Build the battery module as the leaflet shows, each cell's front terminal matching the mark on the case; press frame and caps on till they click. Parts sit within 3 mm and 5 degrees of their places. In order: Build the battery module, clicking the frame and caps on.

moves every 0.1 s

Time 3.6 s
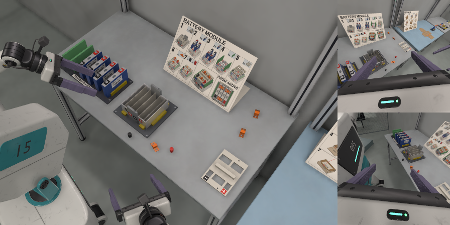C558 R467748340462557572591512539128e509771251 L432724424582558501526465410128e321735433

hold
B504500505
B516500518
B531501535
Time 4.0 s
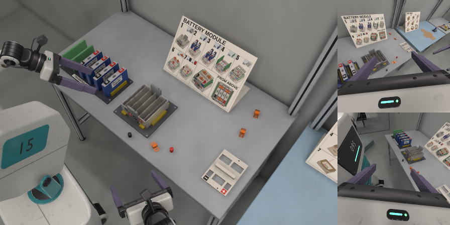C558 R470748345459557571590511542128e513771256 L431723427582557505529465411128e321735433

R502501503 L502502503 B543502549
B552503559
L499500501 B556503564
R500500501 B556503564
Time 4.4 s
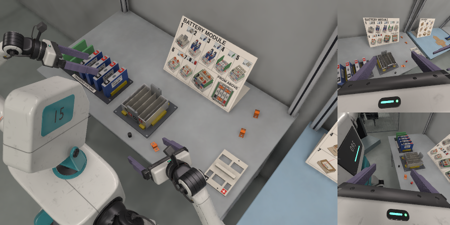C558 R480748375447557562580512558128e537771292 L427724449579558519545465418128e317735434

B550503558
B541502547
B528501532
B513500516
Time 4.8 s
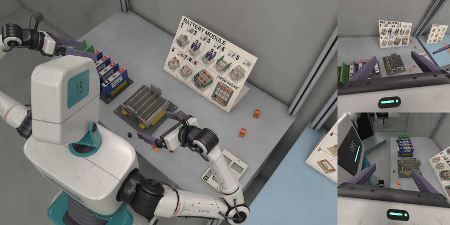C558 R484748397439557554572512568128e553771326 L422724463576558529555465424128e315735434

R500500497 L501499498
L500499497
hold
hold
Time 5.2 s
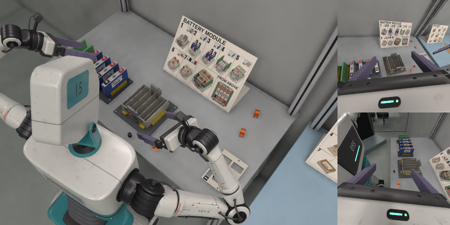C558 R484748396439557555572512568128e553771327 L421724462576558529555465424128e314735433

hold
hold
L499506506499500499494
L497514515498499498478
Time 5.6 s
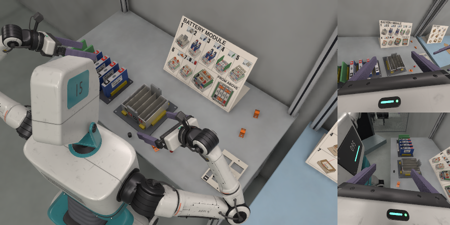C558 R484748396439557555572512568128e553771327 L421726464577557529555464425128e315737434

L497525526497498497500
L498536533497498497463
L504544533496499498500
L511547529496499500484
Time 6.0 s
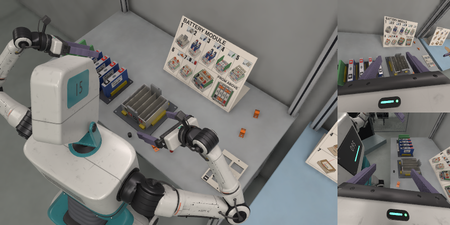C558 R484748396439557555572512568128e553771327 L422742478579556527555457428079e319755438

L517549523496499502500
L520548518497499504483
L518539513499499506500
L513529508500499507500e500479506
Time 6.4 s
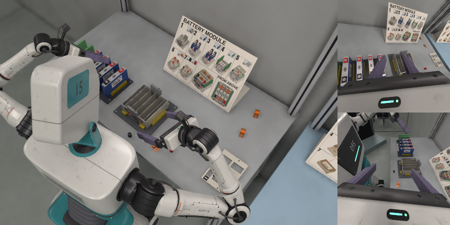C558 R484748396439557555572512568128e553771327 L430762485574562525559459430056e319753438

L510524506500499506500e512503513
L511524507500499506489e519518517
L509533510502498514500
L506543514505496523500
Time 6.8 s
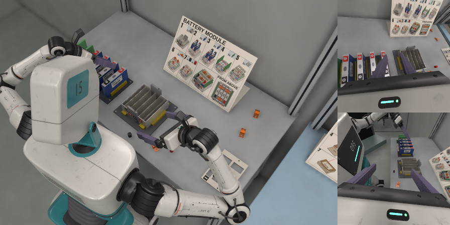C558 R484748396439557555572512568128e553771327 L434775489562574528566471431045e327758446

L500544516507494527500
L493541515508494526500
L492533510506495517500
L495525505
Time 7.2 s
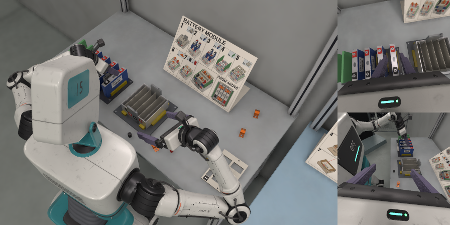C558 R484748396439557555572512568128e553771327 L433792494534585539576500435045e342765455

L498516501500500501500
hold
hold
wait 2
L500500500
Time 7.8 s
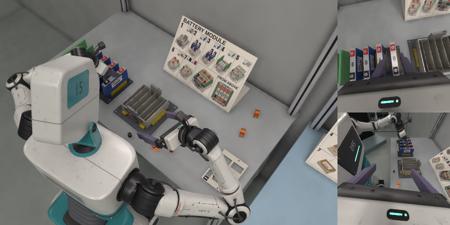C558 R484748396439557555572512568128e553771327 L432794494534586539576500434045e341766454

L500501500
L500505501
L500510501500499500500
L500516501
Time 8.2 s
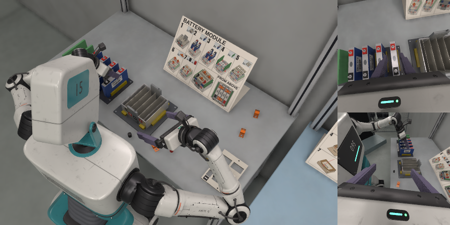C558 R484748396439557555572512568128e553771327 L432798495534586539576500435045e341766453

L501519500
L500518500
L500515499
L500508500
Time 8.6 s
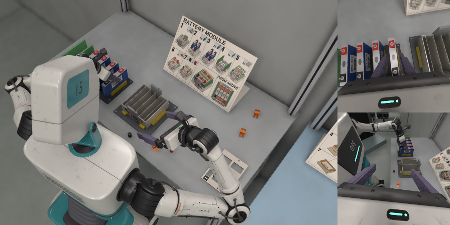C558 R484748396439557555572512568128e553771327 L432805495534586539576500435045e340769452

hold
hold
L500500500500500501460
L500500500500500501460
L500500500500500500460
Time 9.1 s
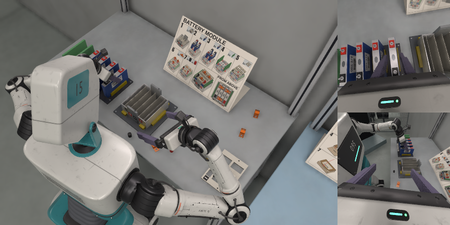C558 R484748396439557555572512568128e553771327 L432805495533586539576500435045e340769452

hold
L500499500500500500460
L500499500500500500490
L500499500500500500490
L500499500500500500490
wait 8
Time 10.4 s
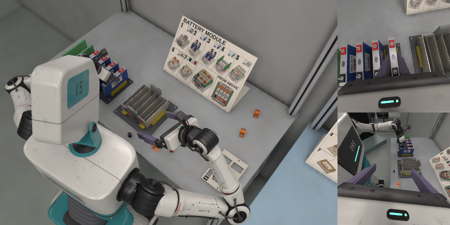C558 R484748396439557555572512568128e553771327 L432805495533586539576500435026e340769452

L500489500
L501478499
L506461495
L512450489
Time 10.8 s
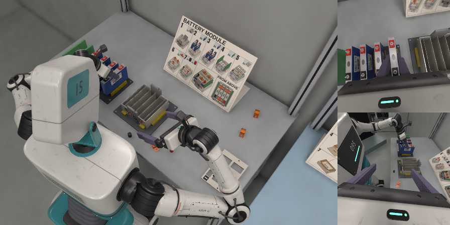C558 R484748396439557555572512568128e553771327 L433797494533586538576500435026e343767454

L524455479
L536467470e542491521
L543475465e542480521
L544477463e538466520
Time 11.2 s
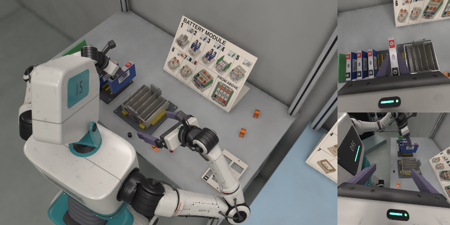C558 R484748396439557555572512568128e553771327 L447781482532586539576501435026e361761464

L543479462e540459516
L542480463e541456511
L542484463e542456506
L539490466e540468501
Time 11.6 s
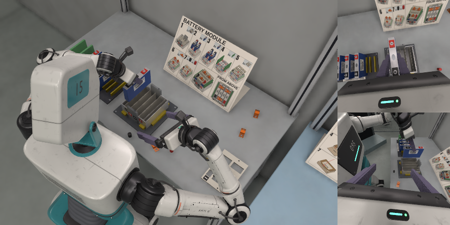C558 R484748396439557555572512568128e553771327 L466774465532586539576501435026e380742468

L526502478e527488499
L511513490e508503500
L502510498
L500502499
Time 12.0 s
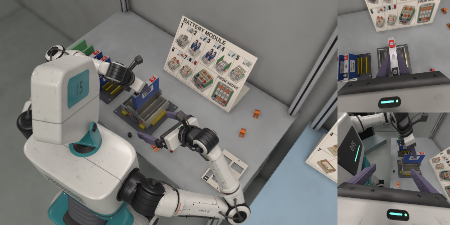C558 R484748396439557555572512568128e553771327 L473778459533586539576500435026e387740468

hold
hold
L499501501
L499505501
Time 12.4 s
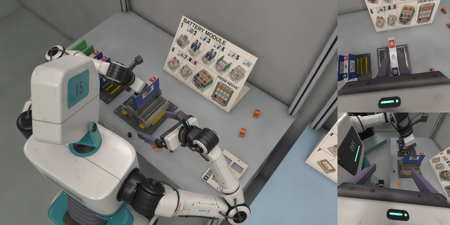C558 R484748396439557555572512568128e553771327 L473778459533586539576500435026e387740468

L499513500
L499521499
L499523500
L500520500
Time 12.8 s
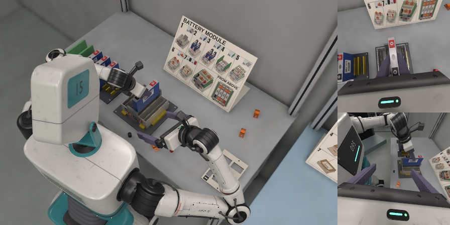C558 R484748396439557555572512568128e553771327 L473787460533586539576500435026e386745468

L500520499
L500523499
L499524499
L499523499
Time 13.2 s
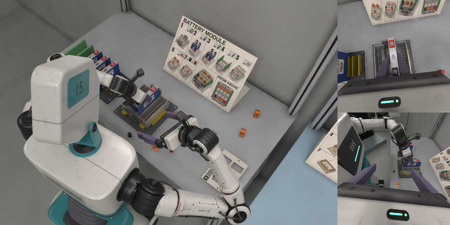C558 R484748396439557555572512568128e553771327 L473798460533586539576500435026e385751468

L499518499
L500511499
hold
hold
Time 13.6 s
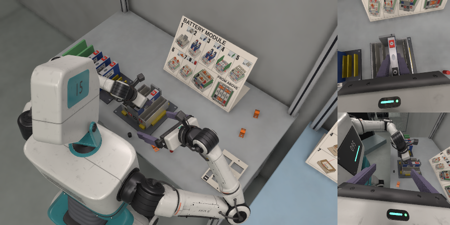C558 R484748396439557555572512568128e553771327 L473804459533586539576500435026e384754467

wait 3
L500499500
hold
L499499499
hold
hold
L500501500500500500512
hold
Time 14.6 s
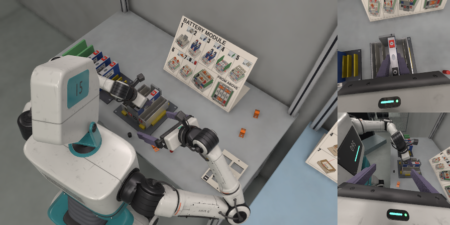C558 R484748396439557555572512568128e553771327 L473804459533586539576500435026e384755467

hold
hold
hold
hold
L500499500
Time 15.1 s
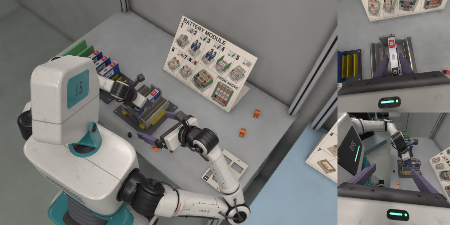C558 R484748396439557555572512568128e553771327 L473804459533586539576500435038e384755467

L500491500
L499481500
L496468503
L490460509500500500504
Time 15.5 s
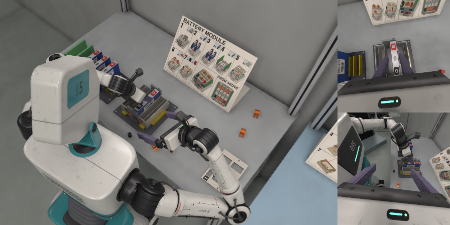C558 R484748396439557555572512568128e553771327 L472794461533586539576500435038e384751468

L476473520
L463491531500500500506e448493499
L456500537
L456502537500500500508
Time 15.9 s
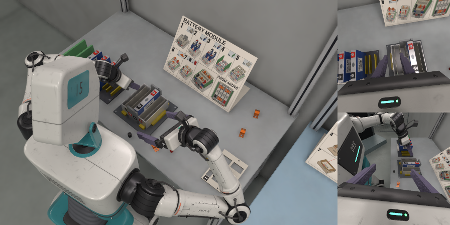C558 R484748396439557555572512568128e554771327 L456789474534586539576500435046e365747467

L457503536
L456503537
L456502537
L456503537e458495477
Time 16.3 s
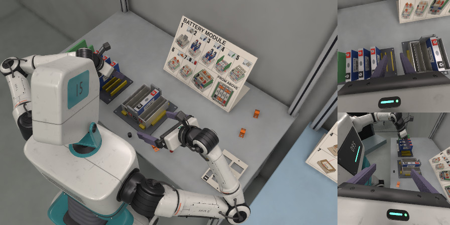C558 R484748396439557555572512568128e554771327 L436790491534586539576500435046e342747459

L457503537e465493478
L460504534
L472509524
L485512512
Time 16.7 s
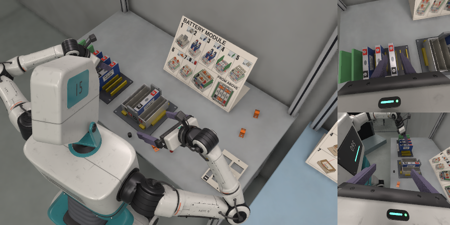C558 R484748396439557555572512568128e553771327 L422793503534586539576500435046e330745450

L494509504
hold
hold
hold
L501504501
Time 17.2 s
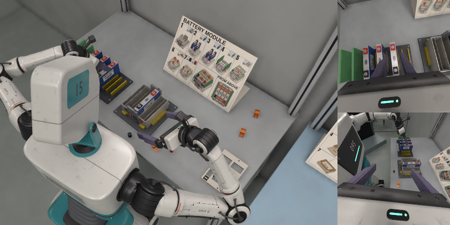C558 R484748396439557555572512568128e553771327 L421795504534586539576500435046e329745450

L501509501
L500515500
L500518500
L500518500
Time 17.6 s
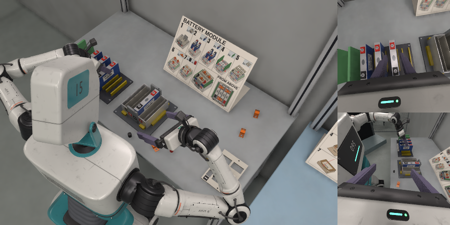C558 R484748396439557555572512568128e553771327 L421801504533586539576500435046e329747450

L500516500
L500509500
hold
hold
L500500500500500500460
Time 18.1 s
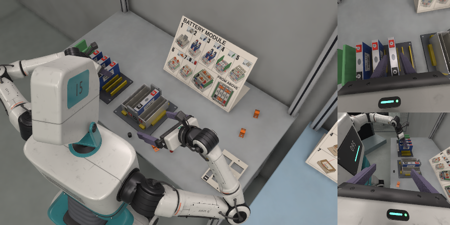C558 R484748396439557555572512568128e553771327 L421805504534586539576500435046e329748449

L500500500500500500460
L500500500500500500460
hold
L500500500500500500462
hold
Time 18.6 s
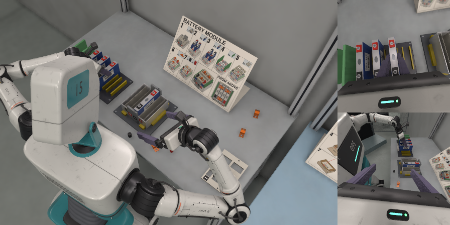C558 R484748396439557555572512568128e553771327 L421805504534586539576500435026e329748449

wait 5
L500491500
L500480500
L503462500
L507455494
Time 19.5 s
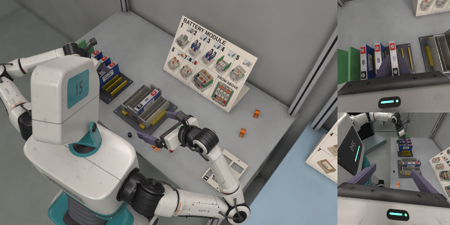C558 R484748396439557555572512568128e553771327 L421796504534586539576500435028e329746450

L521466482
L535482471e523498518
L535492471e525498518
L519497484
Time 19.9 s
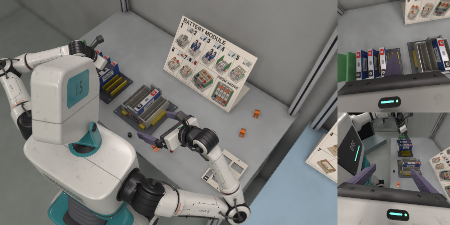C558 R484748396439557555572512568128e553771327 L433786494534586539576500435000e338744457

hold
hold
L493502505500500500512
L485505512500500500540
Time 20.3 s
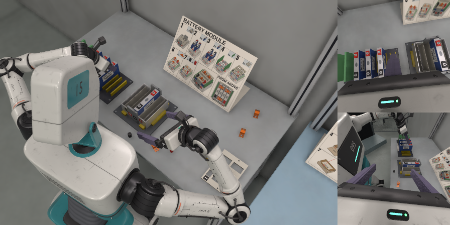C558 R484748396439557555572512568128e554771327 L433786493533586539576500435000e338745457

L474510521500501500540
L466515526500501500540
L474517520500500500525
L486516511
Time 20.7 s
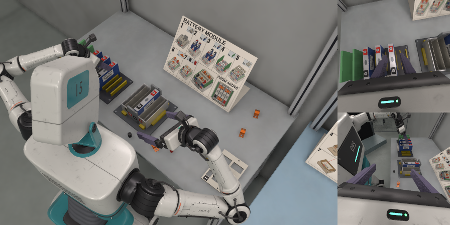C558 R484748396439557555572512568128e554771327 L422792503534586539576500435046e329745450

L495510505500500500500
hold
hold
hold
hold
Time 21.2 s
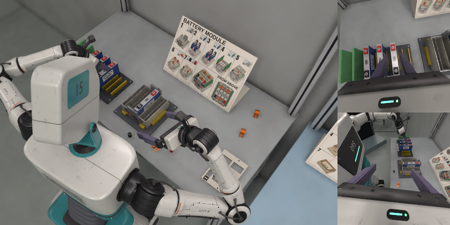C558 R484748396439557555572512568128e554771327 L420795504534586539576500435046e328745449

hold
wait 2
L501504500
L501509500
L500515500
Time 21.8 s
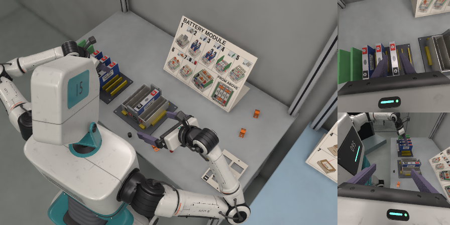C558 R484748396439557555572512568128e554771327 L421797504534586539576500435046e329746450

L500519500
L499519500
L500515500
L500509500
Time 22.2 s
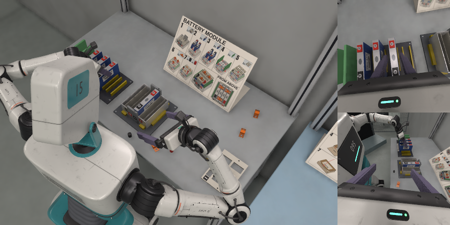C558 R484748396439557555572512568128e554771327 L421805504534586539576500435046e328747449

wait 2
L500499500500500500460
L500500500500500500460
L500500500500500500460
hold
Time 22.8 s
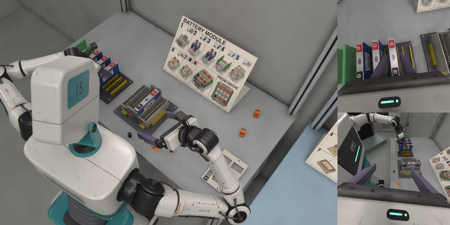C558 R484748396439557555572512568128e554771327 L421805504534586539576500435040e328748449

hold
L500500500500500500471
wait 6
L500491500
L501480500
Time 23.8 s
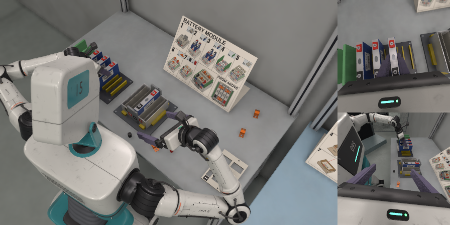C558 R484748396439557555572512568128e554771327 L420805504533586538576500435026e328748449

L503462500
L507451495
L521460483e512492511
L536477471e524496518
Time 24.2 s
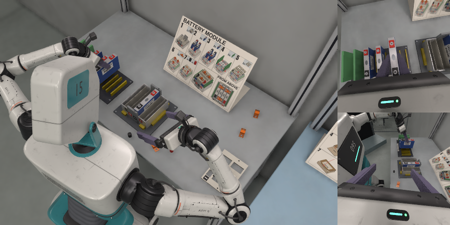C558 R484748396439557555572512568128e554771327 L425788501533586538576500435026e332745452

L544488464e532500522
L545490463e536500522
L544492464e540499521
L543493464e545498519
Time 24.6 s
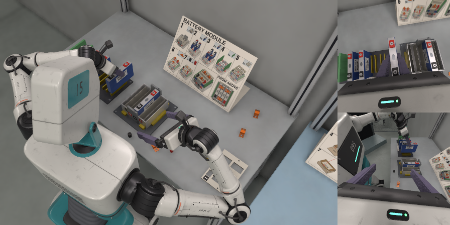C558 R484748396439557555572512568128e554771327 L444785485533586539576500435026e349745462

L543494463e548499517
L541494466e549497513
L528501477e534500507
L514507488e516502502
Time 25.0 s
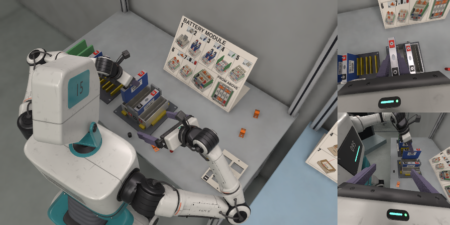C558 R484748396439557555572512568128e554771327 L461784471533586539576501435026e369744468

L504506495
L501500498500500499500
hold
hold
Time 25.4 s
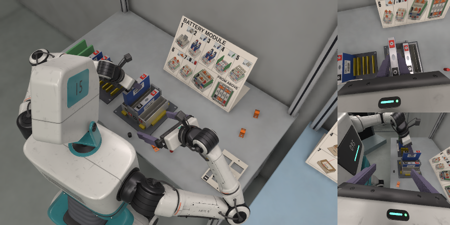C558 R484748396439557555572512568128e553771326 L462786470534586539576500435026e370745468

hold
hold
L499498500
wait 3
L499500499
L499503499
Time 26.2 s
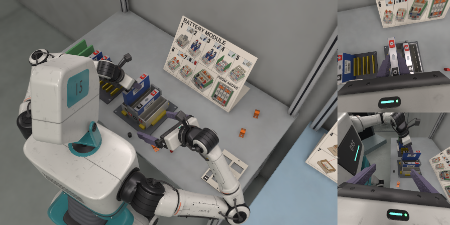C558 R484748396439557555572512568128e553771326 L462787470534586539576500435026e369745468

L499507499501500500500
L500511499
L500517499
L500522499
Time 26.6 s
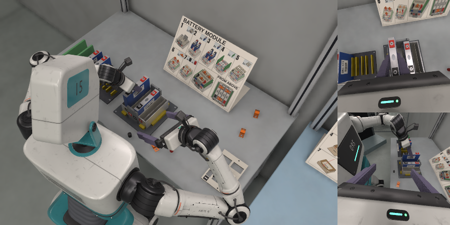C558 R484748396439557555572512568128e553771326 L461792469534586539576500435026e369748467

L500525500
L499523500
L499516499
L499509499
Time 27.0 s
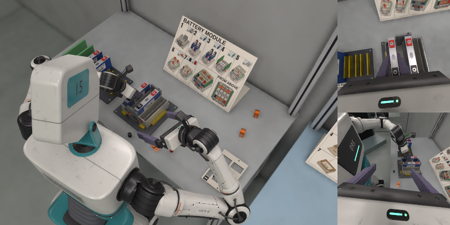C558 R484748396439557555572512568128e553771326 L461803470534586539576500435026e367753466

L500503500
hold
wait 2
L499500500500500500512
hold
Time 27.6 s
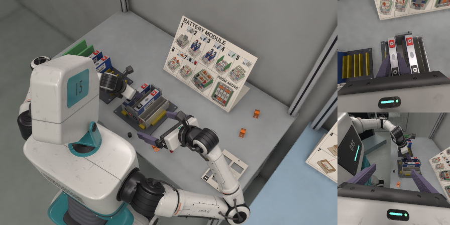C558 R484748396439557555572512568128e553771326 L462804470534586539576500435026e367754466

hold
hold
L500501499
hold
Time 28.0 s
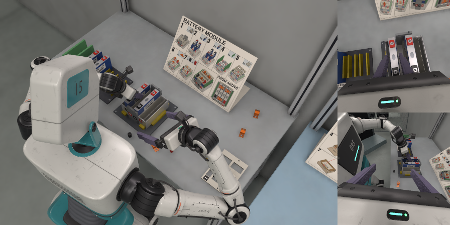C558 R484748396439557555572512568128e553771326 L461804470534586539576500435038e367754466

L500496499
L500487500
L498474502499497500505
L494462505498492501500e507478504
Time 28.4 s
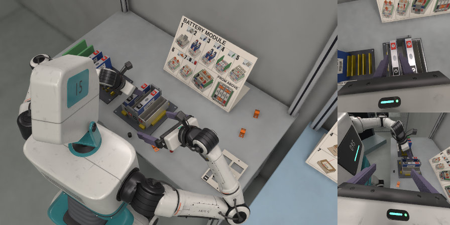C558 R484748396439557555572512568128e553771326 L461796470532586539578499437039e368751467

L482465514495483502520
L466481527490472503500
L455495536487465504515
L453500537487463504500
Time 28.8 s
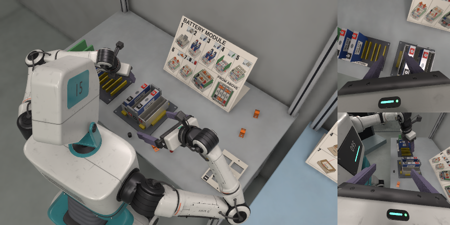C558 R484748396439557555572512568128e554771327 L445788483511593535597497477073e366745467

L454501536488464503515e488492498
L455502535488464501500e484488497
L455501535488464499516e483491497
L457500535489464496500
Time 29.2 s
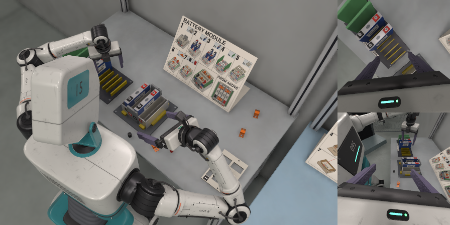C558 R484748396439557555572512568128e553771327 L425789499496598517594498533104e359741466

L458501535490464495515
L459501535490465495500
L468504528492472496500
L481510517495482497500
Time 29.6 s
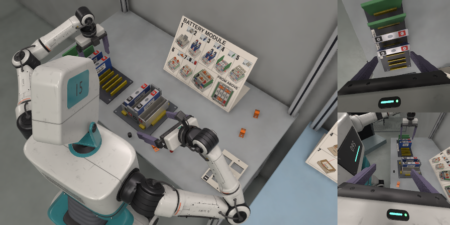C558 R484748396439557555572512568128e554771327 L410790512499600501569500573119e355742465

L491511508498491499500
hold
hold
hold
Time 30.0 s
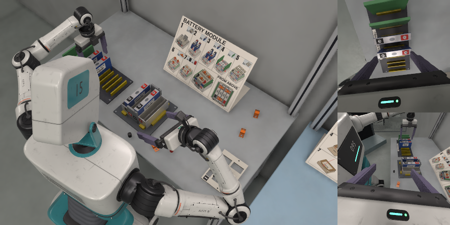C558 R484748396439557555572512568128e554771327 L409792513500600500565500576119e354743464

hold
L500502501
L500505501
L501510501
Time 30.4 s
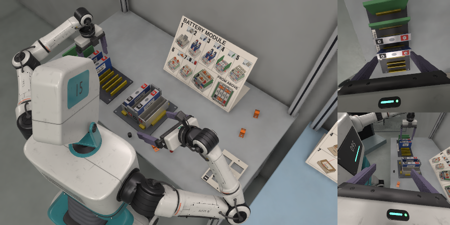C558 R484748396439557555572512568128e554771327 L409794513499600500565500576119e354743464

L501513501500500499500
L501513501
L500510500
L500505500
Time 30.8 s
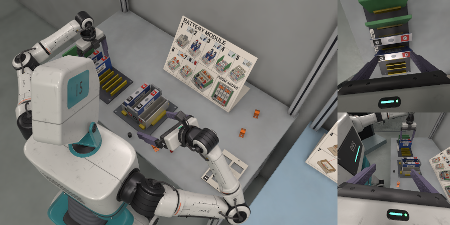C558 R484748396439557555572512568128e554771327 L409799514500600500565500576119e354745464

L500502500
hold
L500500500500500500460
L500500500500500500460
L500500500500500500460
hold
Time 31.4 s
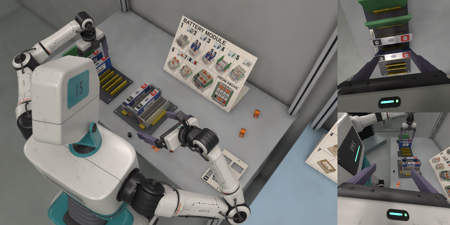C558 R484748396439557555572512568128e554771327 L409799514500600500565500576113e354745464

L500500500500500500460
L500500500500500500490
L500500500500500500490
L500500500500500500490
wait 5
L500490500
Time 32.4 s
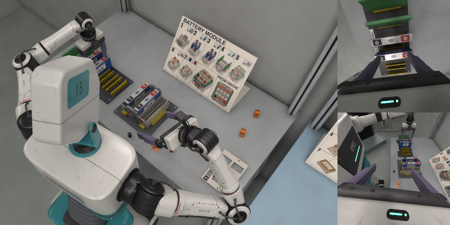C558 R484748396439557555572512568128e554771327 L409799514500600500565500576101e354745464

L501478499500502500500
L505464497500512500500
L509459493501522500500
L517463487501531499500e506481501
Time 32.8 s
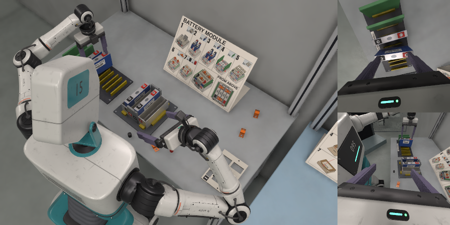C558 R484748396439557555572512568128e554771327 L411787512500600500578500563101e356741465

L524471480500535499500e507477501
L529480476500536500500e509481501
L531487474500536500500e512488502
L531490473500536500500e511488501
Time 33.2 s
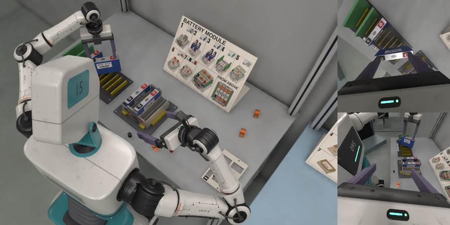C558 R484748396439557555572512568128e554771327 L422779502500600500599500513101e360733466

L530490474500536499500e512487501
L531489474500536499500e517489502
L531490473500536500500e518487501
L531490473500536500500e520488501
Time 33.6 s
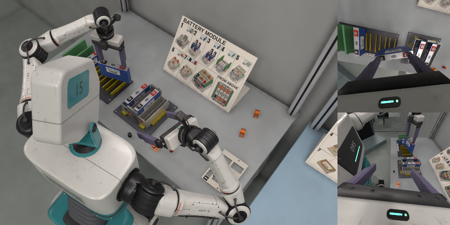C558 R484748396439557555572512568128e554771327 L436775490500600500590500457101e367728466

L530490474500536500500e522490501
L530490474500536500500e522486499
L530490474500536500500e523487498
L531489474499536499500e525491498
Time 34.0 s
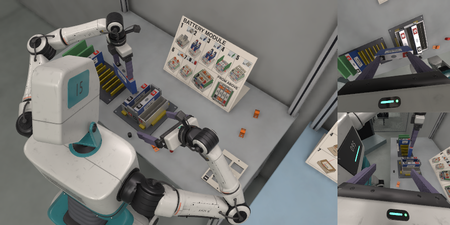C558 R484748396439557555572512568128e554771327 L449772479500600500553500415101e378723466

L531490474499536499500
L530490474500537500500e527488495
L530491473501537500500e528486493
L531490474500536499500e529490493
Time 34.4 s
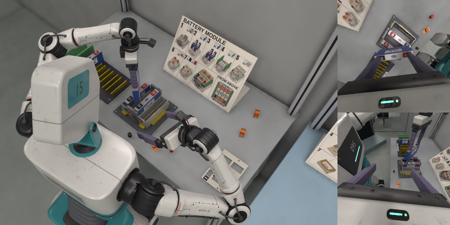C558 R484748396439557555572512568128e554771327 L463769467500600500499500400101e390718464

L530491474500536500500
L530495474500536500500
L528502475500534500500
L518509484500526499500
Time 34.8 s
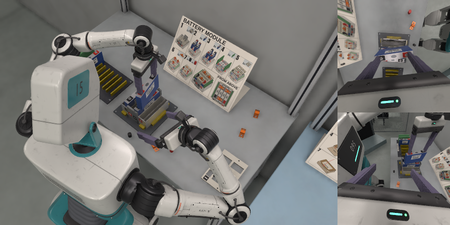C558 R484748396439557555572512568128e554771327 L476768455499600500447499415101e404718461

L508514493500516499500
L501510498499507500500
hold
L500497500
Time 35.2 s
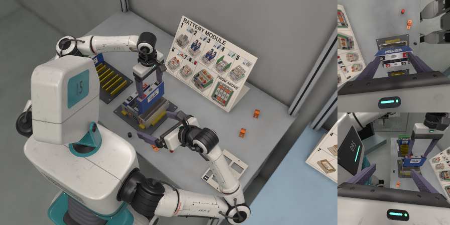C558 R484748396439557555572512568128e554771327 L478772454500600499435499424101e405721461

hold
L500498500501500500500
L500500500
L500504500502501501500
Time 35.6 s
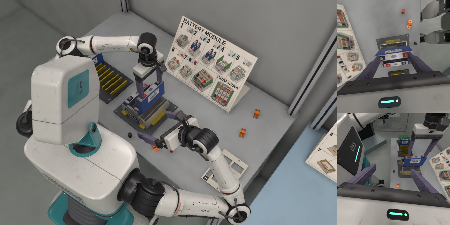C558 R484748396439557555572512568128e554771327 L478773454500600500435500424101e405721461

L499513500
L499521500
L499522500
L500519500
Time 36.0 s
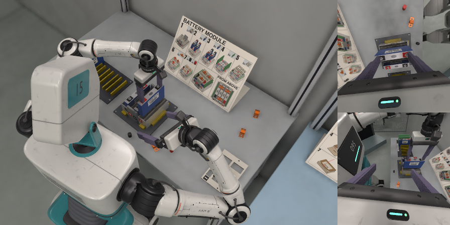C558 R484748396439557555572512568128e554771327 L478781454499600501434500425101e405725462

L500520499
L500522500
L500525501
L500524500
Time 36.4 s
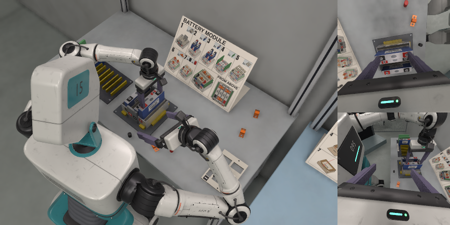C558 R484748396439557555572512568128e553771327 L478792454499600501434500425101e405730463

L500517500
L500509500
L500503500
hold
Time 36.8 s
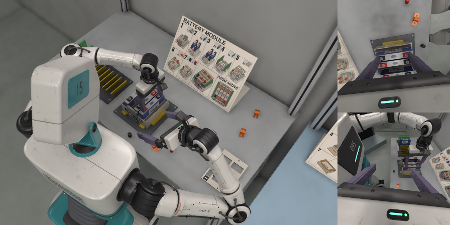C558 R484748396439557555572512568128e554771327 L478798454499600501434500425101e405733464

hold
L500500500501500500510
hold
hold
hold
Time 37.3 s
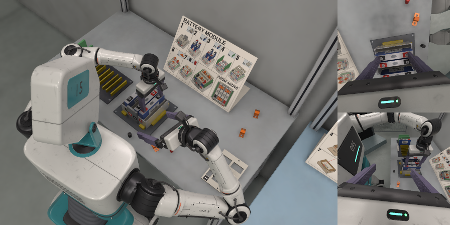C558 R484748396439557555572512568128e553771327 L478798454498600501434500425101e405733464

hold
hold
L499495500
L499487500
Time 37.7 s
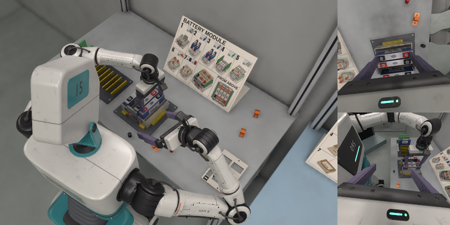C558 R484748396439557555572512568128e553771327 L478797454499600502434500425111e405733464

L490483508
L473486523
L460491534499500500504
L456495537
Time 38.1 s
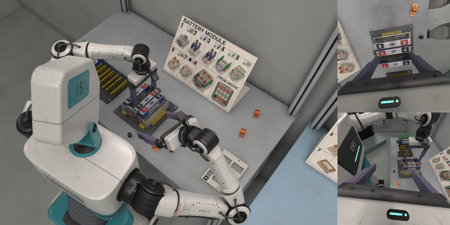C558 R484748396439557555572512568128e553771327 L468791463499600502434501425111e394731466

L456498537500500500506e456500505
L455499537e458499502
L455498538500500500503
L455499538
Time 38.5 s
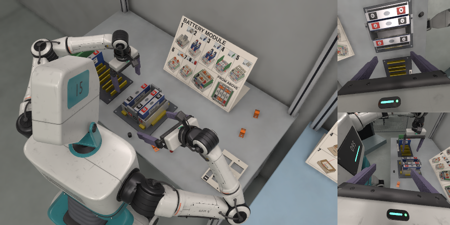C558 R484748396439557555572512568128e553771327 L448790480500600501434501425120e374731468

L455499537
L455499537500499501500
L456499538
L456499538
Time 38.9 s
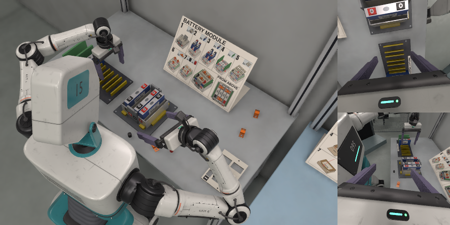C558 R484748396439557555572512568128e553771327 L428790496500600501435500424120e360733466

L455498537500500500500
L455498537
L456499538
L456499538e493498497
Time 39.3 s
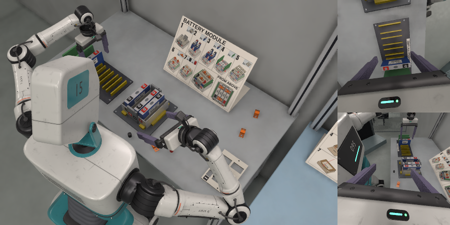C558 R484748396439557555572512568128e553771327 L408789513500600500434500424120e353734464

L464503530500499500500e497497499
L478509519
L490510509
L497505503
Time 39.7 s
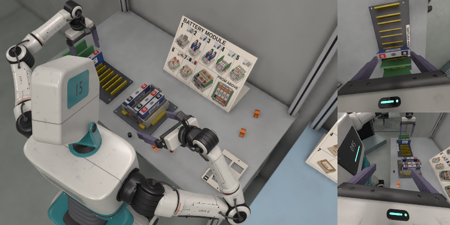C558 R484748396439557555572512568128e553771327 L397792523501600500435500424120e352734463

hold
hold
hold
L500500500
L500501500
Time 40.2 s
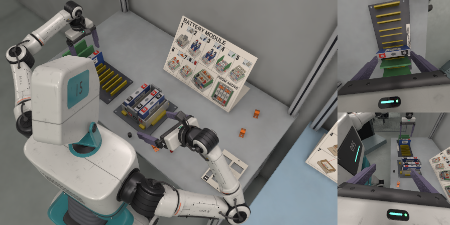C558 R484748396439557555572512568128e553771327 L397792523500600500435500424120e352734463

L500504501
L501508501
L501511501
L500512501
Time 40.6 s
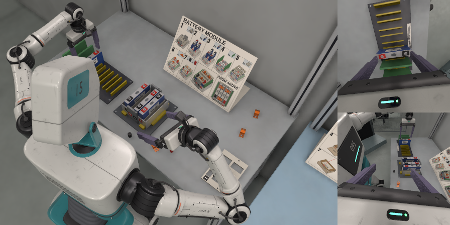C558 R484748396439557555572512568128e553771327 L398796523500600500435500424120e352735463

L500512500
L500508500
L500504500
hold
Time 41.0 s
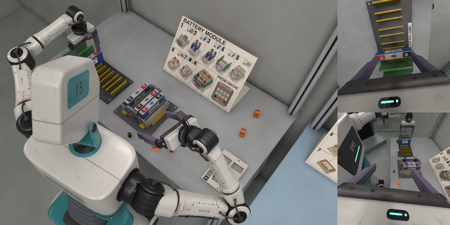C558 R484748396439557555572512568128e553771327 L398799523500600500435500424120e352737463

hold
L500499500500501500460
L500499500500501500460
L500500500500500500460
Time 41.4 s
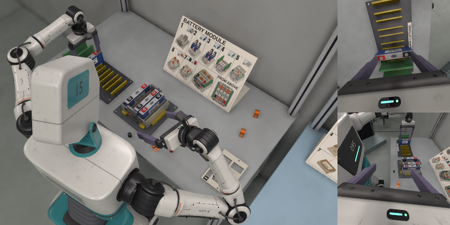C558 R484748396439557555572512568128e553771327 L397799523500600500434500424120e352737463

hold
hold
L500500500500500500460
L500500500500500501490
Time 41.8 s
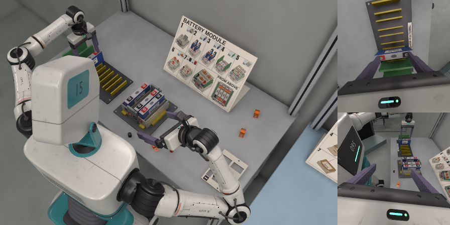C558 R484748396439557555572512568128e553771327 L397799523500600500435501424101e352737463

L500500500500500500490
L500500500500500500490
hold
hold
hold
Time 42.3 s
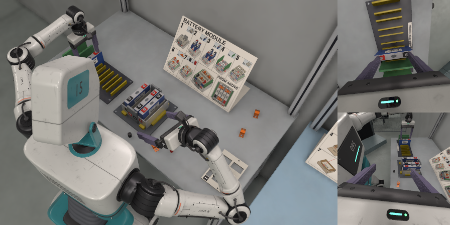C558 R484748396439557555572512568128e553771327 L397799523500600500435500424101e352737463

hold
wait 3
L500490500
L501479499499498500500
L505465497500489500500
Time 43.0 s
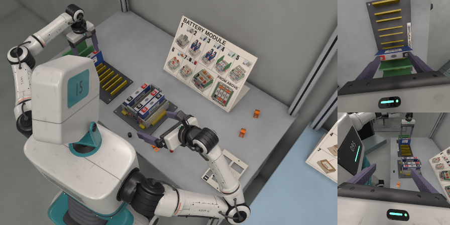C558 R484748396439557555572512568128e554771327 L397796523500600499436499423101e353735464

L509456493501478500500
L516460487501469500500
L524473480501465500500
L528484476500464500500
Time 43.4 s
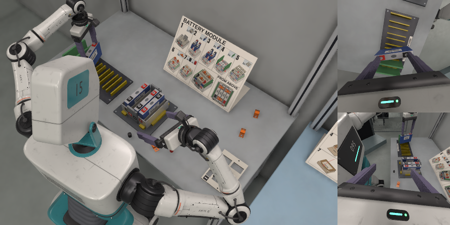C558 R484748396439557555572512568128e554771327 L404781518499600500474500404101e355730464

L530487474500464499500
L531489474500463500500
L531490473500463500500e511491502
L531490473500464500500e511490501
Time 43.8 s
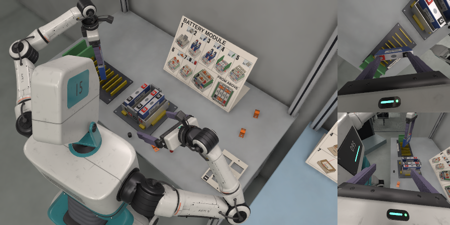C558 R484748396439557555572512568128e554771327 L418777506499600500530500405101e358728464

L530489474500464500500
L530490474500463500500
L531490474500463500500
L531490474500463500500
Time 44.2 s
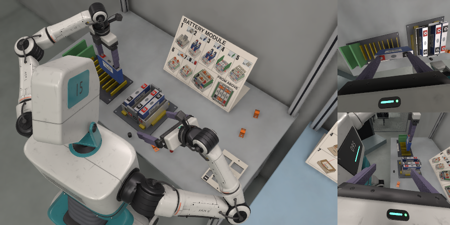C558 R484748396439557555572512568128e554771327 L431774494499600500576500435101e365724465

L530490474500463500500
L530490474500464499500
L531490474501464500500
L531490473500463500500e524487498
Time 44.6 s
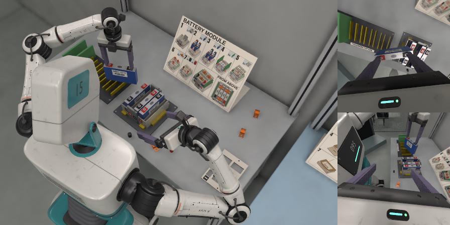C558 R484748396439557555572512568128e554771327 L445770483499600500599501486101e374721465

L530490474500463500500e522485496
L530490474500464500500
L530491474500464500500
L530495474500463500500
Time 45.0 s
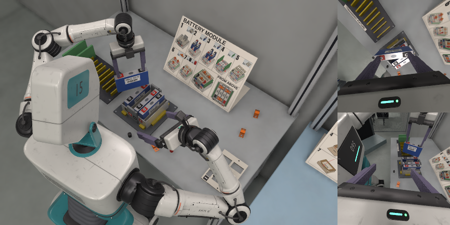C558 R484748396439557555572512568128e554771327 L458767471499600499591501542101e385715464

L528501476500465500500
L518509484500474500500
L508514493500484499500
L501510498500493500500
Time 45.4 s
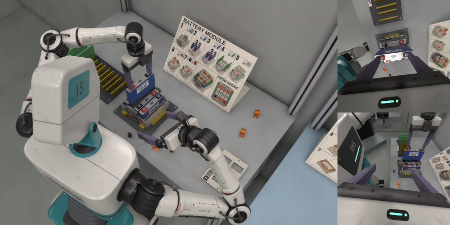C558 R484748396439557555572512568128e554771327 L467771464500600499567500574101e392714462

hold
L501497500500500500500
hold
L500498500
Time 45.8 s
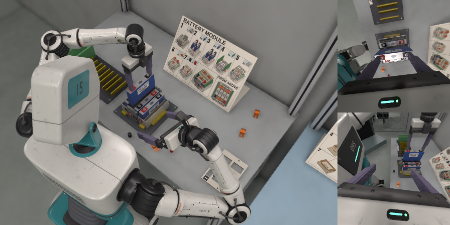C558 R484748396439557555572512568128e554771327 L467772464500600499566501575101e393715462

L499500500501499500500
L499504500
L500513500501499501500
L500521500
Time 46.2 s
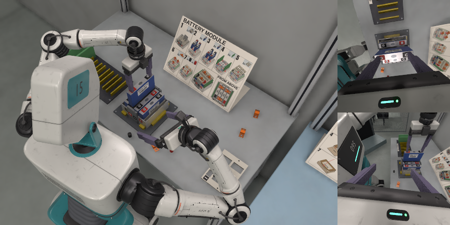C558 R484748396439557555572512568128e554771327 L467776464499600501564500576101e392716463

L499522499
L500520500
L500520500
L500522500
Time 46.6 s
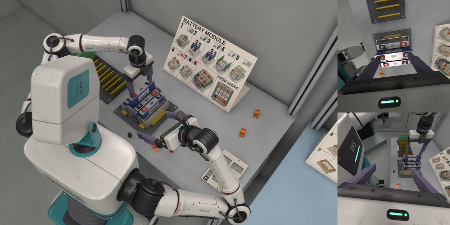C558 R484748396439557555572512568128e554771327 L467786464499600501565500576101e392721464

L500524500
L500524500
L500517500
L500510500
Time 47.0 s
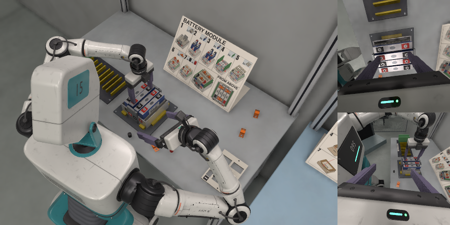C558 R484748396439557555572512568128e554771327 L467797464499600501565500576101e392725466

L500503500
hold
hold
R508504503499500497500 L500500500500500500510
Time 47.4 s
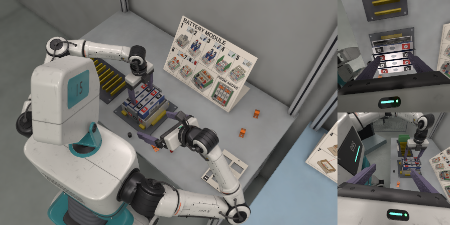C558 R484748396439557555572512568128e554771327 L467798464499600501565500576101e392726466

R518509507498499494500 L500499500500500500508
R532515511496499490500 L499491500501501500500
R545521513495499487500 L496483503501503501490
R552525511494500486500e504487490 L481485516504511502479
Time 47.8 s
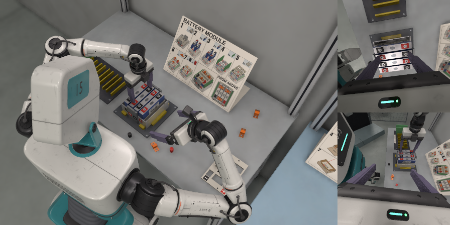C558 R497755401447568550572506569128e554769327 L466794464499600502566500575095e392724466

R554527507493500487500e505483482 L465491530507520504476
R550529501493500488500e504481475 L455496537508523504500
R543531498494501490500e502486475 L454498539508524504481
R526528497496501494500e499497481 L454500539508525505500e458500497
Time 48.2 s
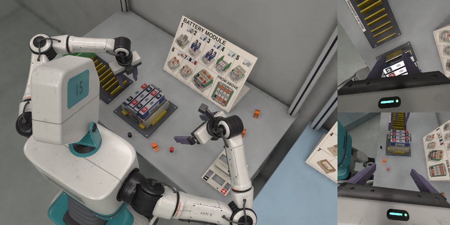C558 R519768402459581543572500569128e556762317 L448792480497599514587496549052e376723466

R510522499 L454501539509525506481e458501495
R503511500 L454499539509524505500e456504493
R500503500 L455499539509524504497e455507490
L456500539509524502500e450510485
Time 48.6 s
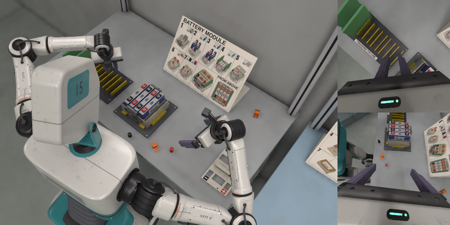C558 R522773401461582542573500569128e555763314 L428792497498596529599498513030e356725463

L457500539509524500500
L457500538509525498500
L458500537509525498500
L458499537510524498500
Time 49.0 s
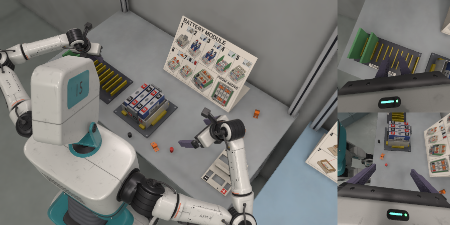C558 R522773401461582542573500569128e555763314 L409792514514591539597497475030e334732453

L458499538510524497500
L459500537509524497500
L461501534509523497500
L472505524507517498500
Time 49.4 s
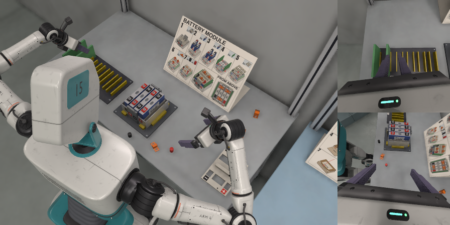C558 R522773401461582542573500569128e555763314 L391792531533584543581498442030e322738443

L485510513504510500500
L495508505502504500500
L499503501501501500500
hold
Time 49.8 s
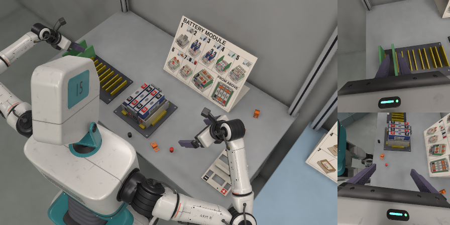C558 R522773402461582542573500569128e555763314 L387795534538582543576499435030e321739442

hold
hold
hold
L501500500
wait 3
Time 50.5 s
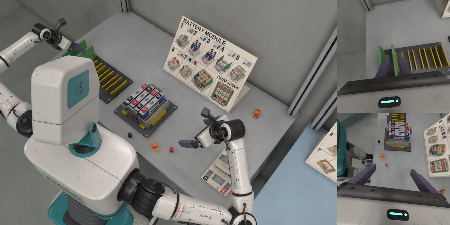C558 R522773401461582542573500569128e555763314 L387795534538582543576500435030e321739442

L501505500
L501510500
L500513501
L500514501
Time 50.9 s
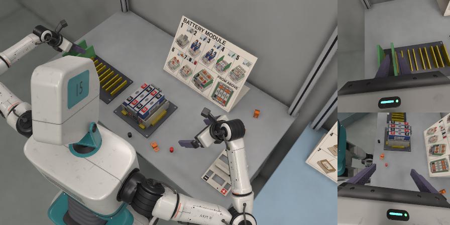C558 R522773401461582542573500569128e555763314 L388798534538582543576500435030e321740442

L500509500
hold
hold
L500500500501500500470
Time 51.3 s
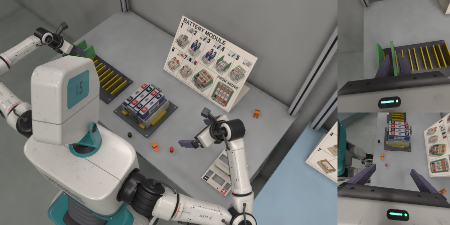C558 R522773401461582542573500569128e555763314 L388801534538582543576500435030e321740442

hold
L500500500
hold
hold
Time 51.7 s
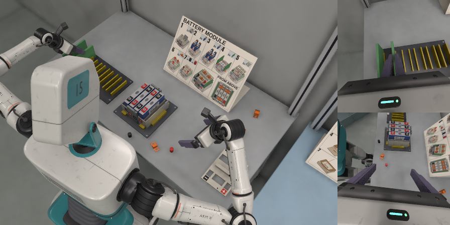C558 R522773401461582542573500569128e555763314 L388801534538582544576500435009e321740442

hold
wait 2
L500490500
L501478499
L508463494
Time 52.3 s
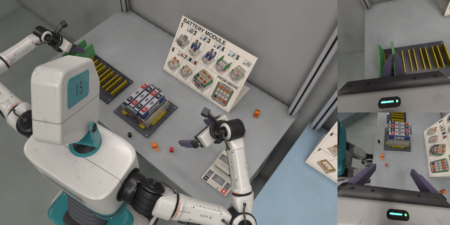C558 R522773402461582541573500569128e555763314 L388796534538582544576500435009e321740442

L516455487
L529463476
L541477466e503493501
L546487462e505493505
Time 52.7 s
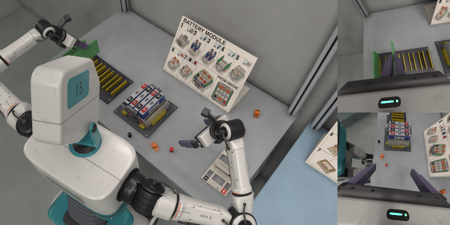C558 R522773402461582541573500569128e555763314 L400782524537582544576501435009e321737442

L547490461e508492508
L547492461
L546491461
L546491460
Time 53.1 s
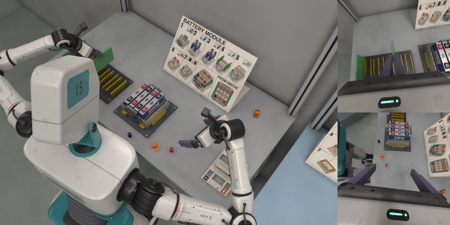C558 R522773402461582541573500569128e555763314 L420778506537582544576501435009e327733447

L547491460
L546491461e530480519
L546491461e535477519
L546491461500500499500e541477518
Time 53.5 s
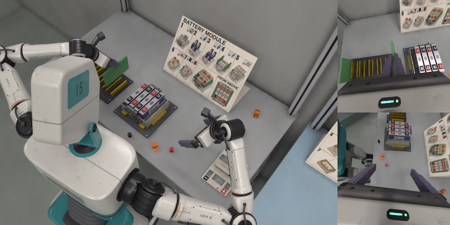C558 R522773402461582541573500569128e555763314 L441774489537582544576501435009e341725456

L546492461
L546491461
L546491461
L546491461e556478504
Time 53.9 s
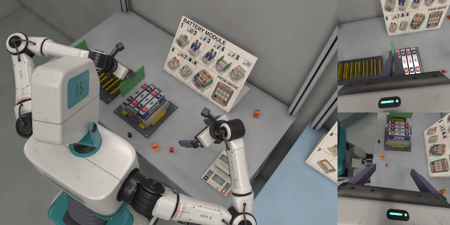C558 R522773402461582541573500569128e555763314 L461770471537582544576500435009e364716462

L546491461e558478498
L545495461e557483495
L541501464e553489492
L527510477e535498495
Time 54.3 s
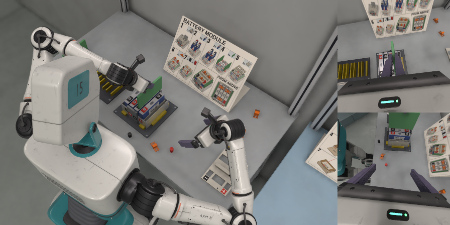C558 R522773401461582541573500569128e555763314 L481769454537582544576501435009e389708460

L512517490e516505500
L503512498
L500504499
hold
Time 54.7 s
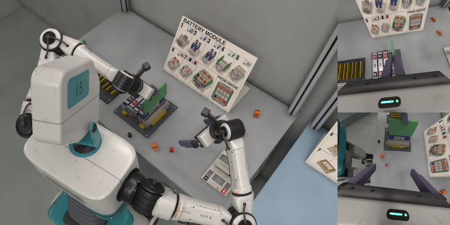C558 R522773402461582541573500569128e555763314 L484774452538582544576500435009e394709460

hold
hold
hold
L499499501
hold
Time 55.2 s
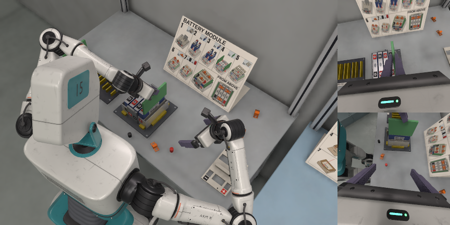C558 R522773401461582542573500569128e555763314 L484774452538582544576500435009e394709460

hold
hold
L500501500499500499500
L500505500
L500514500
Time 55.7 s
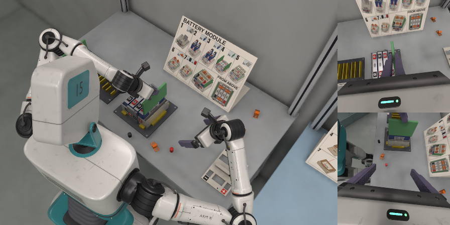C558 R522773402461582542573500569128e555763314 L483775452538582543576499435009e393710461

L500521499
L500523499
L499522499
L500521499
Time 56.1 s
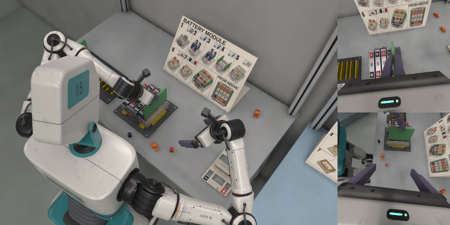C558 R522773402461582542573500569128e555763314 L484785452539582543576499435009e395715462

L500521500
L500522500e504509502
L499523500e504509502
L499518500e503509502
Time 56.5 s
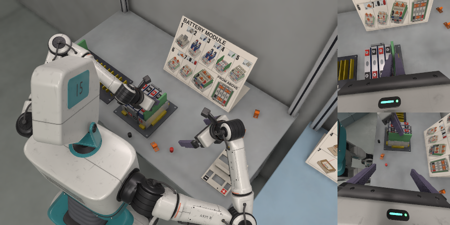C558 R522773401461582542573500569128e555763314 L484795452539582543576499435009e397720463

L500511500e503506501
L500504500500500500500
hold
hold
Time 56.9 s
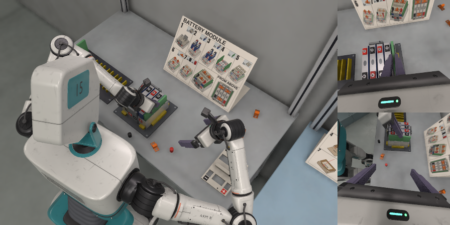C558 R522773402461582542573500569128e555763314 L484798452539582543576498435009e398722464

L500500500500500500510
hold
hold
hold
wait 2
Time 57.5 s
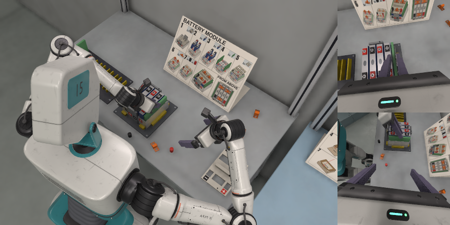C558 R522773401461582542573500569128e555763314 L484798452539582543576499435019e398722464

L498496500
L497487502
L487484512
L469488526499500500503
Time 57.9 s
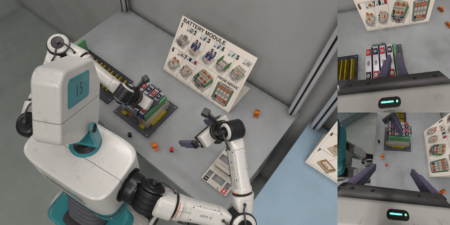C558 R522773401461582542573500569128e555763314 L481794454539582543576499435019e393720464

L457494536499500501504e440500505
L453498540e436503500
L453500540500500501506e436507495
L453500539499500501500e437511490
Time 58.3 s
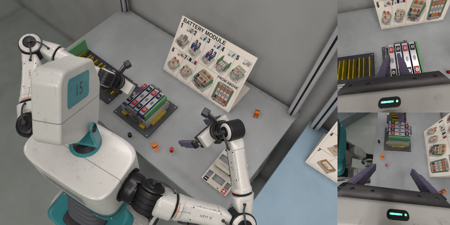C558 R522773401461582542573500569128e555763314 L461792471538582542576498434025e365722465

L453500540e442512485
L453500540500499501500
L453500540500499502504
L453500540
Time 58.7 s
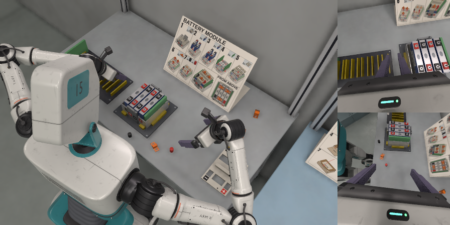C558 R522773401461582542573500569128e555763314 L440792489537583541576499435029e341728457

L452500540499500501500
L453500540499500501500
L453500540
L453499540500500501500
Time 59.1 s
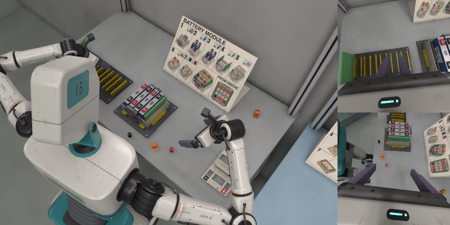C558 R522773401461582542573500569128e555763314 L419792507536584540576498435029e327735448

L453499540500500502500
L453500540
L453500540500500501500e496501495
L453500539e499497498
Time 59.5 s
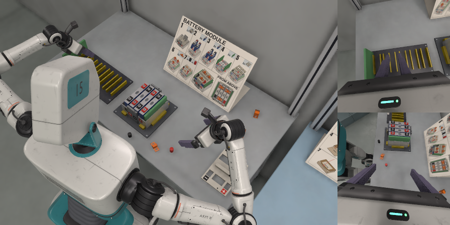C558 R522773401461582542573500569128e555763314 L398792525535585539576499435029e323737444

L454499540500500501500
L454500540
L461505532
L475510520
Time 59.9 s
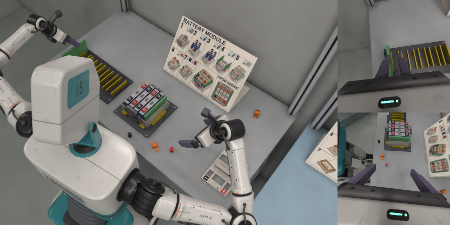C558 R522773402461582542573500569128e555763314 L379792541535585538575498434029e325736446

L488509511501499501500
L496505504
L499502501500500501500
hold
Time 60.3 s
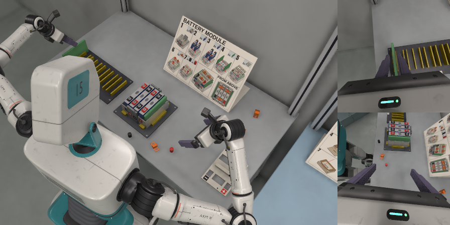C558 R522773401461582542573500569128e555763314 L376795544534585539576499435029e326736447

hold
L501504500
L501509501
L501513501
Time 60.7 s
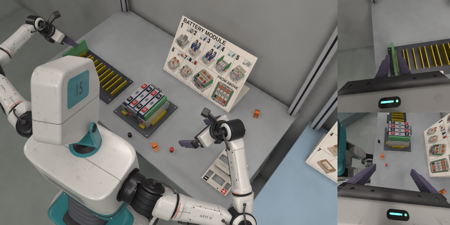C558 R522773401461582542573500569128e555763314 L376797544534586539576500435029e327736448

L500514501
L500509500
hold
hold
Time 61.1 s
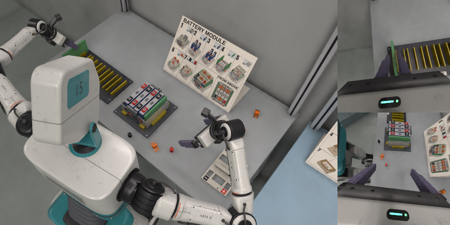C558 R522773401461582542573500569128e555763314 L376801544534586539576500435029e327737448

L499500500500500500471
hold
L500500500
hold
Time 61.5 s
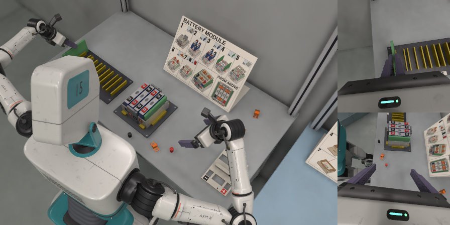C558 R522773401461582542573500569128e555763314 L376801545534586539576500435009e327737448

hold
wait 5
L501500499
hold
hold
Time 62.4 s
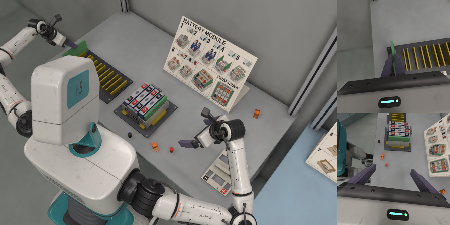C558 R522773401461582542573500569128e555763314 L376801544534586539576500435009e327737448

hold
L500489500
L502477499
R500500499 L510462493
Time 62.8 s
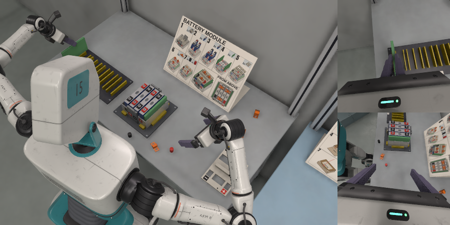C558 R521773402461582541573500569128e555763314 L377794544534586539576500435009e327736448

L520455483
L532463473
L542479464500500500500
L547488460e497496496
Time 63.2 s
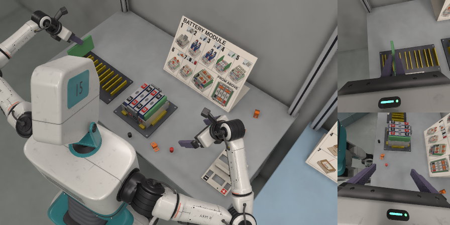C558 R521773401461582541573500569128e555763314 L392781531533586539576501435009e324735445

L549491459e501493500
L549491459
L549492459
L548492459
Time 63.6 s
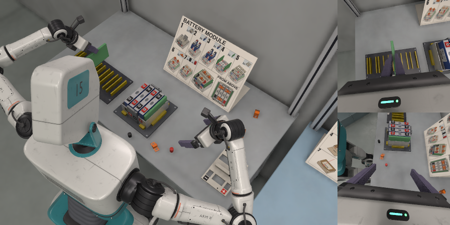C558 R521773401461582541573500569128e555763314 L414777512533586539576500435009e327731447

L548492459
L548492459e522481514
L548492459e528477515
L548491460e533478516
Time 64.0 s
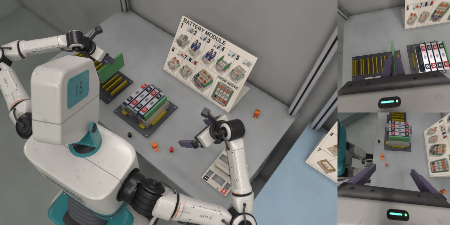C558 R521774401461582541573500569128e555763314 L435774494533586539576500435009e337723453

L548491460e538477515
L548492459e543475513
L545494461e545477510
L533501471
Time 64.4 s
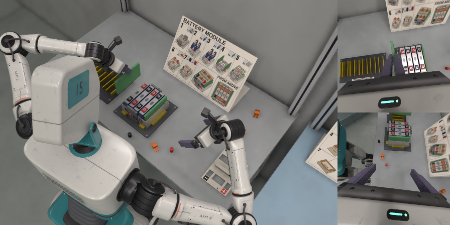C558 R522774401461582541573500569128e555763314 L455772477533586539576500435009e356713459

L519507484
L508506494
L502502498
hold
hold
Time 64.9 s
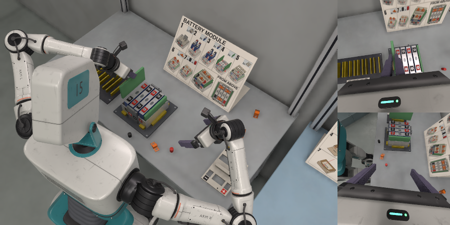C558 R522773401461582542573500569128e555763314 L458774474534586539576500435009e362712460

hold
hold
hold
L499499500
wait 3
L500502500500500499500
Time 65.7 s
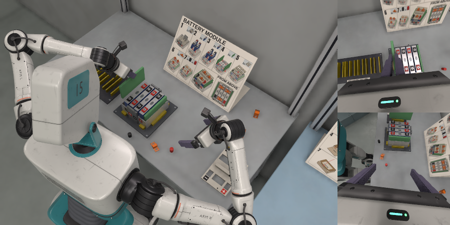C558 R522773401461582542573500569128e555763314 L458774474534586539576500435009e361712460

L500506500
L499514500
L499520500
L500522500
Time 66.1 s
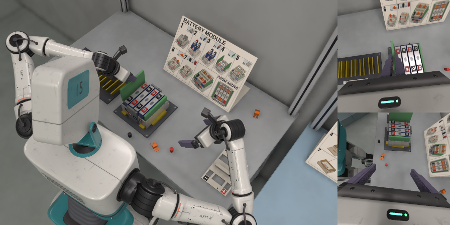C558 R522773401461582542573500569128e555763314 L458781474534585539576499435009e361715461

L500521500
L500521500e503506503
L500521500e503506503
L500522500e503508503
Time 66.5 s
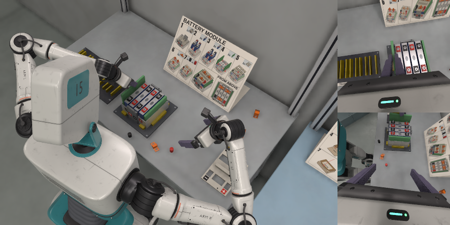C558 R522773401461582542573500569128e555763314 L458791474535586539576499435009e362718463

L500523499e504509503
L500518499
L500510499
L499504500
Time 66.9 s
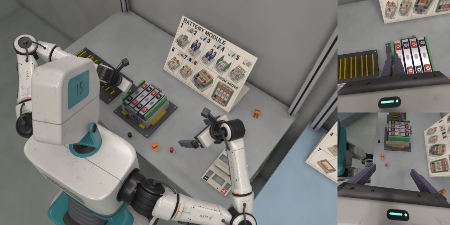C558 R522773401461582542573500569128e555763314 L458798474534586539576499435009e364721464

L500501500
hold
hold
L500500500500500500510
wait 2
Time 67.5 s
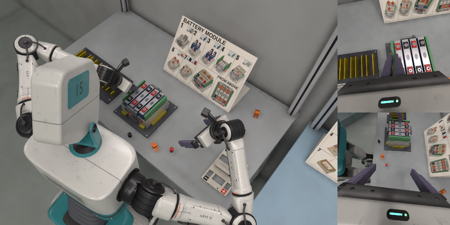C558 R521773401461582542573500569128e555763314 L458798474534586539576499435011e364722464

hold
R501501500500500500486 L499498500500500500503
R506505497 L498491501
R512512493500499500460 L495484505500500500519
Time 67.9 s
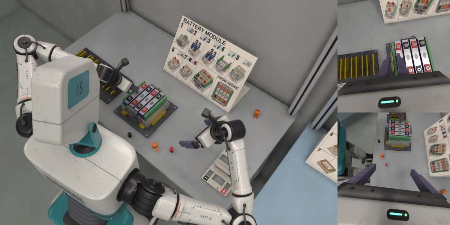C558 R523774401461582541573500569128e555763312 L458796474535586539576499435022e363721464

R522522487499498499460 L484481519501500499500
R530531483499497499460 L472483535502499499521
R534535481499497499460 L466486543502500499500e458506486
R536537480498497498460e491499477 L464488545502500499521e461508484
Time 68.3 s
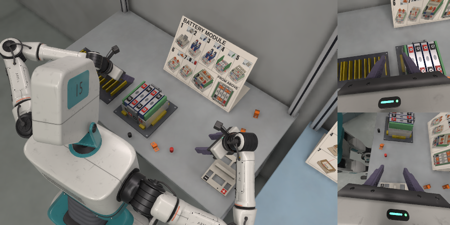C558 R535787394460583539570500572061e551762300 L447789487536584540576499435062e348722459

R536537479498497498479e492505485 L464489546502500499500e465511485
R536537479498497498500 L465490544502500499507e471511486
R536538479498497497500 L471492535502499499500
R533537481498497498500 L480494524502499499500
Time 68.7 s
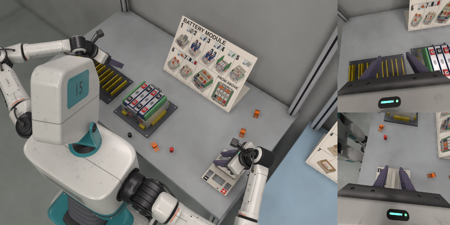C558 R551803385460584536566500575040e548764294 L432784506538582543576499435090e336727454

R522530487498497498500 L490497513
R511522494
R503512498
hold
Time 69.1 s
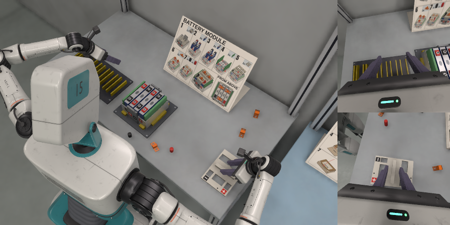C558 R557813381460585533564500577040e547767294 L430784509538582544576499435090e334728453

R500500500 L500500500
hold
hold
R500503501
R500506502
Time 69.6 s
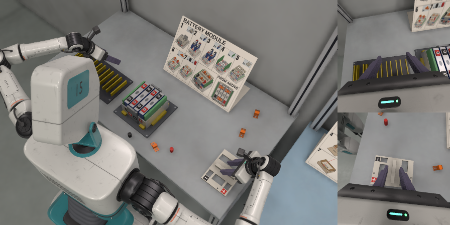C558 R557814381461586533564500577040e547767294 L430784509538582544576500435090e334728453

R500511502
R500515501
R500515500
R500513500
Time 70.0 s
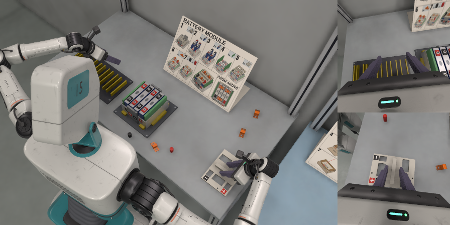C558 R557820382461586533564500577040e546769294 L430784509538582544576500435090e334728453

R499507500
R500502500
hold
R500500500500500500460
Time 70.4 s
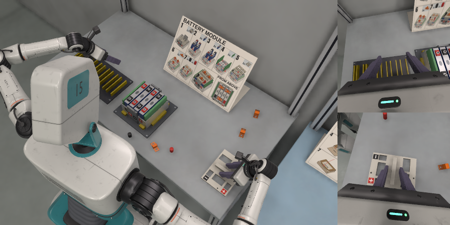C558 R557821382461586533564500577040e546770294 L430784509538582544576500435090e334728453

hold
hold
hold
hold
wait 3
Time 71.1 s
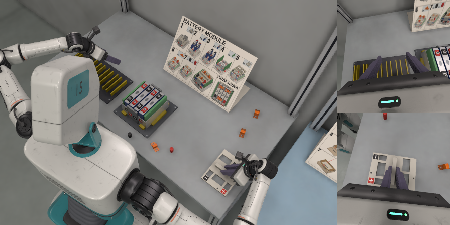C558 R557821382461586533564500577015e546770294 L430784509538582544576500435090e334728453

R499490502
R494479506
R479475519
R465476532e506507519
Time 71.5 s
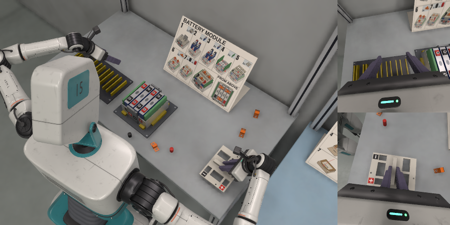C558 R553815386461586533564500577015e548768296 L430784509538582544576500435090e334728453

R458477538e506514529
R455479540e505517535
R455480541e503518541
R455480541e502516547
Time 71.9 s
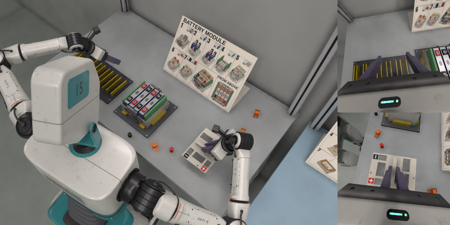C558 R533805403461586532564500577015e550775312 L430784509538582544576500435090e334728453

R455480541501501501500e500513551
R455480540e497510554
R455479540
R455479540
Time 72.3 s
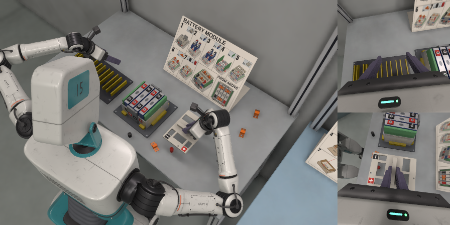C558 R514797421461586533565500576015e549779337 L430784509538582544576500435090e334728453

R455480540
R455480541e490485552
R455480541e487481550
R456480540e480484550
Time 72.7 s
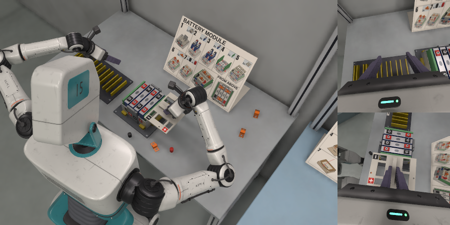C558 R494788439461586533565500576015e544774361 L430784509538582544576500435090e334728453

R456481540e474485549
R456485540
R459498537
R465512532
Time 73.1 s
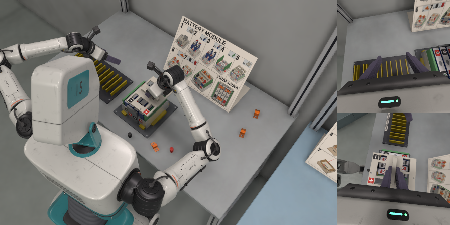C558 R474783457461586533565500576015e532767381 L430784509538582544576500435090e334728453

R480522520
R493524507
R500516501
hold
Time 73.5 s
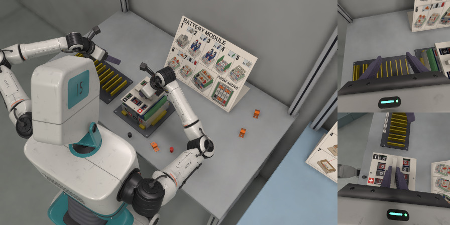C558 R469791462461586534565500576015e528771383 L430784509538582544576500435090e334728453

hold
hold
R500501500
R500502500
R499503500
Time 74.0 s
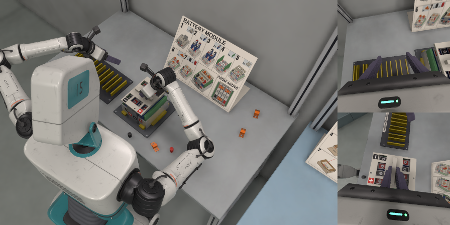C558 R469792462461586534565500576015e528771383 L430784509538582544576500435090e334728453

R499504501
R499506501
R500507500
R501507499
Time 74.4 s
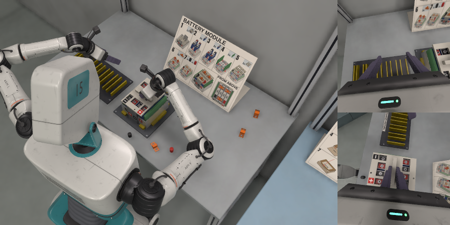C558 R468795462461586534565500576015e528772382 L430784509538582544576500435090e334728453

R500507500500500500500
R500508500
R500511500
R500514500
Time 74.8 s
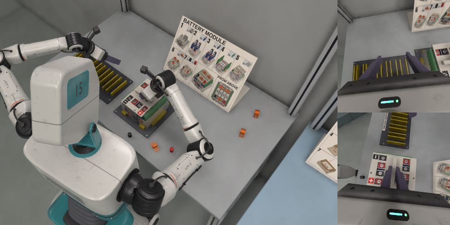C558 R468796462461585534565500576015e528773381 L430783509538582544576500435090e334728453

R500517500
R500517500
R500516500
R500512500
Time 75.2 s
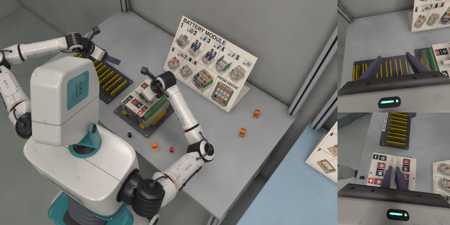C558 R468796462460585535565499576016e528774381 L430783509538582544576500435090e334728453

R500507500
R500502500e496500503
R500498500
R500497500
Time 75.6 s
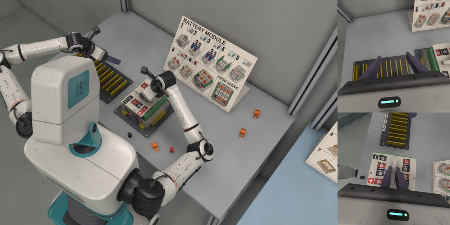C558 R468796462460585534565500576016e527774381 L430784509538582544576500435090e334728453

hold
hold
R500497500499500499513
hold
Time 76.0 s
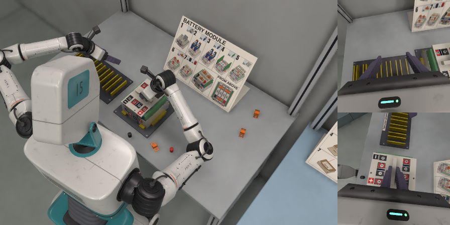C558 R468796462460586533565500576016e527773382 L430784509538582544576500435090e334728453

hold
hold
hold
hold
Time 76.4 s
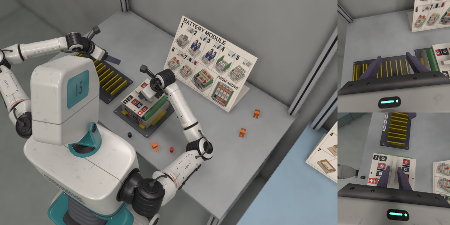C558 R468795462461586533565500576028e527773382 L430784509538582544576500435090e334728453

R501497500
R500487500
R509478497500504500503
R527475493501512500500
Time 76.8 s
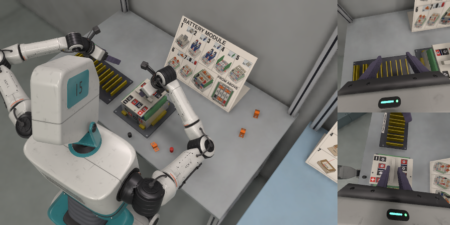C558 R471788461463586536569500573028e528770383 L430784509538582544576500435090e334728453

R543483489501517501506
R552500487501518501500
R557512486500518500504e523514465
R558515485500518500500
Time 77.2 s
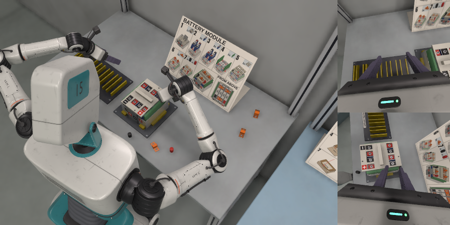C558 R495788455473585546586500551038e539772370 L430784509538582544576500435090e334728453

R557516484500518501503
R558516484501518501500
R558515485501518500503
R558515485500518500500
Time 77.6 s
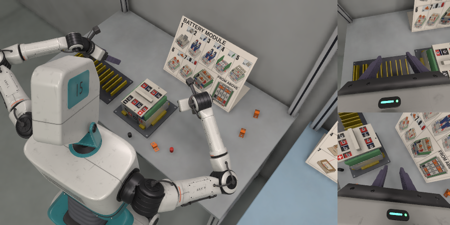C558 R521795448486584553597500525044e547776352 L430784509538582544576500435090e334728453

R558515484500518500500
R558515484501518499500
R558515484501517499500e504504469
R558515484501517500500e503502472
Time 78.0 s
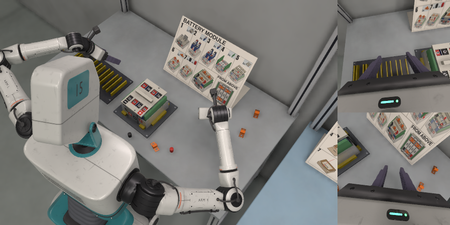C558 R547802441501583556600500498044e550777337 L430784509538582544576500435090e334728453

R558516483501517500500e503499474
R559515483501518499500
R558515483501518499500
R557516483501517499500
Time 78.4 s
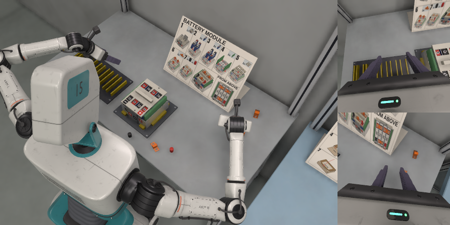C558 R572809433516582554596500471044e551776327 L430784509538582544576500435090e334728453

R547516486501514500500
R529517491500509500500
R513513496500505499500
R504507499
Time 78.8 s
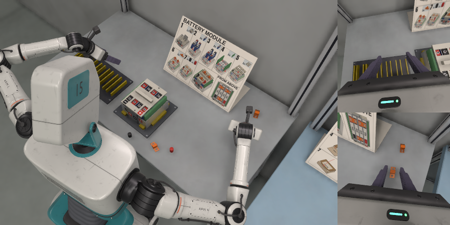C558 R584815430523582553592500460044e551777323 L430784509538582544576500435090e334728453

hold
hold
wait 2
R499502501
R499505501
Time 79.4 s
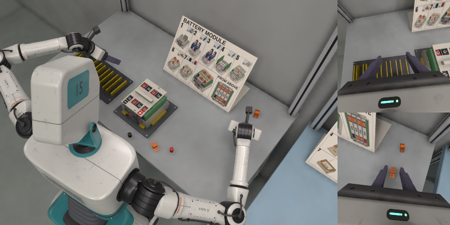C558 R584815430523582553592500460044e551777323 L430784509538582544576500435090e334728453

R499510501
R499514501
R500514501
R500512500
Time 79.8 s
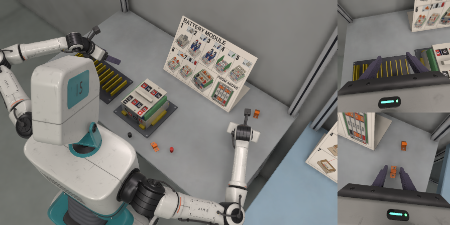C558 R583820431523582553592500460044e550779323 L430784509538582544576500435090e334728453

hold
R500502500
hold
R500500500500500500460
R500500500500500500460
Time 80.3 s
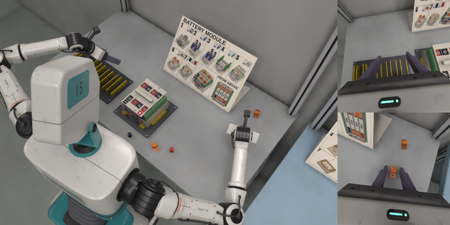C558 R583822430523582553592500460044e549779323 L430784509538582544576500435090e334728453

R500500500500500500460
R500500500500500500468
hold
hold
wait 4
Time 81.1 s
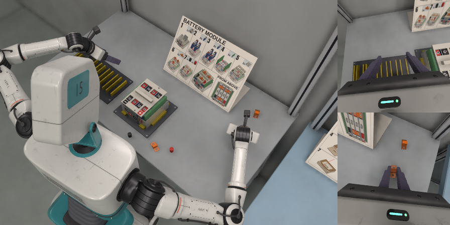C558 R583822430523582553592500460021e549779323 L430784509538582544576500435090e334728453

R499490500500498500500
R496479502500496500500
R482469507500490500500
R465465513500484500500
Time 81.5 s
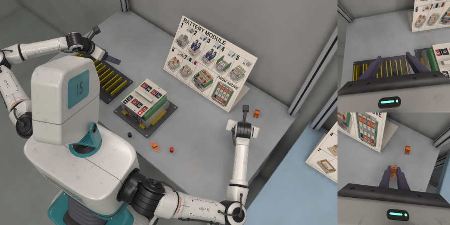C558 R578812433517582555596500471021e551777324 L430784509538582544576500435090e334728453

R452471518499481500500
R444480521499480501500
R442484522500480501500
R441484521501480500500
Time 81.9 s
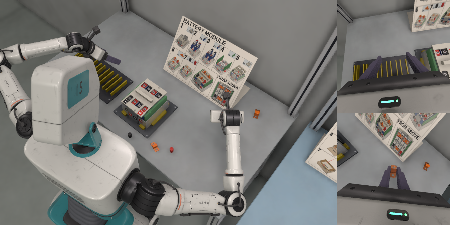C558 R553803442500582557600500500021e551776332 L430784509538582544576500435090e334728453

R441484521500480500500
R442485521500480501500e492503535
R442485521500480501500
R442485520500480500500
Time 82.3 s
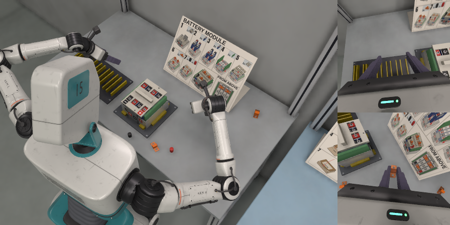C558 R527796451482582554595500531021e548776347 L430784509538582544576500435090e334728453

R442485520500480500500
R442485520500481501500
R442485519500481501500
R443485519501480500500
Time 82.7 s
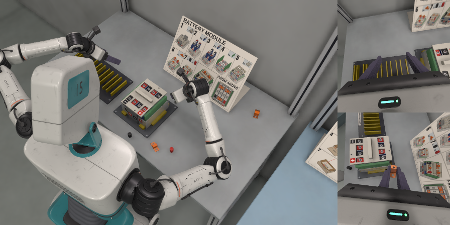C558 R501789460467582546581500558021e542773365 L430784509538582544576500435090e334728453

R444488519501480500500
R447494517500482500500
R465506511500487500500
R484516505501493501500e490510505
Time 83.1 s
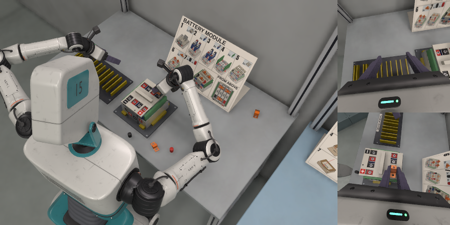C558 R482789466457583537565500576021e533769379 L430784509538582544576500435090e334728453

R496513501501497501500
hold
R500500500
hold
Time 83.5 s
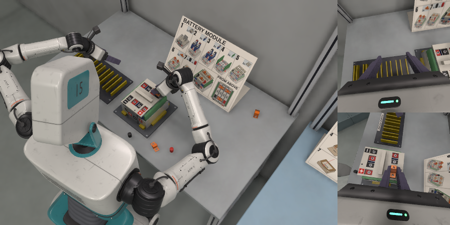C558 R482792466456582537564500577021e532771379 L430784509538582544576500435090e334728453

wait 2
R500501500
R500503500
R501505500
R501506500
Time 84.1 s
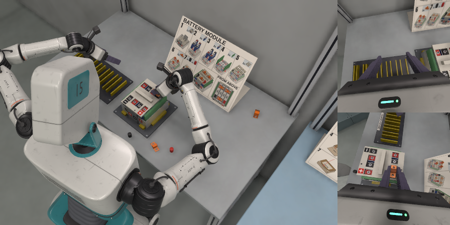C558 R482793466456582537564500577021e532772378 L430784509538582544576500435090e334728453

R500506500
R500506500500501500500
R500506499
hold
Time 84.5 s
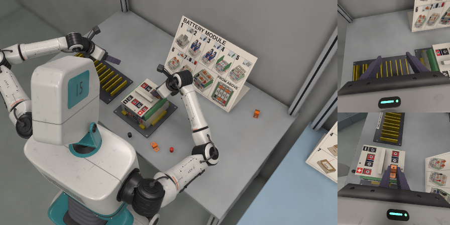C558 R482795466456582537565500576021e532773377 L430784509538582544576500435090e334728453

R500501500
hold
hold
R500501500500500500510 L491500505
R500500500 L483500510
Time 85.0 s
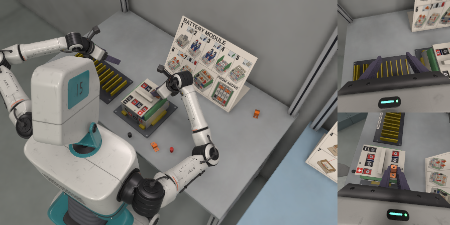C558 R482795466456582537565500576021e532774377 L429784510538582544576500435090e333729452

R500491500 L480501512
R503481500500501500512 L482501511
R515474500500505500500 L490500506
R531476498500510500503 L497500502500500501500
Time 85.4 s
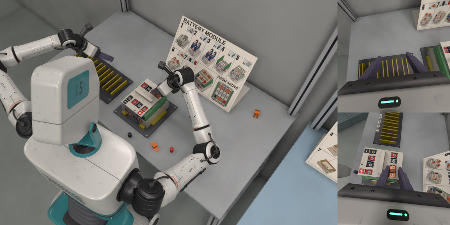C558 R485788466457582539567500574033e534770378 L421784514538582544576499435090e329731450

R547491497501514501500
R558507497501517501503
R561514496501518501500e516511471
R561515496501518500503e513511471
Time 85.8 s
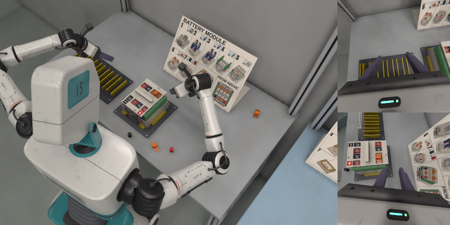C558 R508789465467581549583500556039e542771367 L421784514537582544576500435090e330731450

R562515496501519500500
R562515496501519500500
R562515495501518500500
R562514495501518500500
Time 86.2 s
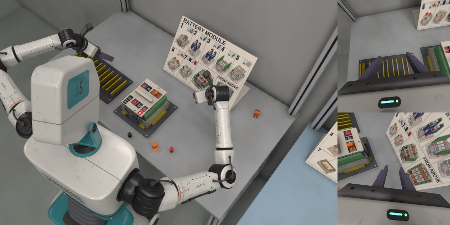C558 R536795462482580558595500530042e547774356 L421784514537582544576500435090e330731450

R562515495502518500500
R562515495502518500503
R563514495501518500500
R562514495501518499500
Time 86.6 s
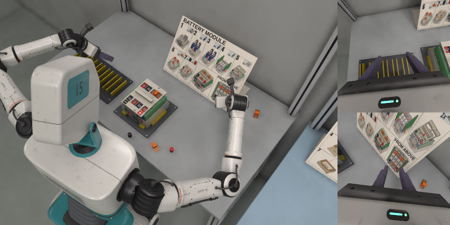C558 R564802460498579562600501503042e549774349 L421784514537582544576500435090e330731450

R562514494501518499500e500502498
R563514493502518499500
R562514494502518499500
R558514495501517499500
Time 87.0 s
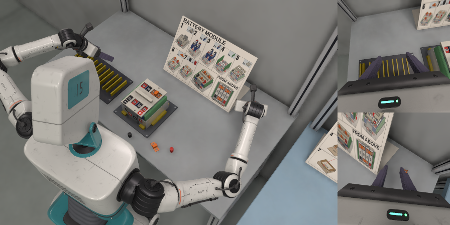C558 R592808457515577562597500476045e549773350 L421784514537582544576500435090e330731450

R541516497501513499500
R522516498501508499500
R509510499
hold
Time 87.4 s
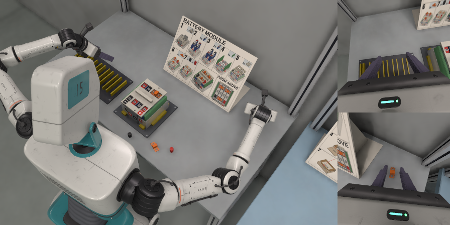C558 R604815455523577560593500463045e548773352 L421784514537582544576500435090e330731450

hold
hold
hold
hold
R499503501
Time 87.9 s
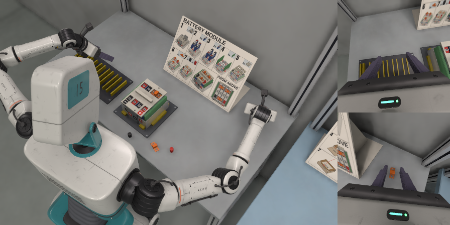C558 R604815456524576560593500463045e548773352 L421784514537582544576500435090e330731450

R499506502
R499510502
R500513501
R500514501
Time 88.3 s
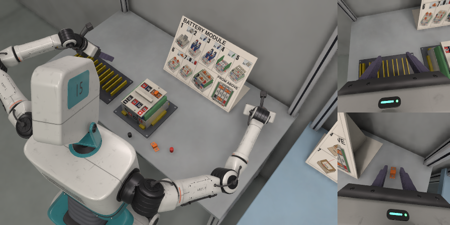C558 R604819456524577560593500463045e548774353 L421784514537582544576500435090e330731450

R499512500
R500507500
hold
R500500500
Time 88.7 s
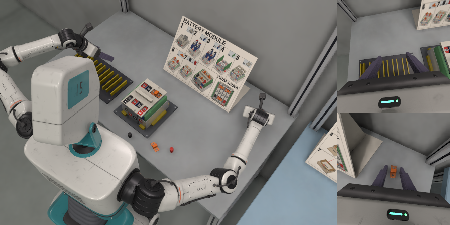C558 R604822456524576560593500463045e547775353 L421784514537582544576500435090e330731450

R500500500500501500460
R500500500500501500460
R500499500500500500460
hold
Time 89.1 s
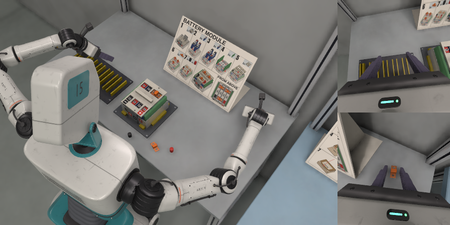C558 R604822456524576560593500463039e547775353 L421784514537582544576500435090e330731450

R500500500500500500461
hold
hold
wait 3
R500490500500499500500
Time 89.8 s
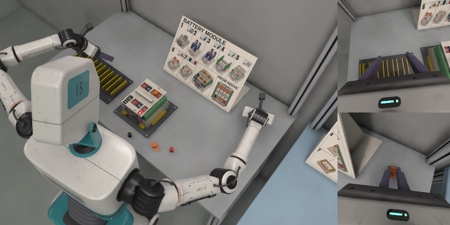C558 R604822456524576560593500463021e547775353 L421784514537582544576500435090e330731450

R497477500500497500500
R486462498500492500500
R473455497500487500500
R458461495500484501500
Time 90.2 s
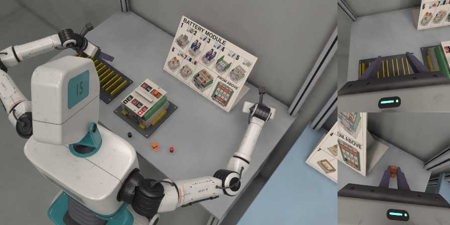C558 R597807456518576562596499473021e550772350 L421784514537582544576500435090e330731450

R444473493499484501500
R437483494499484500500e500508484
R435489496500483501500
R435492500500483501500
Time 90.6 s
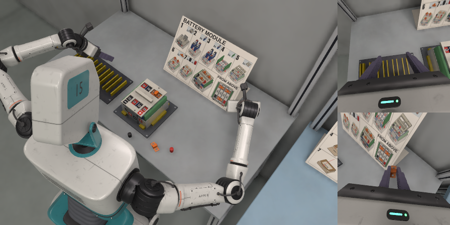C558 R571798454502576564600499497021e551774343 L421784514537582544576500435090e330731450

R434492504500484501500
R433491509500484501500
R435491511499484501500
R436491514499484501500
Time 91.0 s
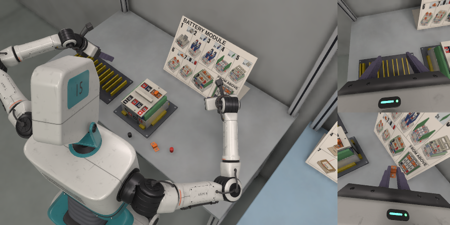C558 R543794457487577563598500521021e549775347 L421784514537582544576500435090e330731450

R437491516500484500500
R438491517500484500500
R438491517500484501500e484501533
R438491517500484501500
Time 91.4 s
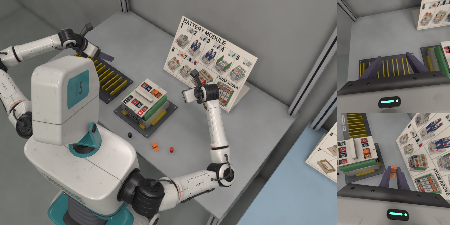C558 R515790464472577557590500544021e544775361 L421784514537582544576500435090e330731450

R438491517501485500500
R439490517501485500500
R439491516500485500500
R440495516500485500500
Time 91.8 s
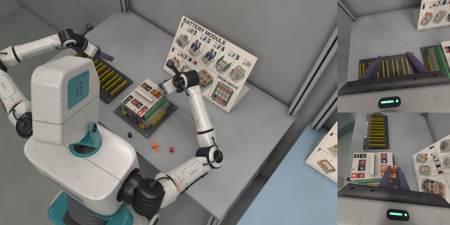C558 R487786472459577549577500564021e534771376 L421784514537582544576500435090e330731450

R445500515501486500500
R464510509501490501500e479503516
R483517504501494501500
R495513501
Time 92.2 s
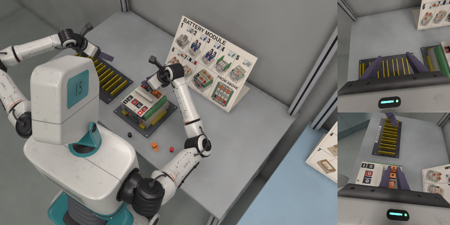C558 R470790476451577542565500576021e525771384 L421784514537582544576500435090e330731450

R500505500
hold
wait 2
R500501500
R500503500
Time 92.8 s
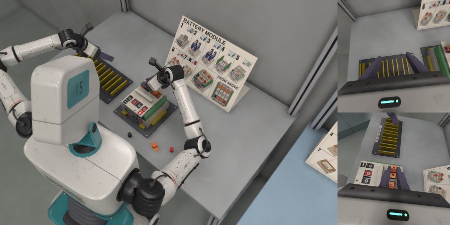C558 R470791476451576542565500576021e525772384 L421784514537582544576500435090e330731450

R501505500
R501506500
R500506500
R500506500
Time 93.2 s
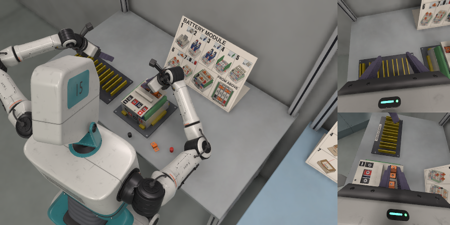C558 R470794476451576542565500576021e525773383 L421784514537582544576500435090e330731450

R500506500
hold
hold
R500501500499500500510
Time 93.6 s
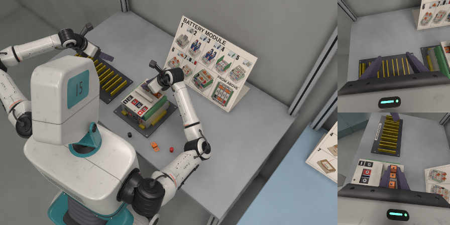C558 R470795476451576542565500576021e525774383 L421784514537582544576500435090e330731450

hold
hold
hold
R500498500
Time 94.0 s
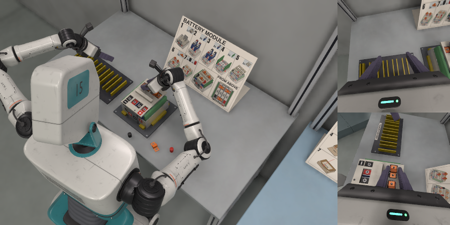C558 R470796476451577541565501576031e525774383 L421784514537582544576500435090e330731450

R500490500
R501479499500500499505
R507466493497503497500
R514460484495506495505
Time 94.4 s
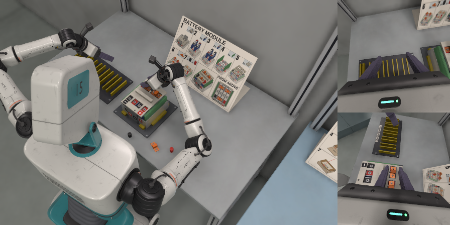C558 R472787475453578541567500575036e526769385 L421784514537582544576500435090e330731450

R524481470494507493500
R530508459493507493503e522505479
R526525452493506494500e521517472
R516531448492506494500e519520469
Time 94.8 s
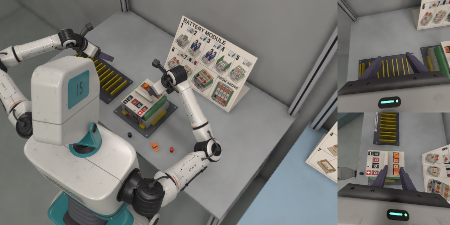C558 R483786459466586538574500567044e535769377 L422784514537582543576500435090e330731450

R507532446492506494500
R501532445492506495500
R497532444492507495500
R495532444491507495500e513504475
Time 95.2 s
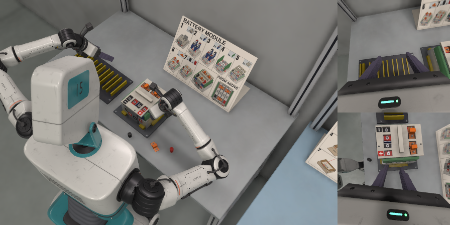C558 R484799435477592532581500559044e541776364 L421784514537582544576500435090e330731450

R494532445491506495500e512501477
R494531449492505495500e511498480
R495528463494504497500e508499485
R497522480496502499500
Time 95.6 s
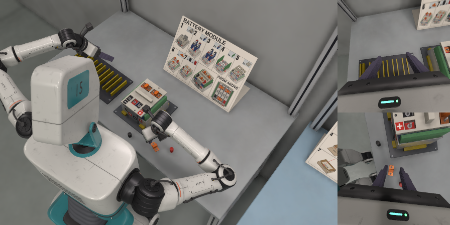C558 R482812414486596524586499551044e546775355 L421784514537582544576500435090e330731450

R499513491
R500504498499500500500
hold
hold
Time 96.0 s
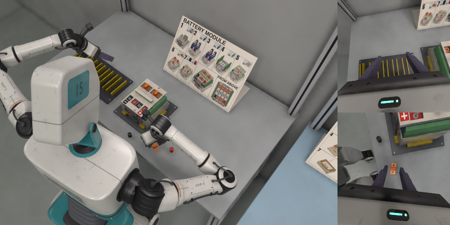C558 R481816412487597522586500551044e546777353 L421784514537582544576500435090e330731450

R499503500
R499506501
R500510501
R500513501
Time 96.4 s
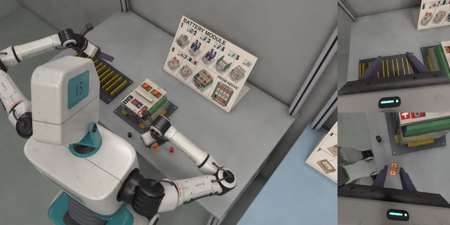C558 R481818412487597522586500551044e546778353 L421784514537582544576500435090e330731450

R500514500
R499512499
R500507500
hold
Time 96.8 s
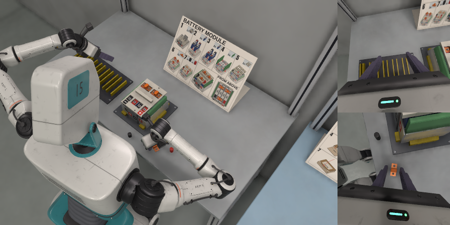C558 R481823412487597522586500551044e545780351 L421784514537582544576500435090e330731450

hold
R500499500500500500460
R500499500500500500460
R500500500500500500460
hold
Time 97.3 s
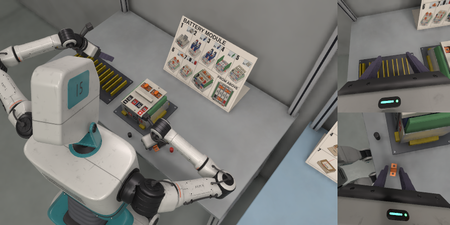C558 R481823412487597522586500551029e545780351 L421784514537582544576500435090e330731450

R499500500500500500471
hold
R500500500
hold
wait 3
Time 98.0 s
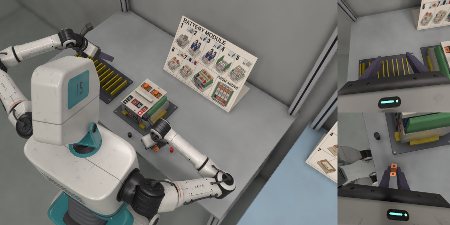C558 R481823412487597522586500551021e545780351 L421784514537582544576500435090e330731450

R500490500
R500478500500499500500
R498463503500496500500
R496451507500493500500e504466527
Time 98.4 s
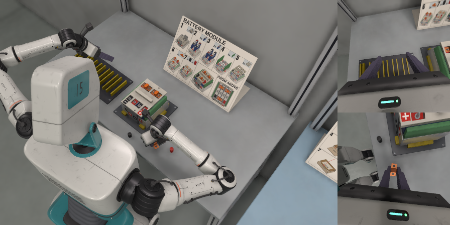C558 R481814413486596522585500553021e546776355 L421784514537582544576500435090e330731450

R493446514499492500500e505450533
R489448521499492500500e497452536
R483458532500492500500e489457537
R478469542500492500500e480465539
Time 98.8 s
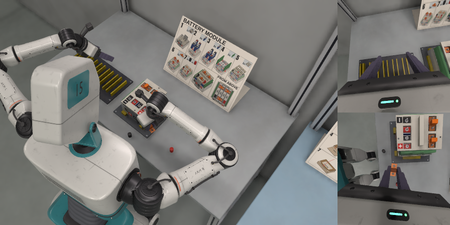C558 R476792422484597519577500563021e545755371 L421784514537582544576500435090e330731450

R476480549500493500500e472478539
R475491552501493500500e469488535
R475499551502493501500
R477505547502494501500
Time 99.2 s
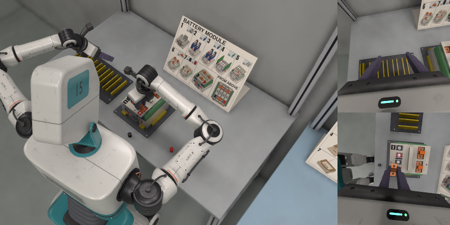C558 R465786444481597516570501572021e531748387 L421784514537582544576500435090e330731450

R485514532502496500500
R493519514502497500500
R499514504
hold
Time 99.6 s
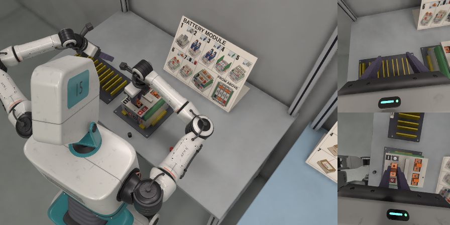C558 R461792453481597517566500575021e525749391 L422784514537582544576500435090e330731450

hold
hold
R501501500
R501502500
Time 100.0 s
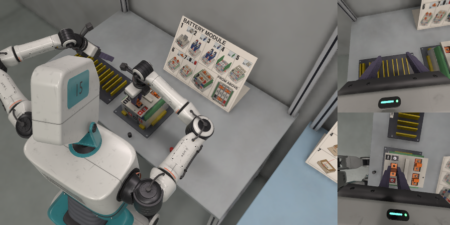C558 R461793453481597517566500575021e525750391 L421784514537582544576500435090e330731450

R500503500500501500500
R500504500
R500506500
R500506500
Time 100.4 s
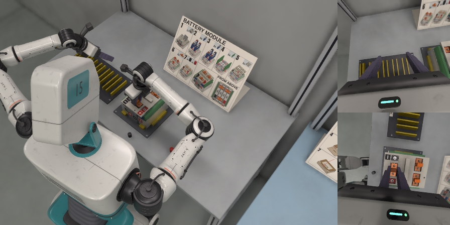C558 R461795453481597517567500575021e526751391 L421784514537582544576500435090e330731450

R500506500
R500506500
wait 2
R500501500500500500510
hold
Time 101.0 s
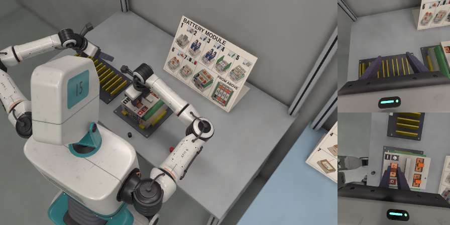C558 R461796453481597517567500575021e526752391 L421784514537582544576500435090e330731450

hold
hold
hold
hold
R500499500
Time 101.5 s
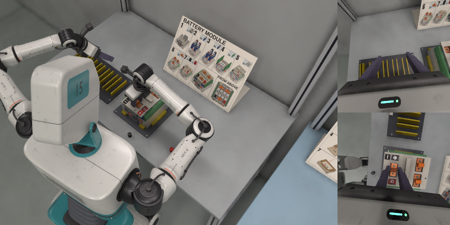C558 R461797453481597517567500575031e526752391 L421784514537582544576500435090e330731450

R500492500
R500483498500500500505
R497475491501499502500
R493472481504497505511
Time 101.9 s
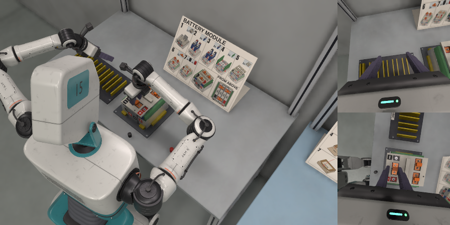C558 R460788450478596519566500575033e527749391 L421784514537582544576500435090e330731450

R488487466506495507500
R484505455507494509500
R483515453507494510500
R485520457506494509500
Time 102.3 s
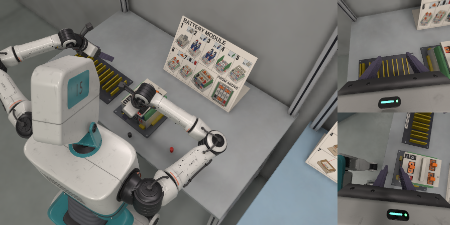C558 R453790431464589527559499581042e537757380 L421784514537582544576500435090e330731450

R490529472504496507500
R495537488501498504500
R498539497
R500538500
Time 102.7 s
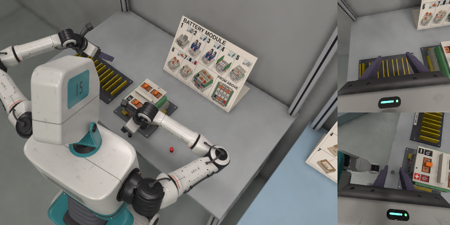C558 R451806426459587528557500582042e540768371 L421784514537582544576500435090e330731450

R500531500
R500521500
R501511500501500500500
hold
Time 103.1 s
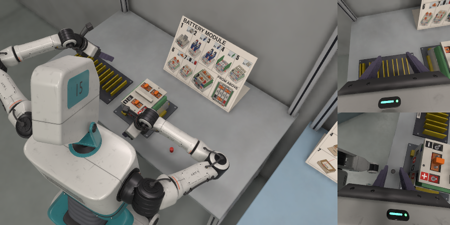C558 R451814426459587528557500582042e540774367 L421784514537582544576500435090e330731450

R500500500
hold
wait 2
R500503500
R499507501
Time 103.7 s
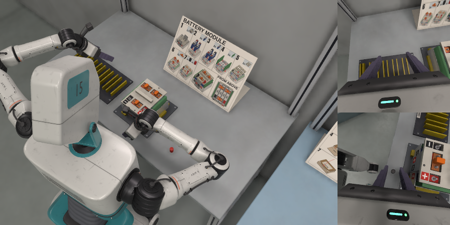C558 R451815426459587528557500582042e540774367 L421784514537582544576500435090e330731450

R499512501
R499515500
R500515500
R500512500
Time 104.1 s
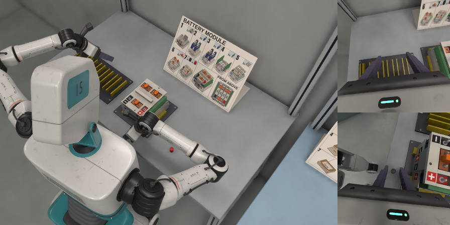C558 R451821426459587528557500582042e539777366 L421784514537582544576500435090e330731450

R500507500
R500503499
hold
R500500500500500500460
R500500500500500500460
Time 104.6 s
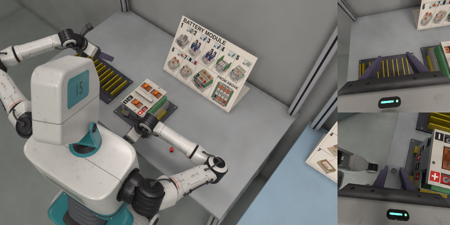C558 R451822426459587528557500582042e539778365 L421784514537582544576500435090e330731450

R500500500500500500460
hold
R500500500500500500464
hold
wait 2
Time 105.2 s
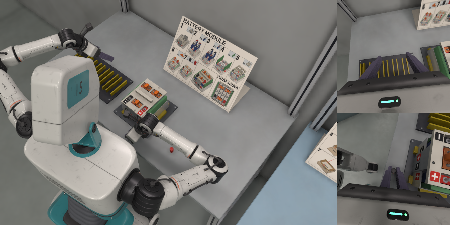C558 R451822426459587528557500582017e539778365 L421784514537582544576500435090e330731450

R501489501500502500500
R501477502500505500500
R501461504499514500500
R501448509500523500500
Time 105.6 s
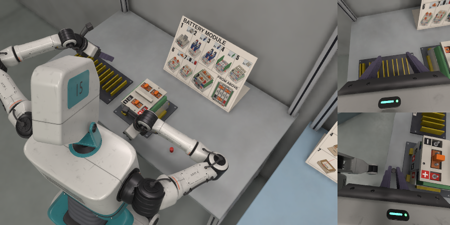C558 R452812427462587532566500576017e539774368 L422784514537582544576500435090e330731450

R502443516500527500500
R502446525500528500500
R501458539500528500500
R500471551500528500500
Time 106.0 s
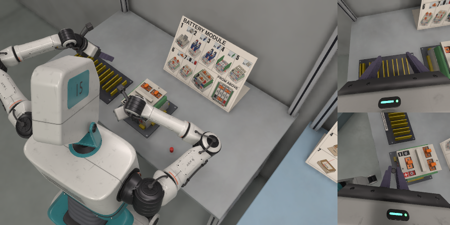C558 R452790439479587545591500542017e531762384 L421784514537582544576500435090e330731450

R500486556500528500500
R501499554501526499500
R501511537502518499500
R501519517502511500500
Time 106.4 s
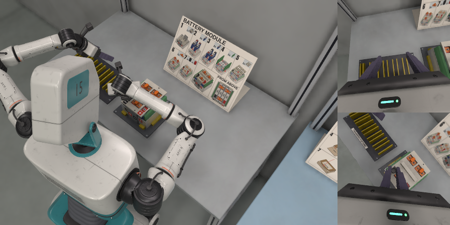C558 R452788460497587549600499507017e517756395 L421784514537582544576500435090e330731450

R501515506
hold
hold
hold
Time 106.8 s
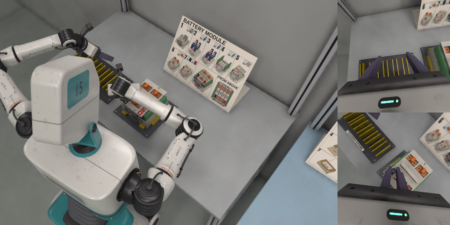C558 R453792461499586550600500502017e517758395 L421784514537582544576500435090e330731450

R501501499499500500500
R501502500
R500504500
R500505500
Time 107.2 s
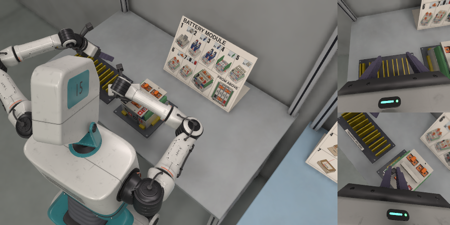C558 R453793461499587549600500502017e517758395 L421784514537582544576500435090e330731450

R500506500
R500507500
R500508500
R500507500
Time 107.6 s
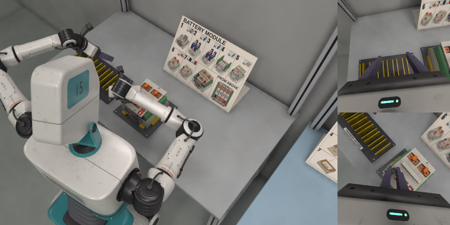C558 R453795461499587550600500502017e517760394 L421784514537582544576500435090e330731450

R500507500
R500510500
R500510500
hold
R500507500
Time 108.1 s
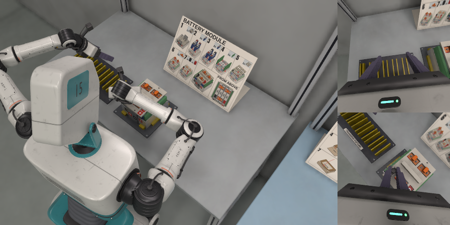C558 R453796461499586551600500502017e517760394 L421784514537582544576500435090e330731450

R500504500
R500501500
R500498500
R500497500
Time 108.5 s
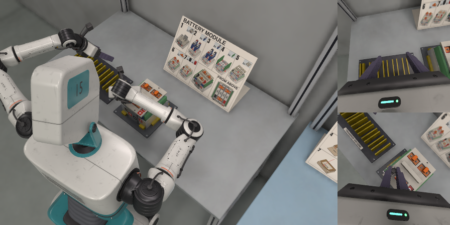C558 R453796461499587550600500502017e517760394 L421784514537582544576500435090e330731450

hold
hold
R500497500501500500510
hold
R500497500500500500500
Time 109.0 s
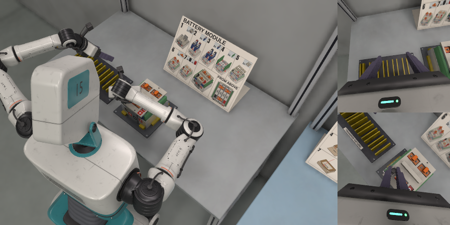C558 R453796461499587550600500502017e517760394 L421784514537582544576500435090e330731450

hold
hold
hold
R500496500
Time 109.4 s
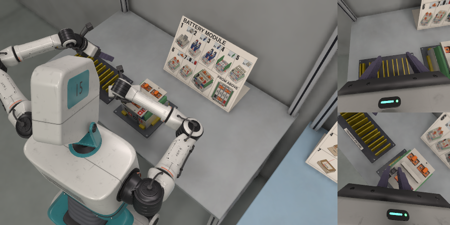C558 R453795461499587550600500502027e517759394 L421784514537582544576500435090e330731450

R500485500
R507477492500495500505
R519475478500487500500
R530484466500482500510e541505472
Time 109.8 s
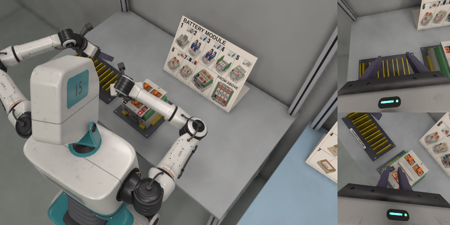C558 R456786457494587549599500512032e523756392 L421784514537582544576500435090e330731450

R537501459500480500500
R539513456499479500505
R540517454499479500500
R540518453499480500500
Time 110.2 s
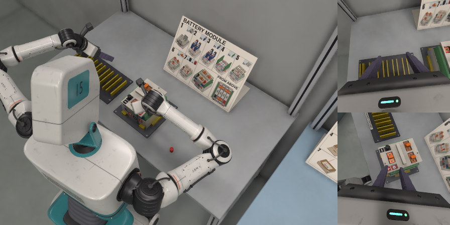C558 R473789438479586546591500542042e544763369 L421784514537582543576500435090e330731450

R540517453499480500500
R540518454499480500500
R539521455499480500500
R535527459499481500500
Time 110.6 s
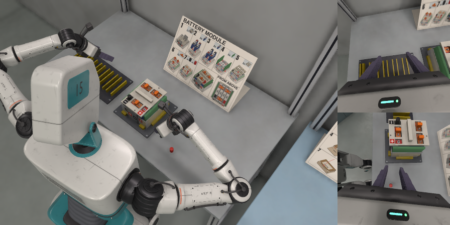C558 R491797418467586538574500567042e555765336 L421784514537582544576500435090e330731450

R528535466499482499500
R519537477499485499500
R509533489499490500500
R503523496500495500500
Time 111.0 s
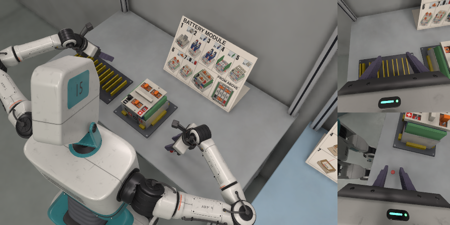C558 R499811407459587529558500581042e555765319 L421784514537582544576500435090e330731450

R501510499
hold
R500500500
hold
R500502500
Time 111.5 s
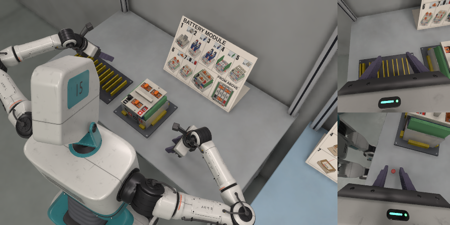C558 R500814407459587529557500582042e555766318 L421784514537582544576500435090e330731450

R499504501499500500500
R499509501
R500514501
R500515500
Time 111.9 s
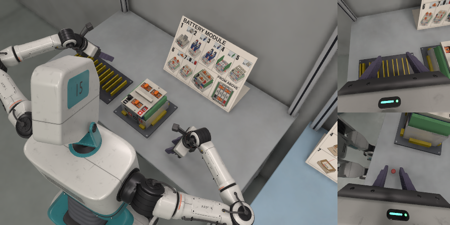C558 R499818407459587528557501582042e554767319 L421784514537582544576500435090e330731450

R500514500
R500510500
R500505500
R500501500
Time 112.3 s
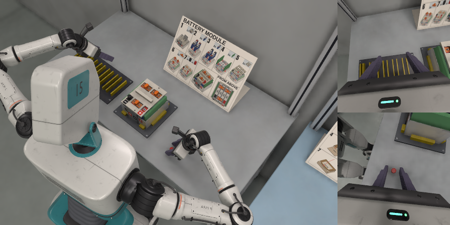C558 R499822407459587528557500582042e554769318 L421784514537582544576500435090e330731450

hold
R500500500500500500460
R500500500500500500460
R500500500500500500460
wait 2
R500500500500500500477
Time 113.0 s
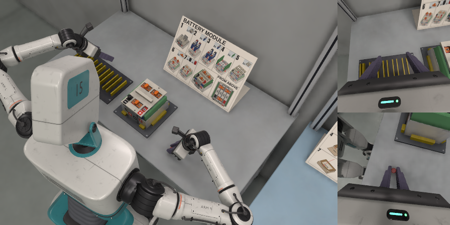C558 R499822407459587528557500582017e554769318 L421784514537582544576500435090e330731450

hold
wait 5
R500491500500501500500
R499480502500503500500
R496467507500510500500
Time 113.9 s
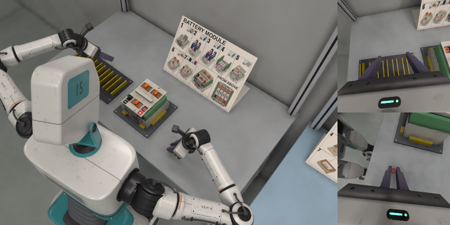C558 R499818408460587529559500581017e554768319 L421784514537582544576500435090e330731450

R491457514500518500500
R484456523500522500500
R477462531500523500500
R472470537500523500500
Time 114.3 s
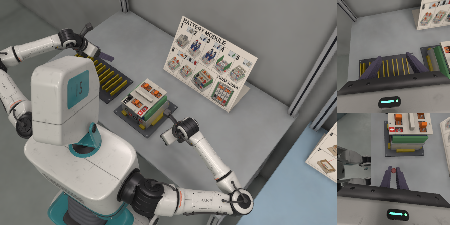C558 R493800417471587540581500559017e555767334 L421784514537582544576500435090e330731450

R469475540500523501500
R468478541500524501500
R469480541500524500500
R469484540501524500500
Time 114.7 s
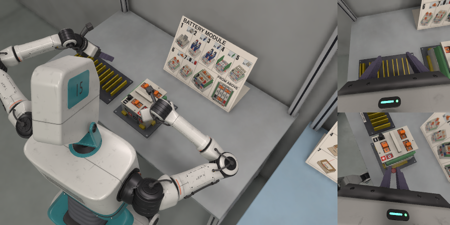C558 R479790435486587547596501527017e544765367 L421784514537582544576500435090e330731450

R470491537501522500500
R481504523501515500500
R492514510501508501500
R499511502501504501500
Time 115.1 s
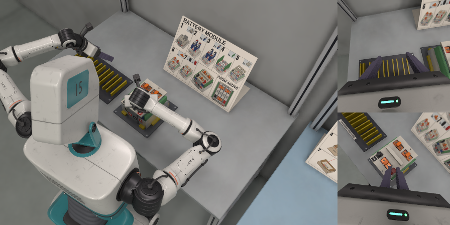C558 R470791446498587549600500503017e533763382 L421784514537582544576500435090e330731450

R500504500
L499500500
hold
hold
R500501500
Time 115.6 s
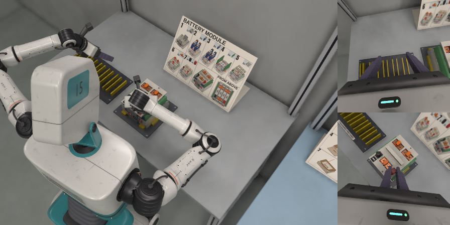C558 R470792446499587550600500502017e533763382 L421784514537582544576500435090e330731450

R500502500
R500504500
R500505501
R500506501
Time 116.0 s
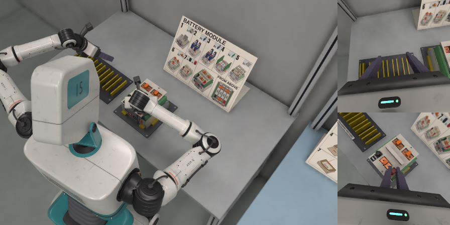C558 R470793446499587550600500502017e533764382 L421784514537582544576500435090e330731450

R500507500
R500507499
R500507500
R500508500
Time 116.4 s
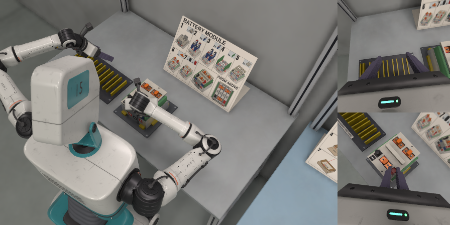C558 R470795446499587550600500502017e533766381 L421784514537582544576500435090e330731450

R500510500
R501510500
hold
R501507500
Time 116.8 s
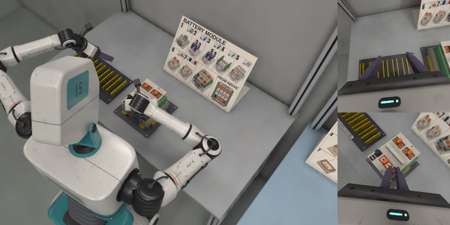C558 R470796446499586551600501502017e533766380 L421784514537582544576500435090e330731450

R501504500
R501501500
R501498500
R500497500
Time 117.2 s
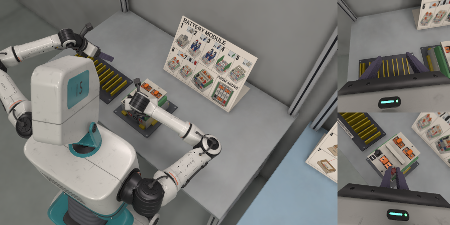C558 R470796446498587550600501502017e533766381 L421784514537582544576500435090e330731450

hold
hold
R501497500500500500510
hold
hold
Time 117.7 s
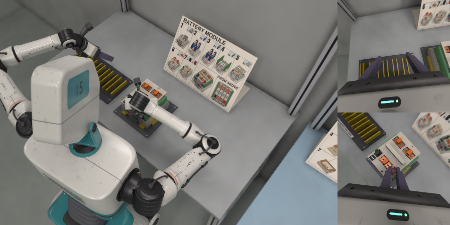C558 R470796446498587549600501502017e533765381 L421784514537582544576500435090e330731450

hold
hold
hold
R499496500
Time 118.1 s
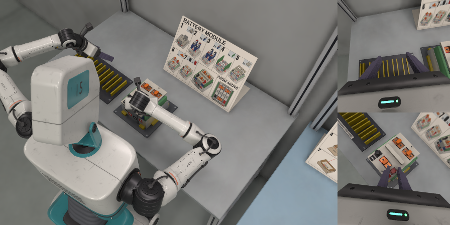C558 R470795446499587549600501502027e533765381 L421784514537582544576500435090e330731450

R499487500
R510477497501500500528
R528471493502500500500e524477484
R543471489503500500538e535473470
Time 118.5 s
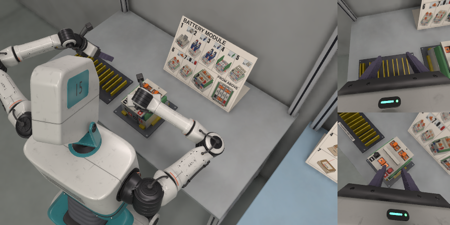C558 R476786445499586551600500502055e537759379 L421784514537582544576500435090e330731450

R550473486503500500500
R553477485503499500540
R553478486503500500500
R548481488503500500521
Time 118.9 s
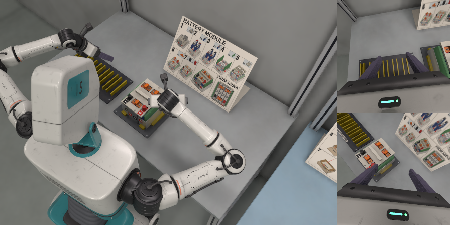C558 R499774439498583555600500502116e552754359 L421784514537582544576500435090e330731450

R536485491
R523491494
R509496498500501499500
R502500500
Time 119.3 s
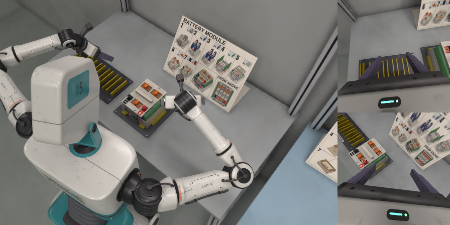C558 R510770436498582557600500503128e555752350 L421784514537582544576500435090e330731450

hold
R500500500500500500500
hold
hold
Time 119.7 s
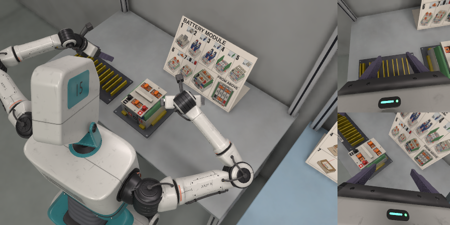C558 R510770436499582557600500502128e555752350 L421784514537582544576500435090e330731450

hold
hold
hold
hold
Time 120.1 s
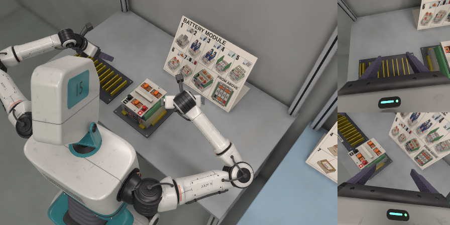C558 R510770436499582557600500502128e555752350 L421784514537582544576500435090e330731450

done
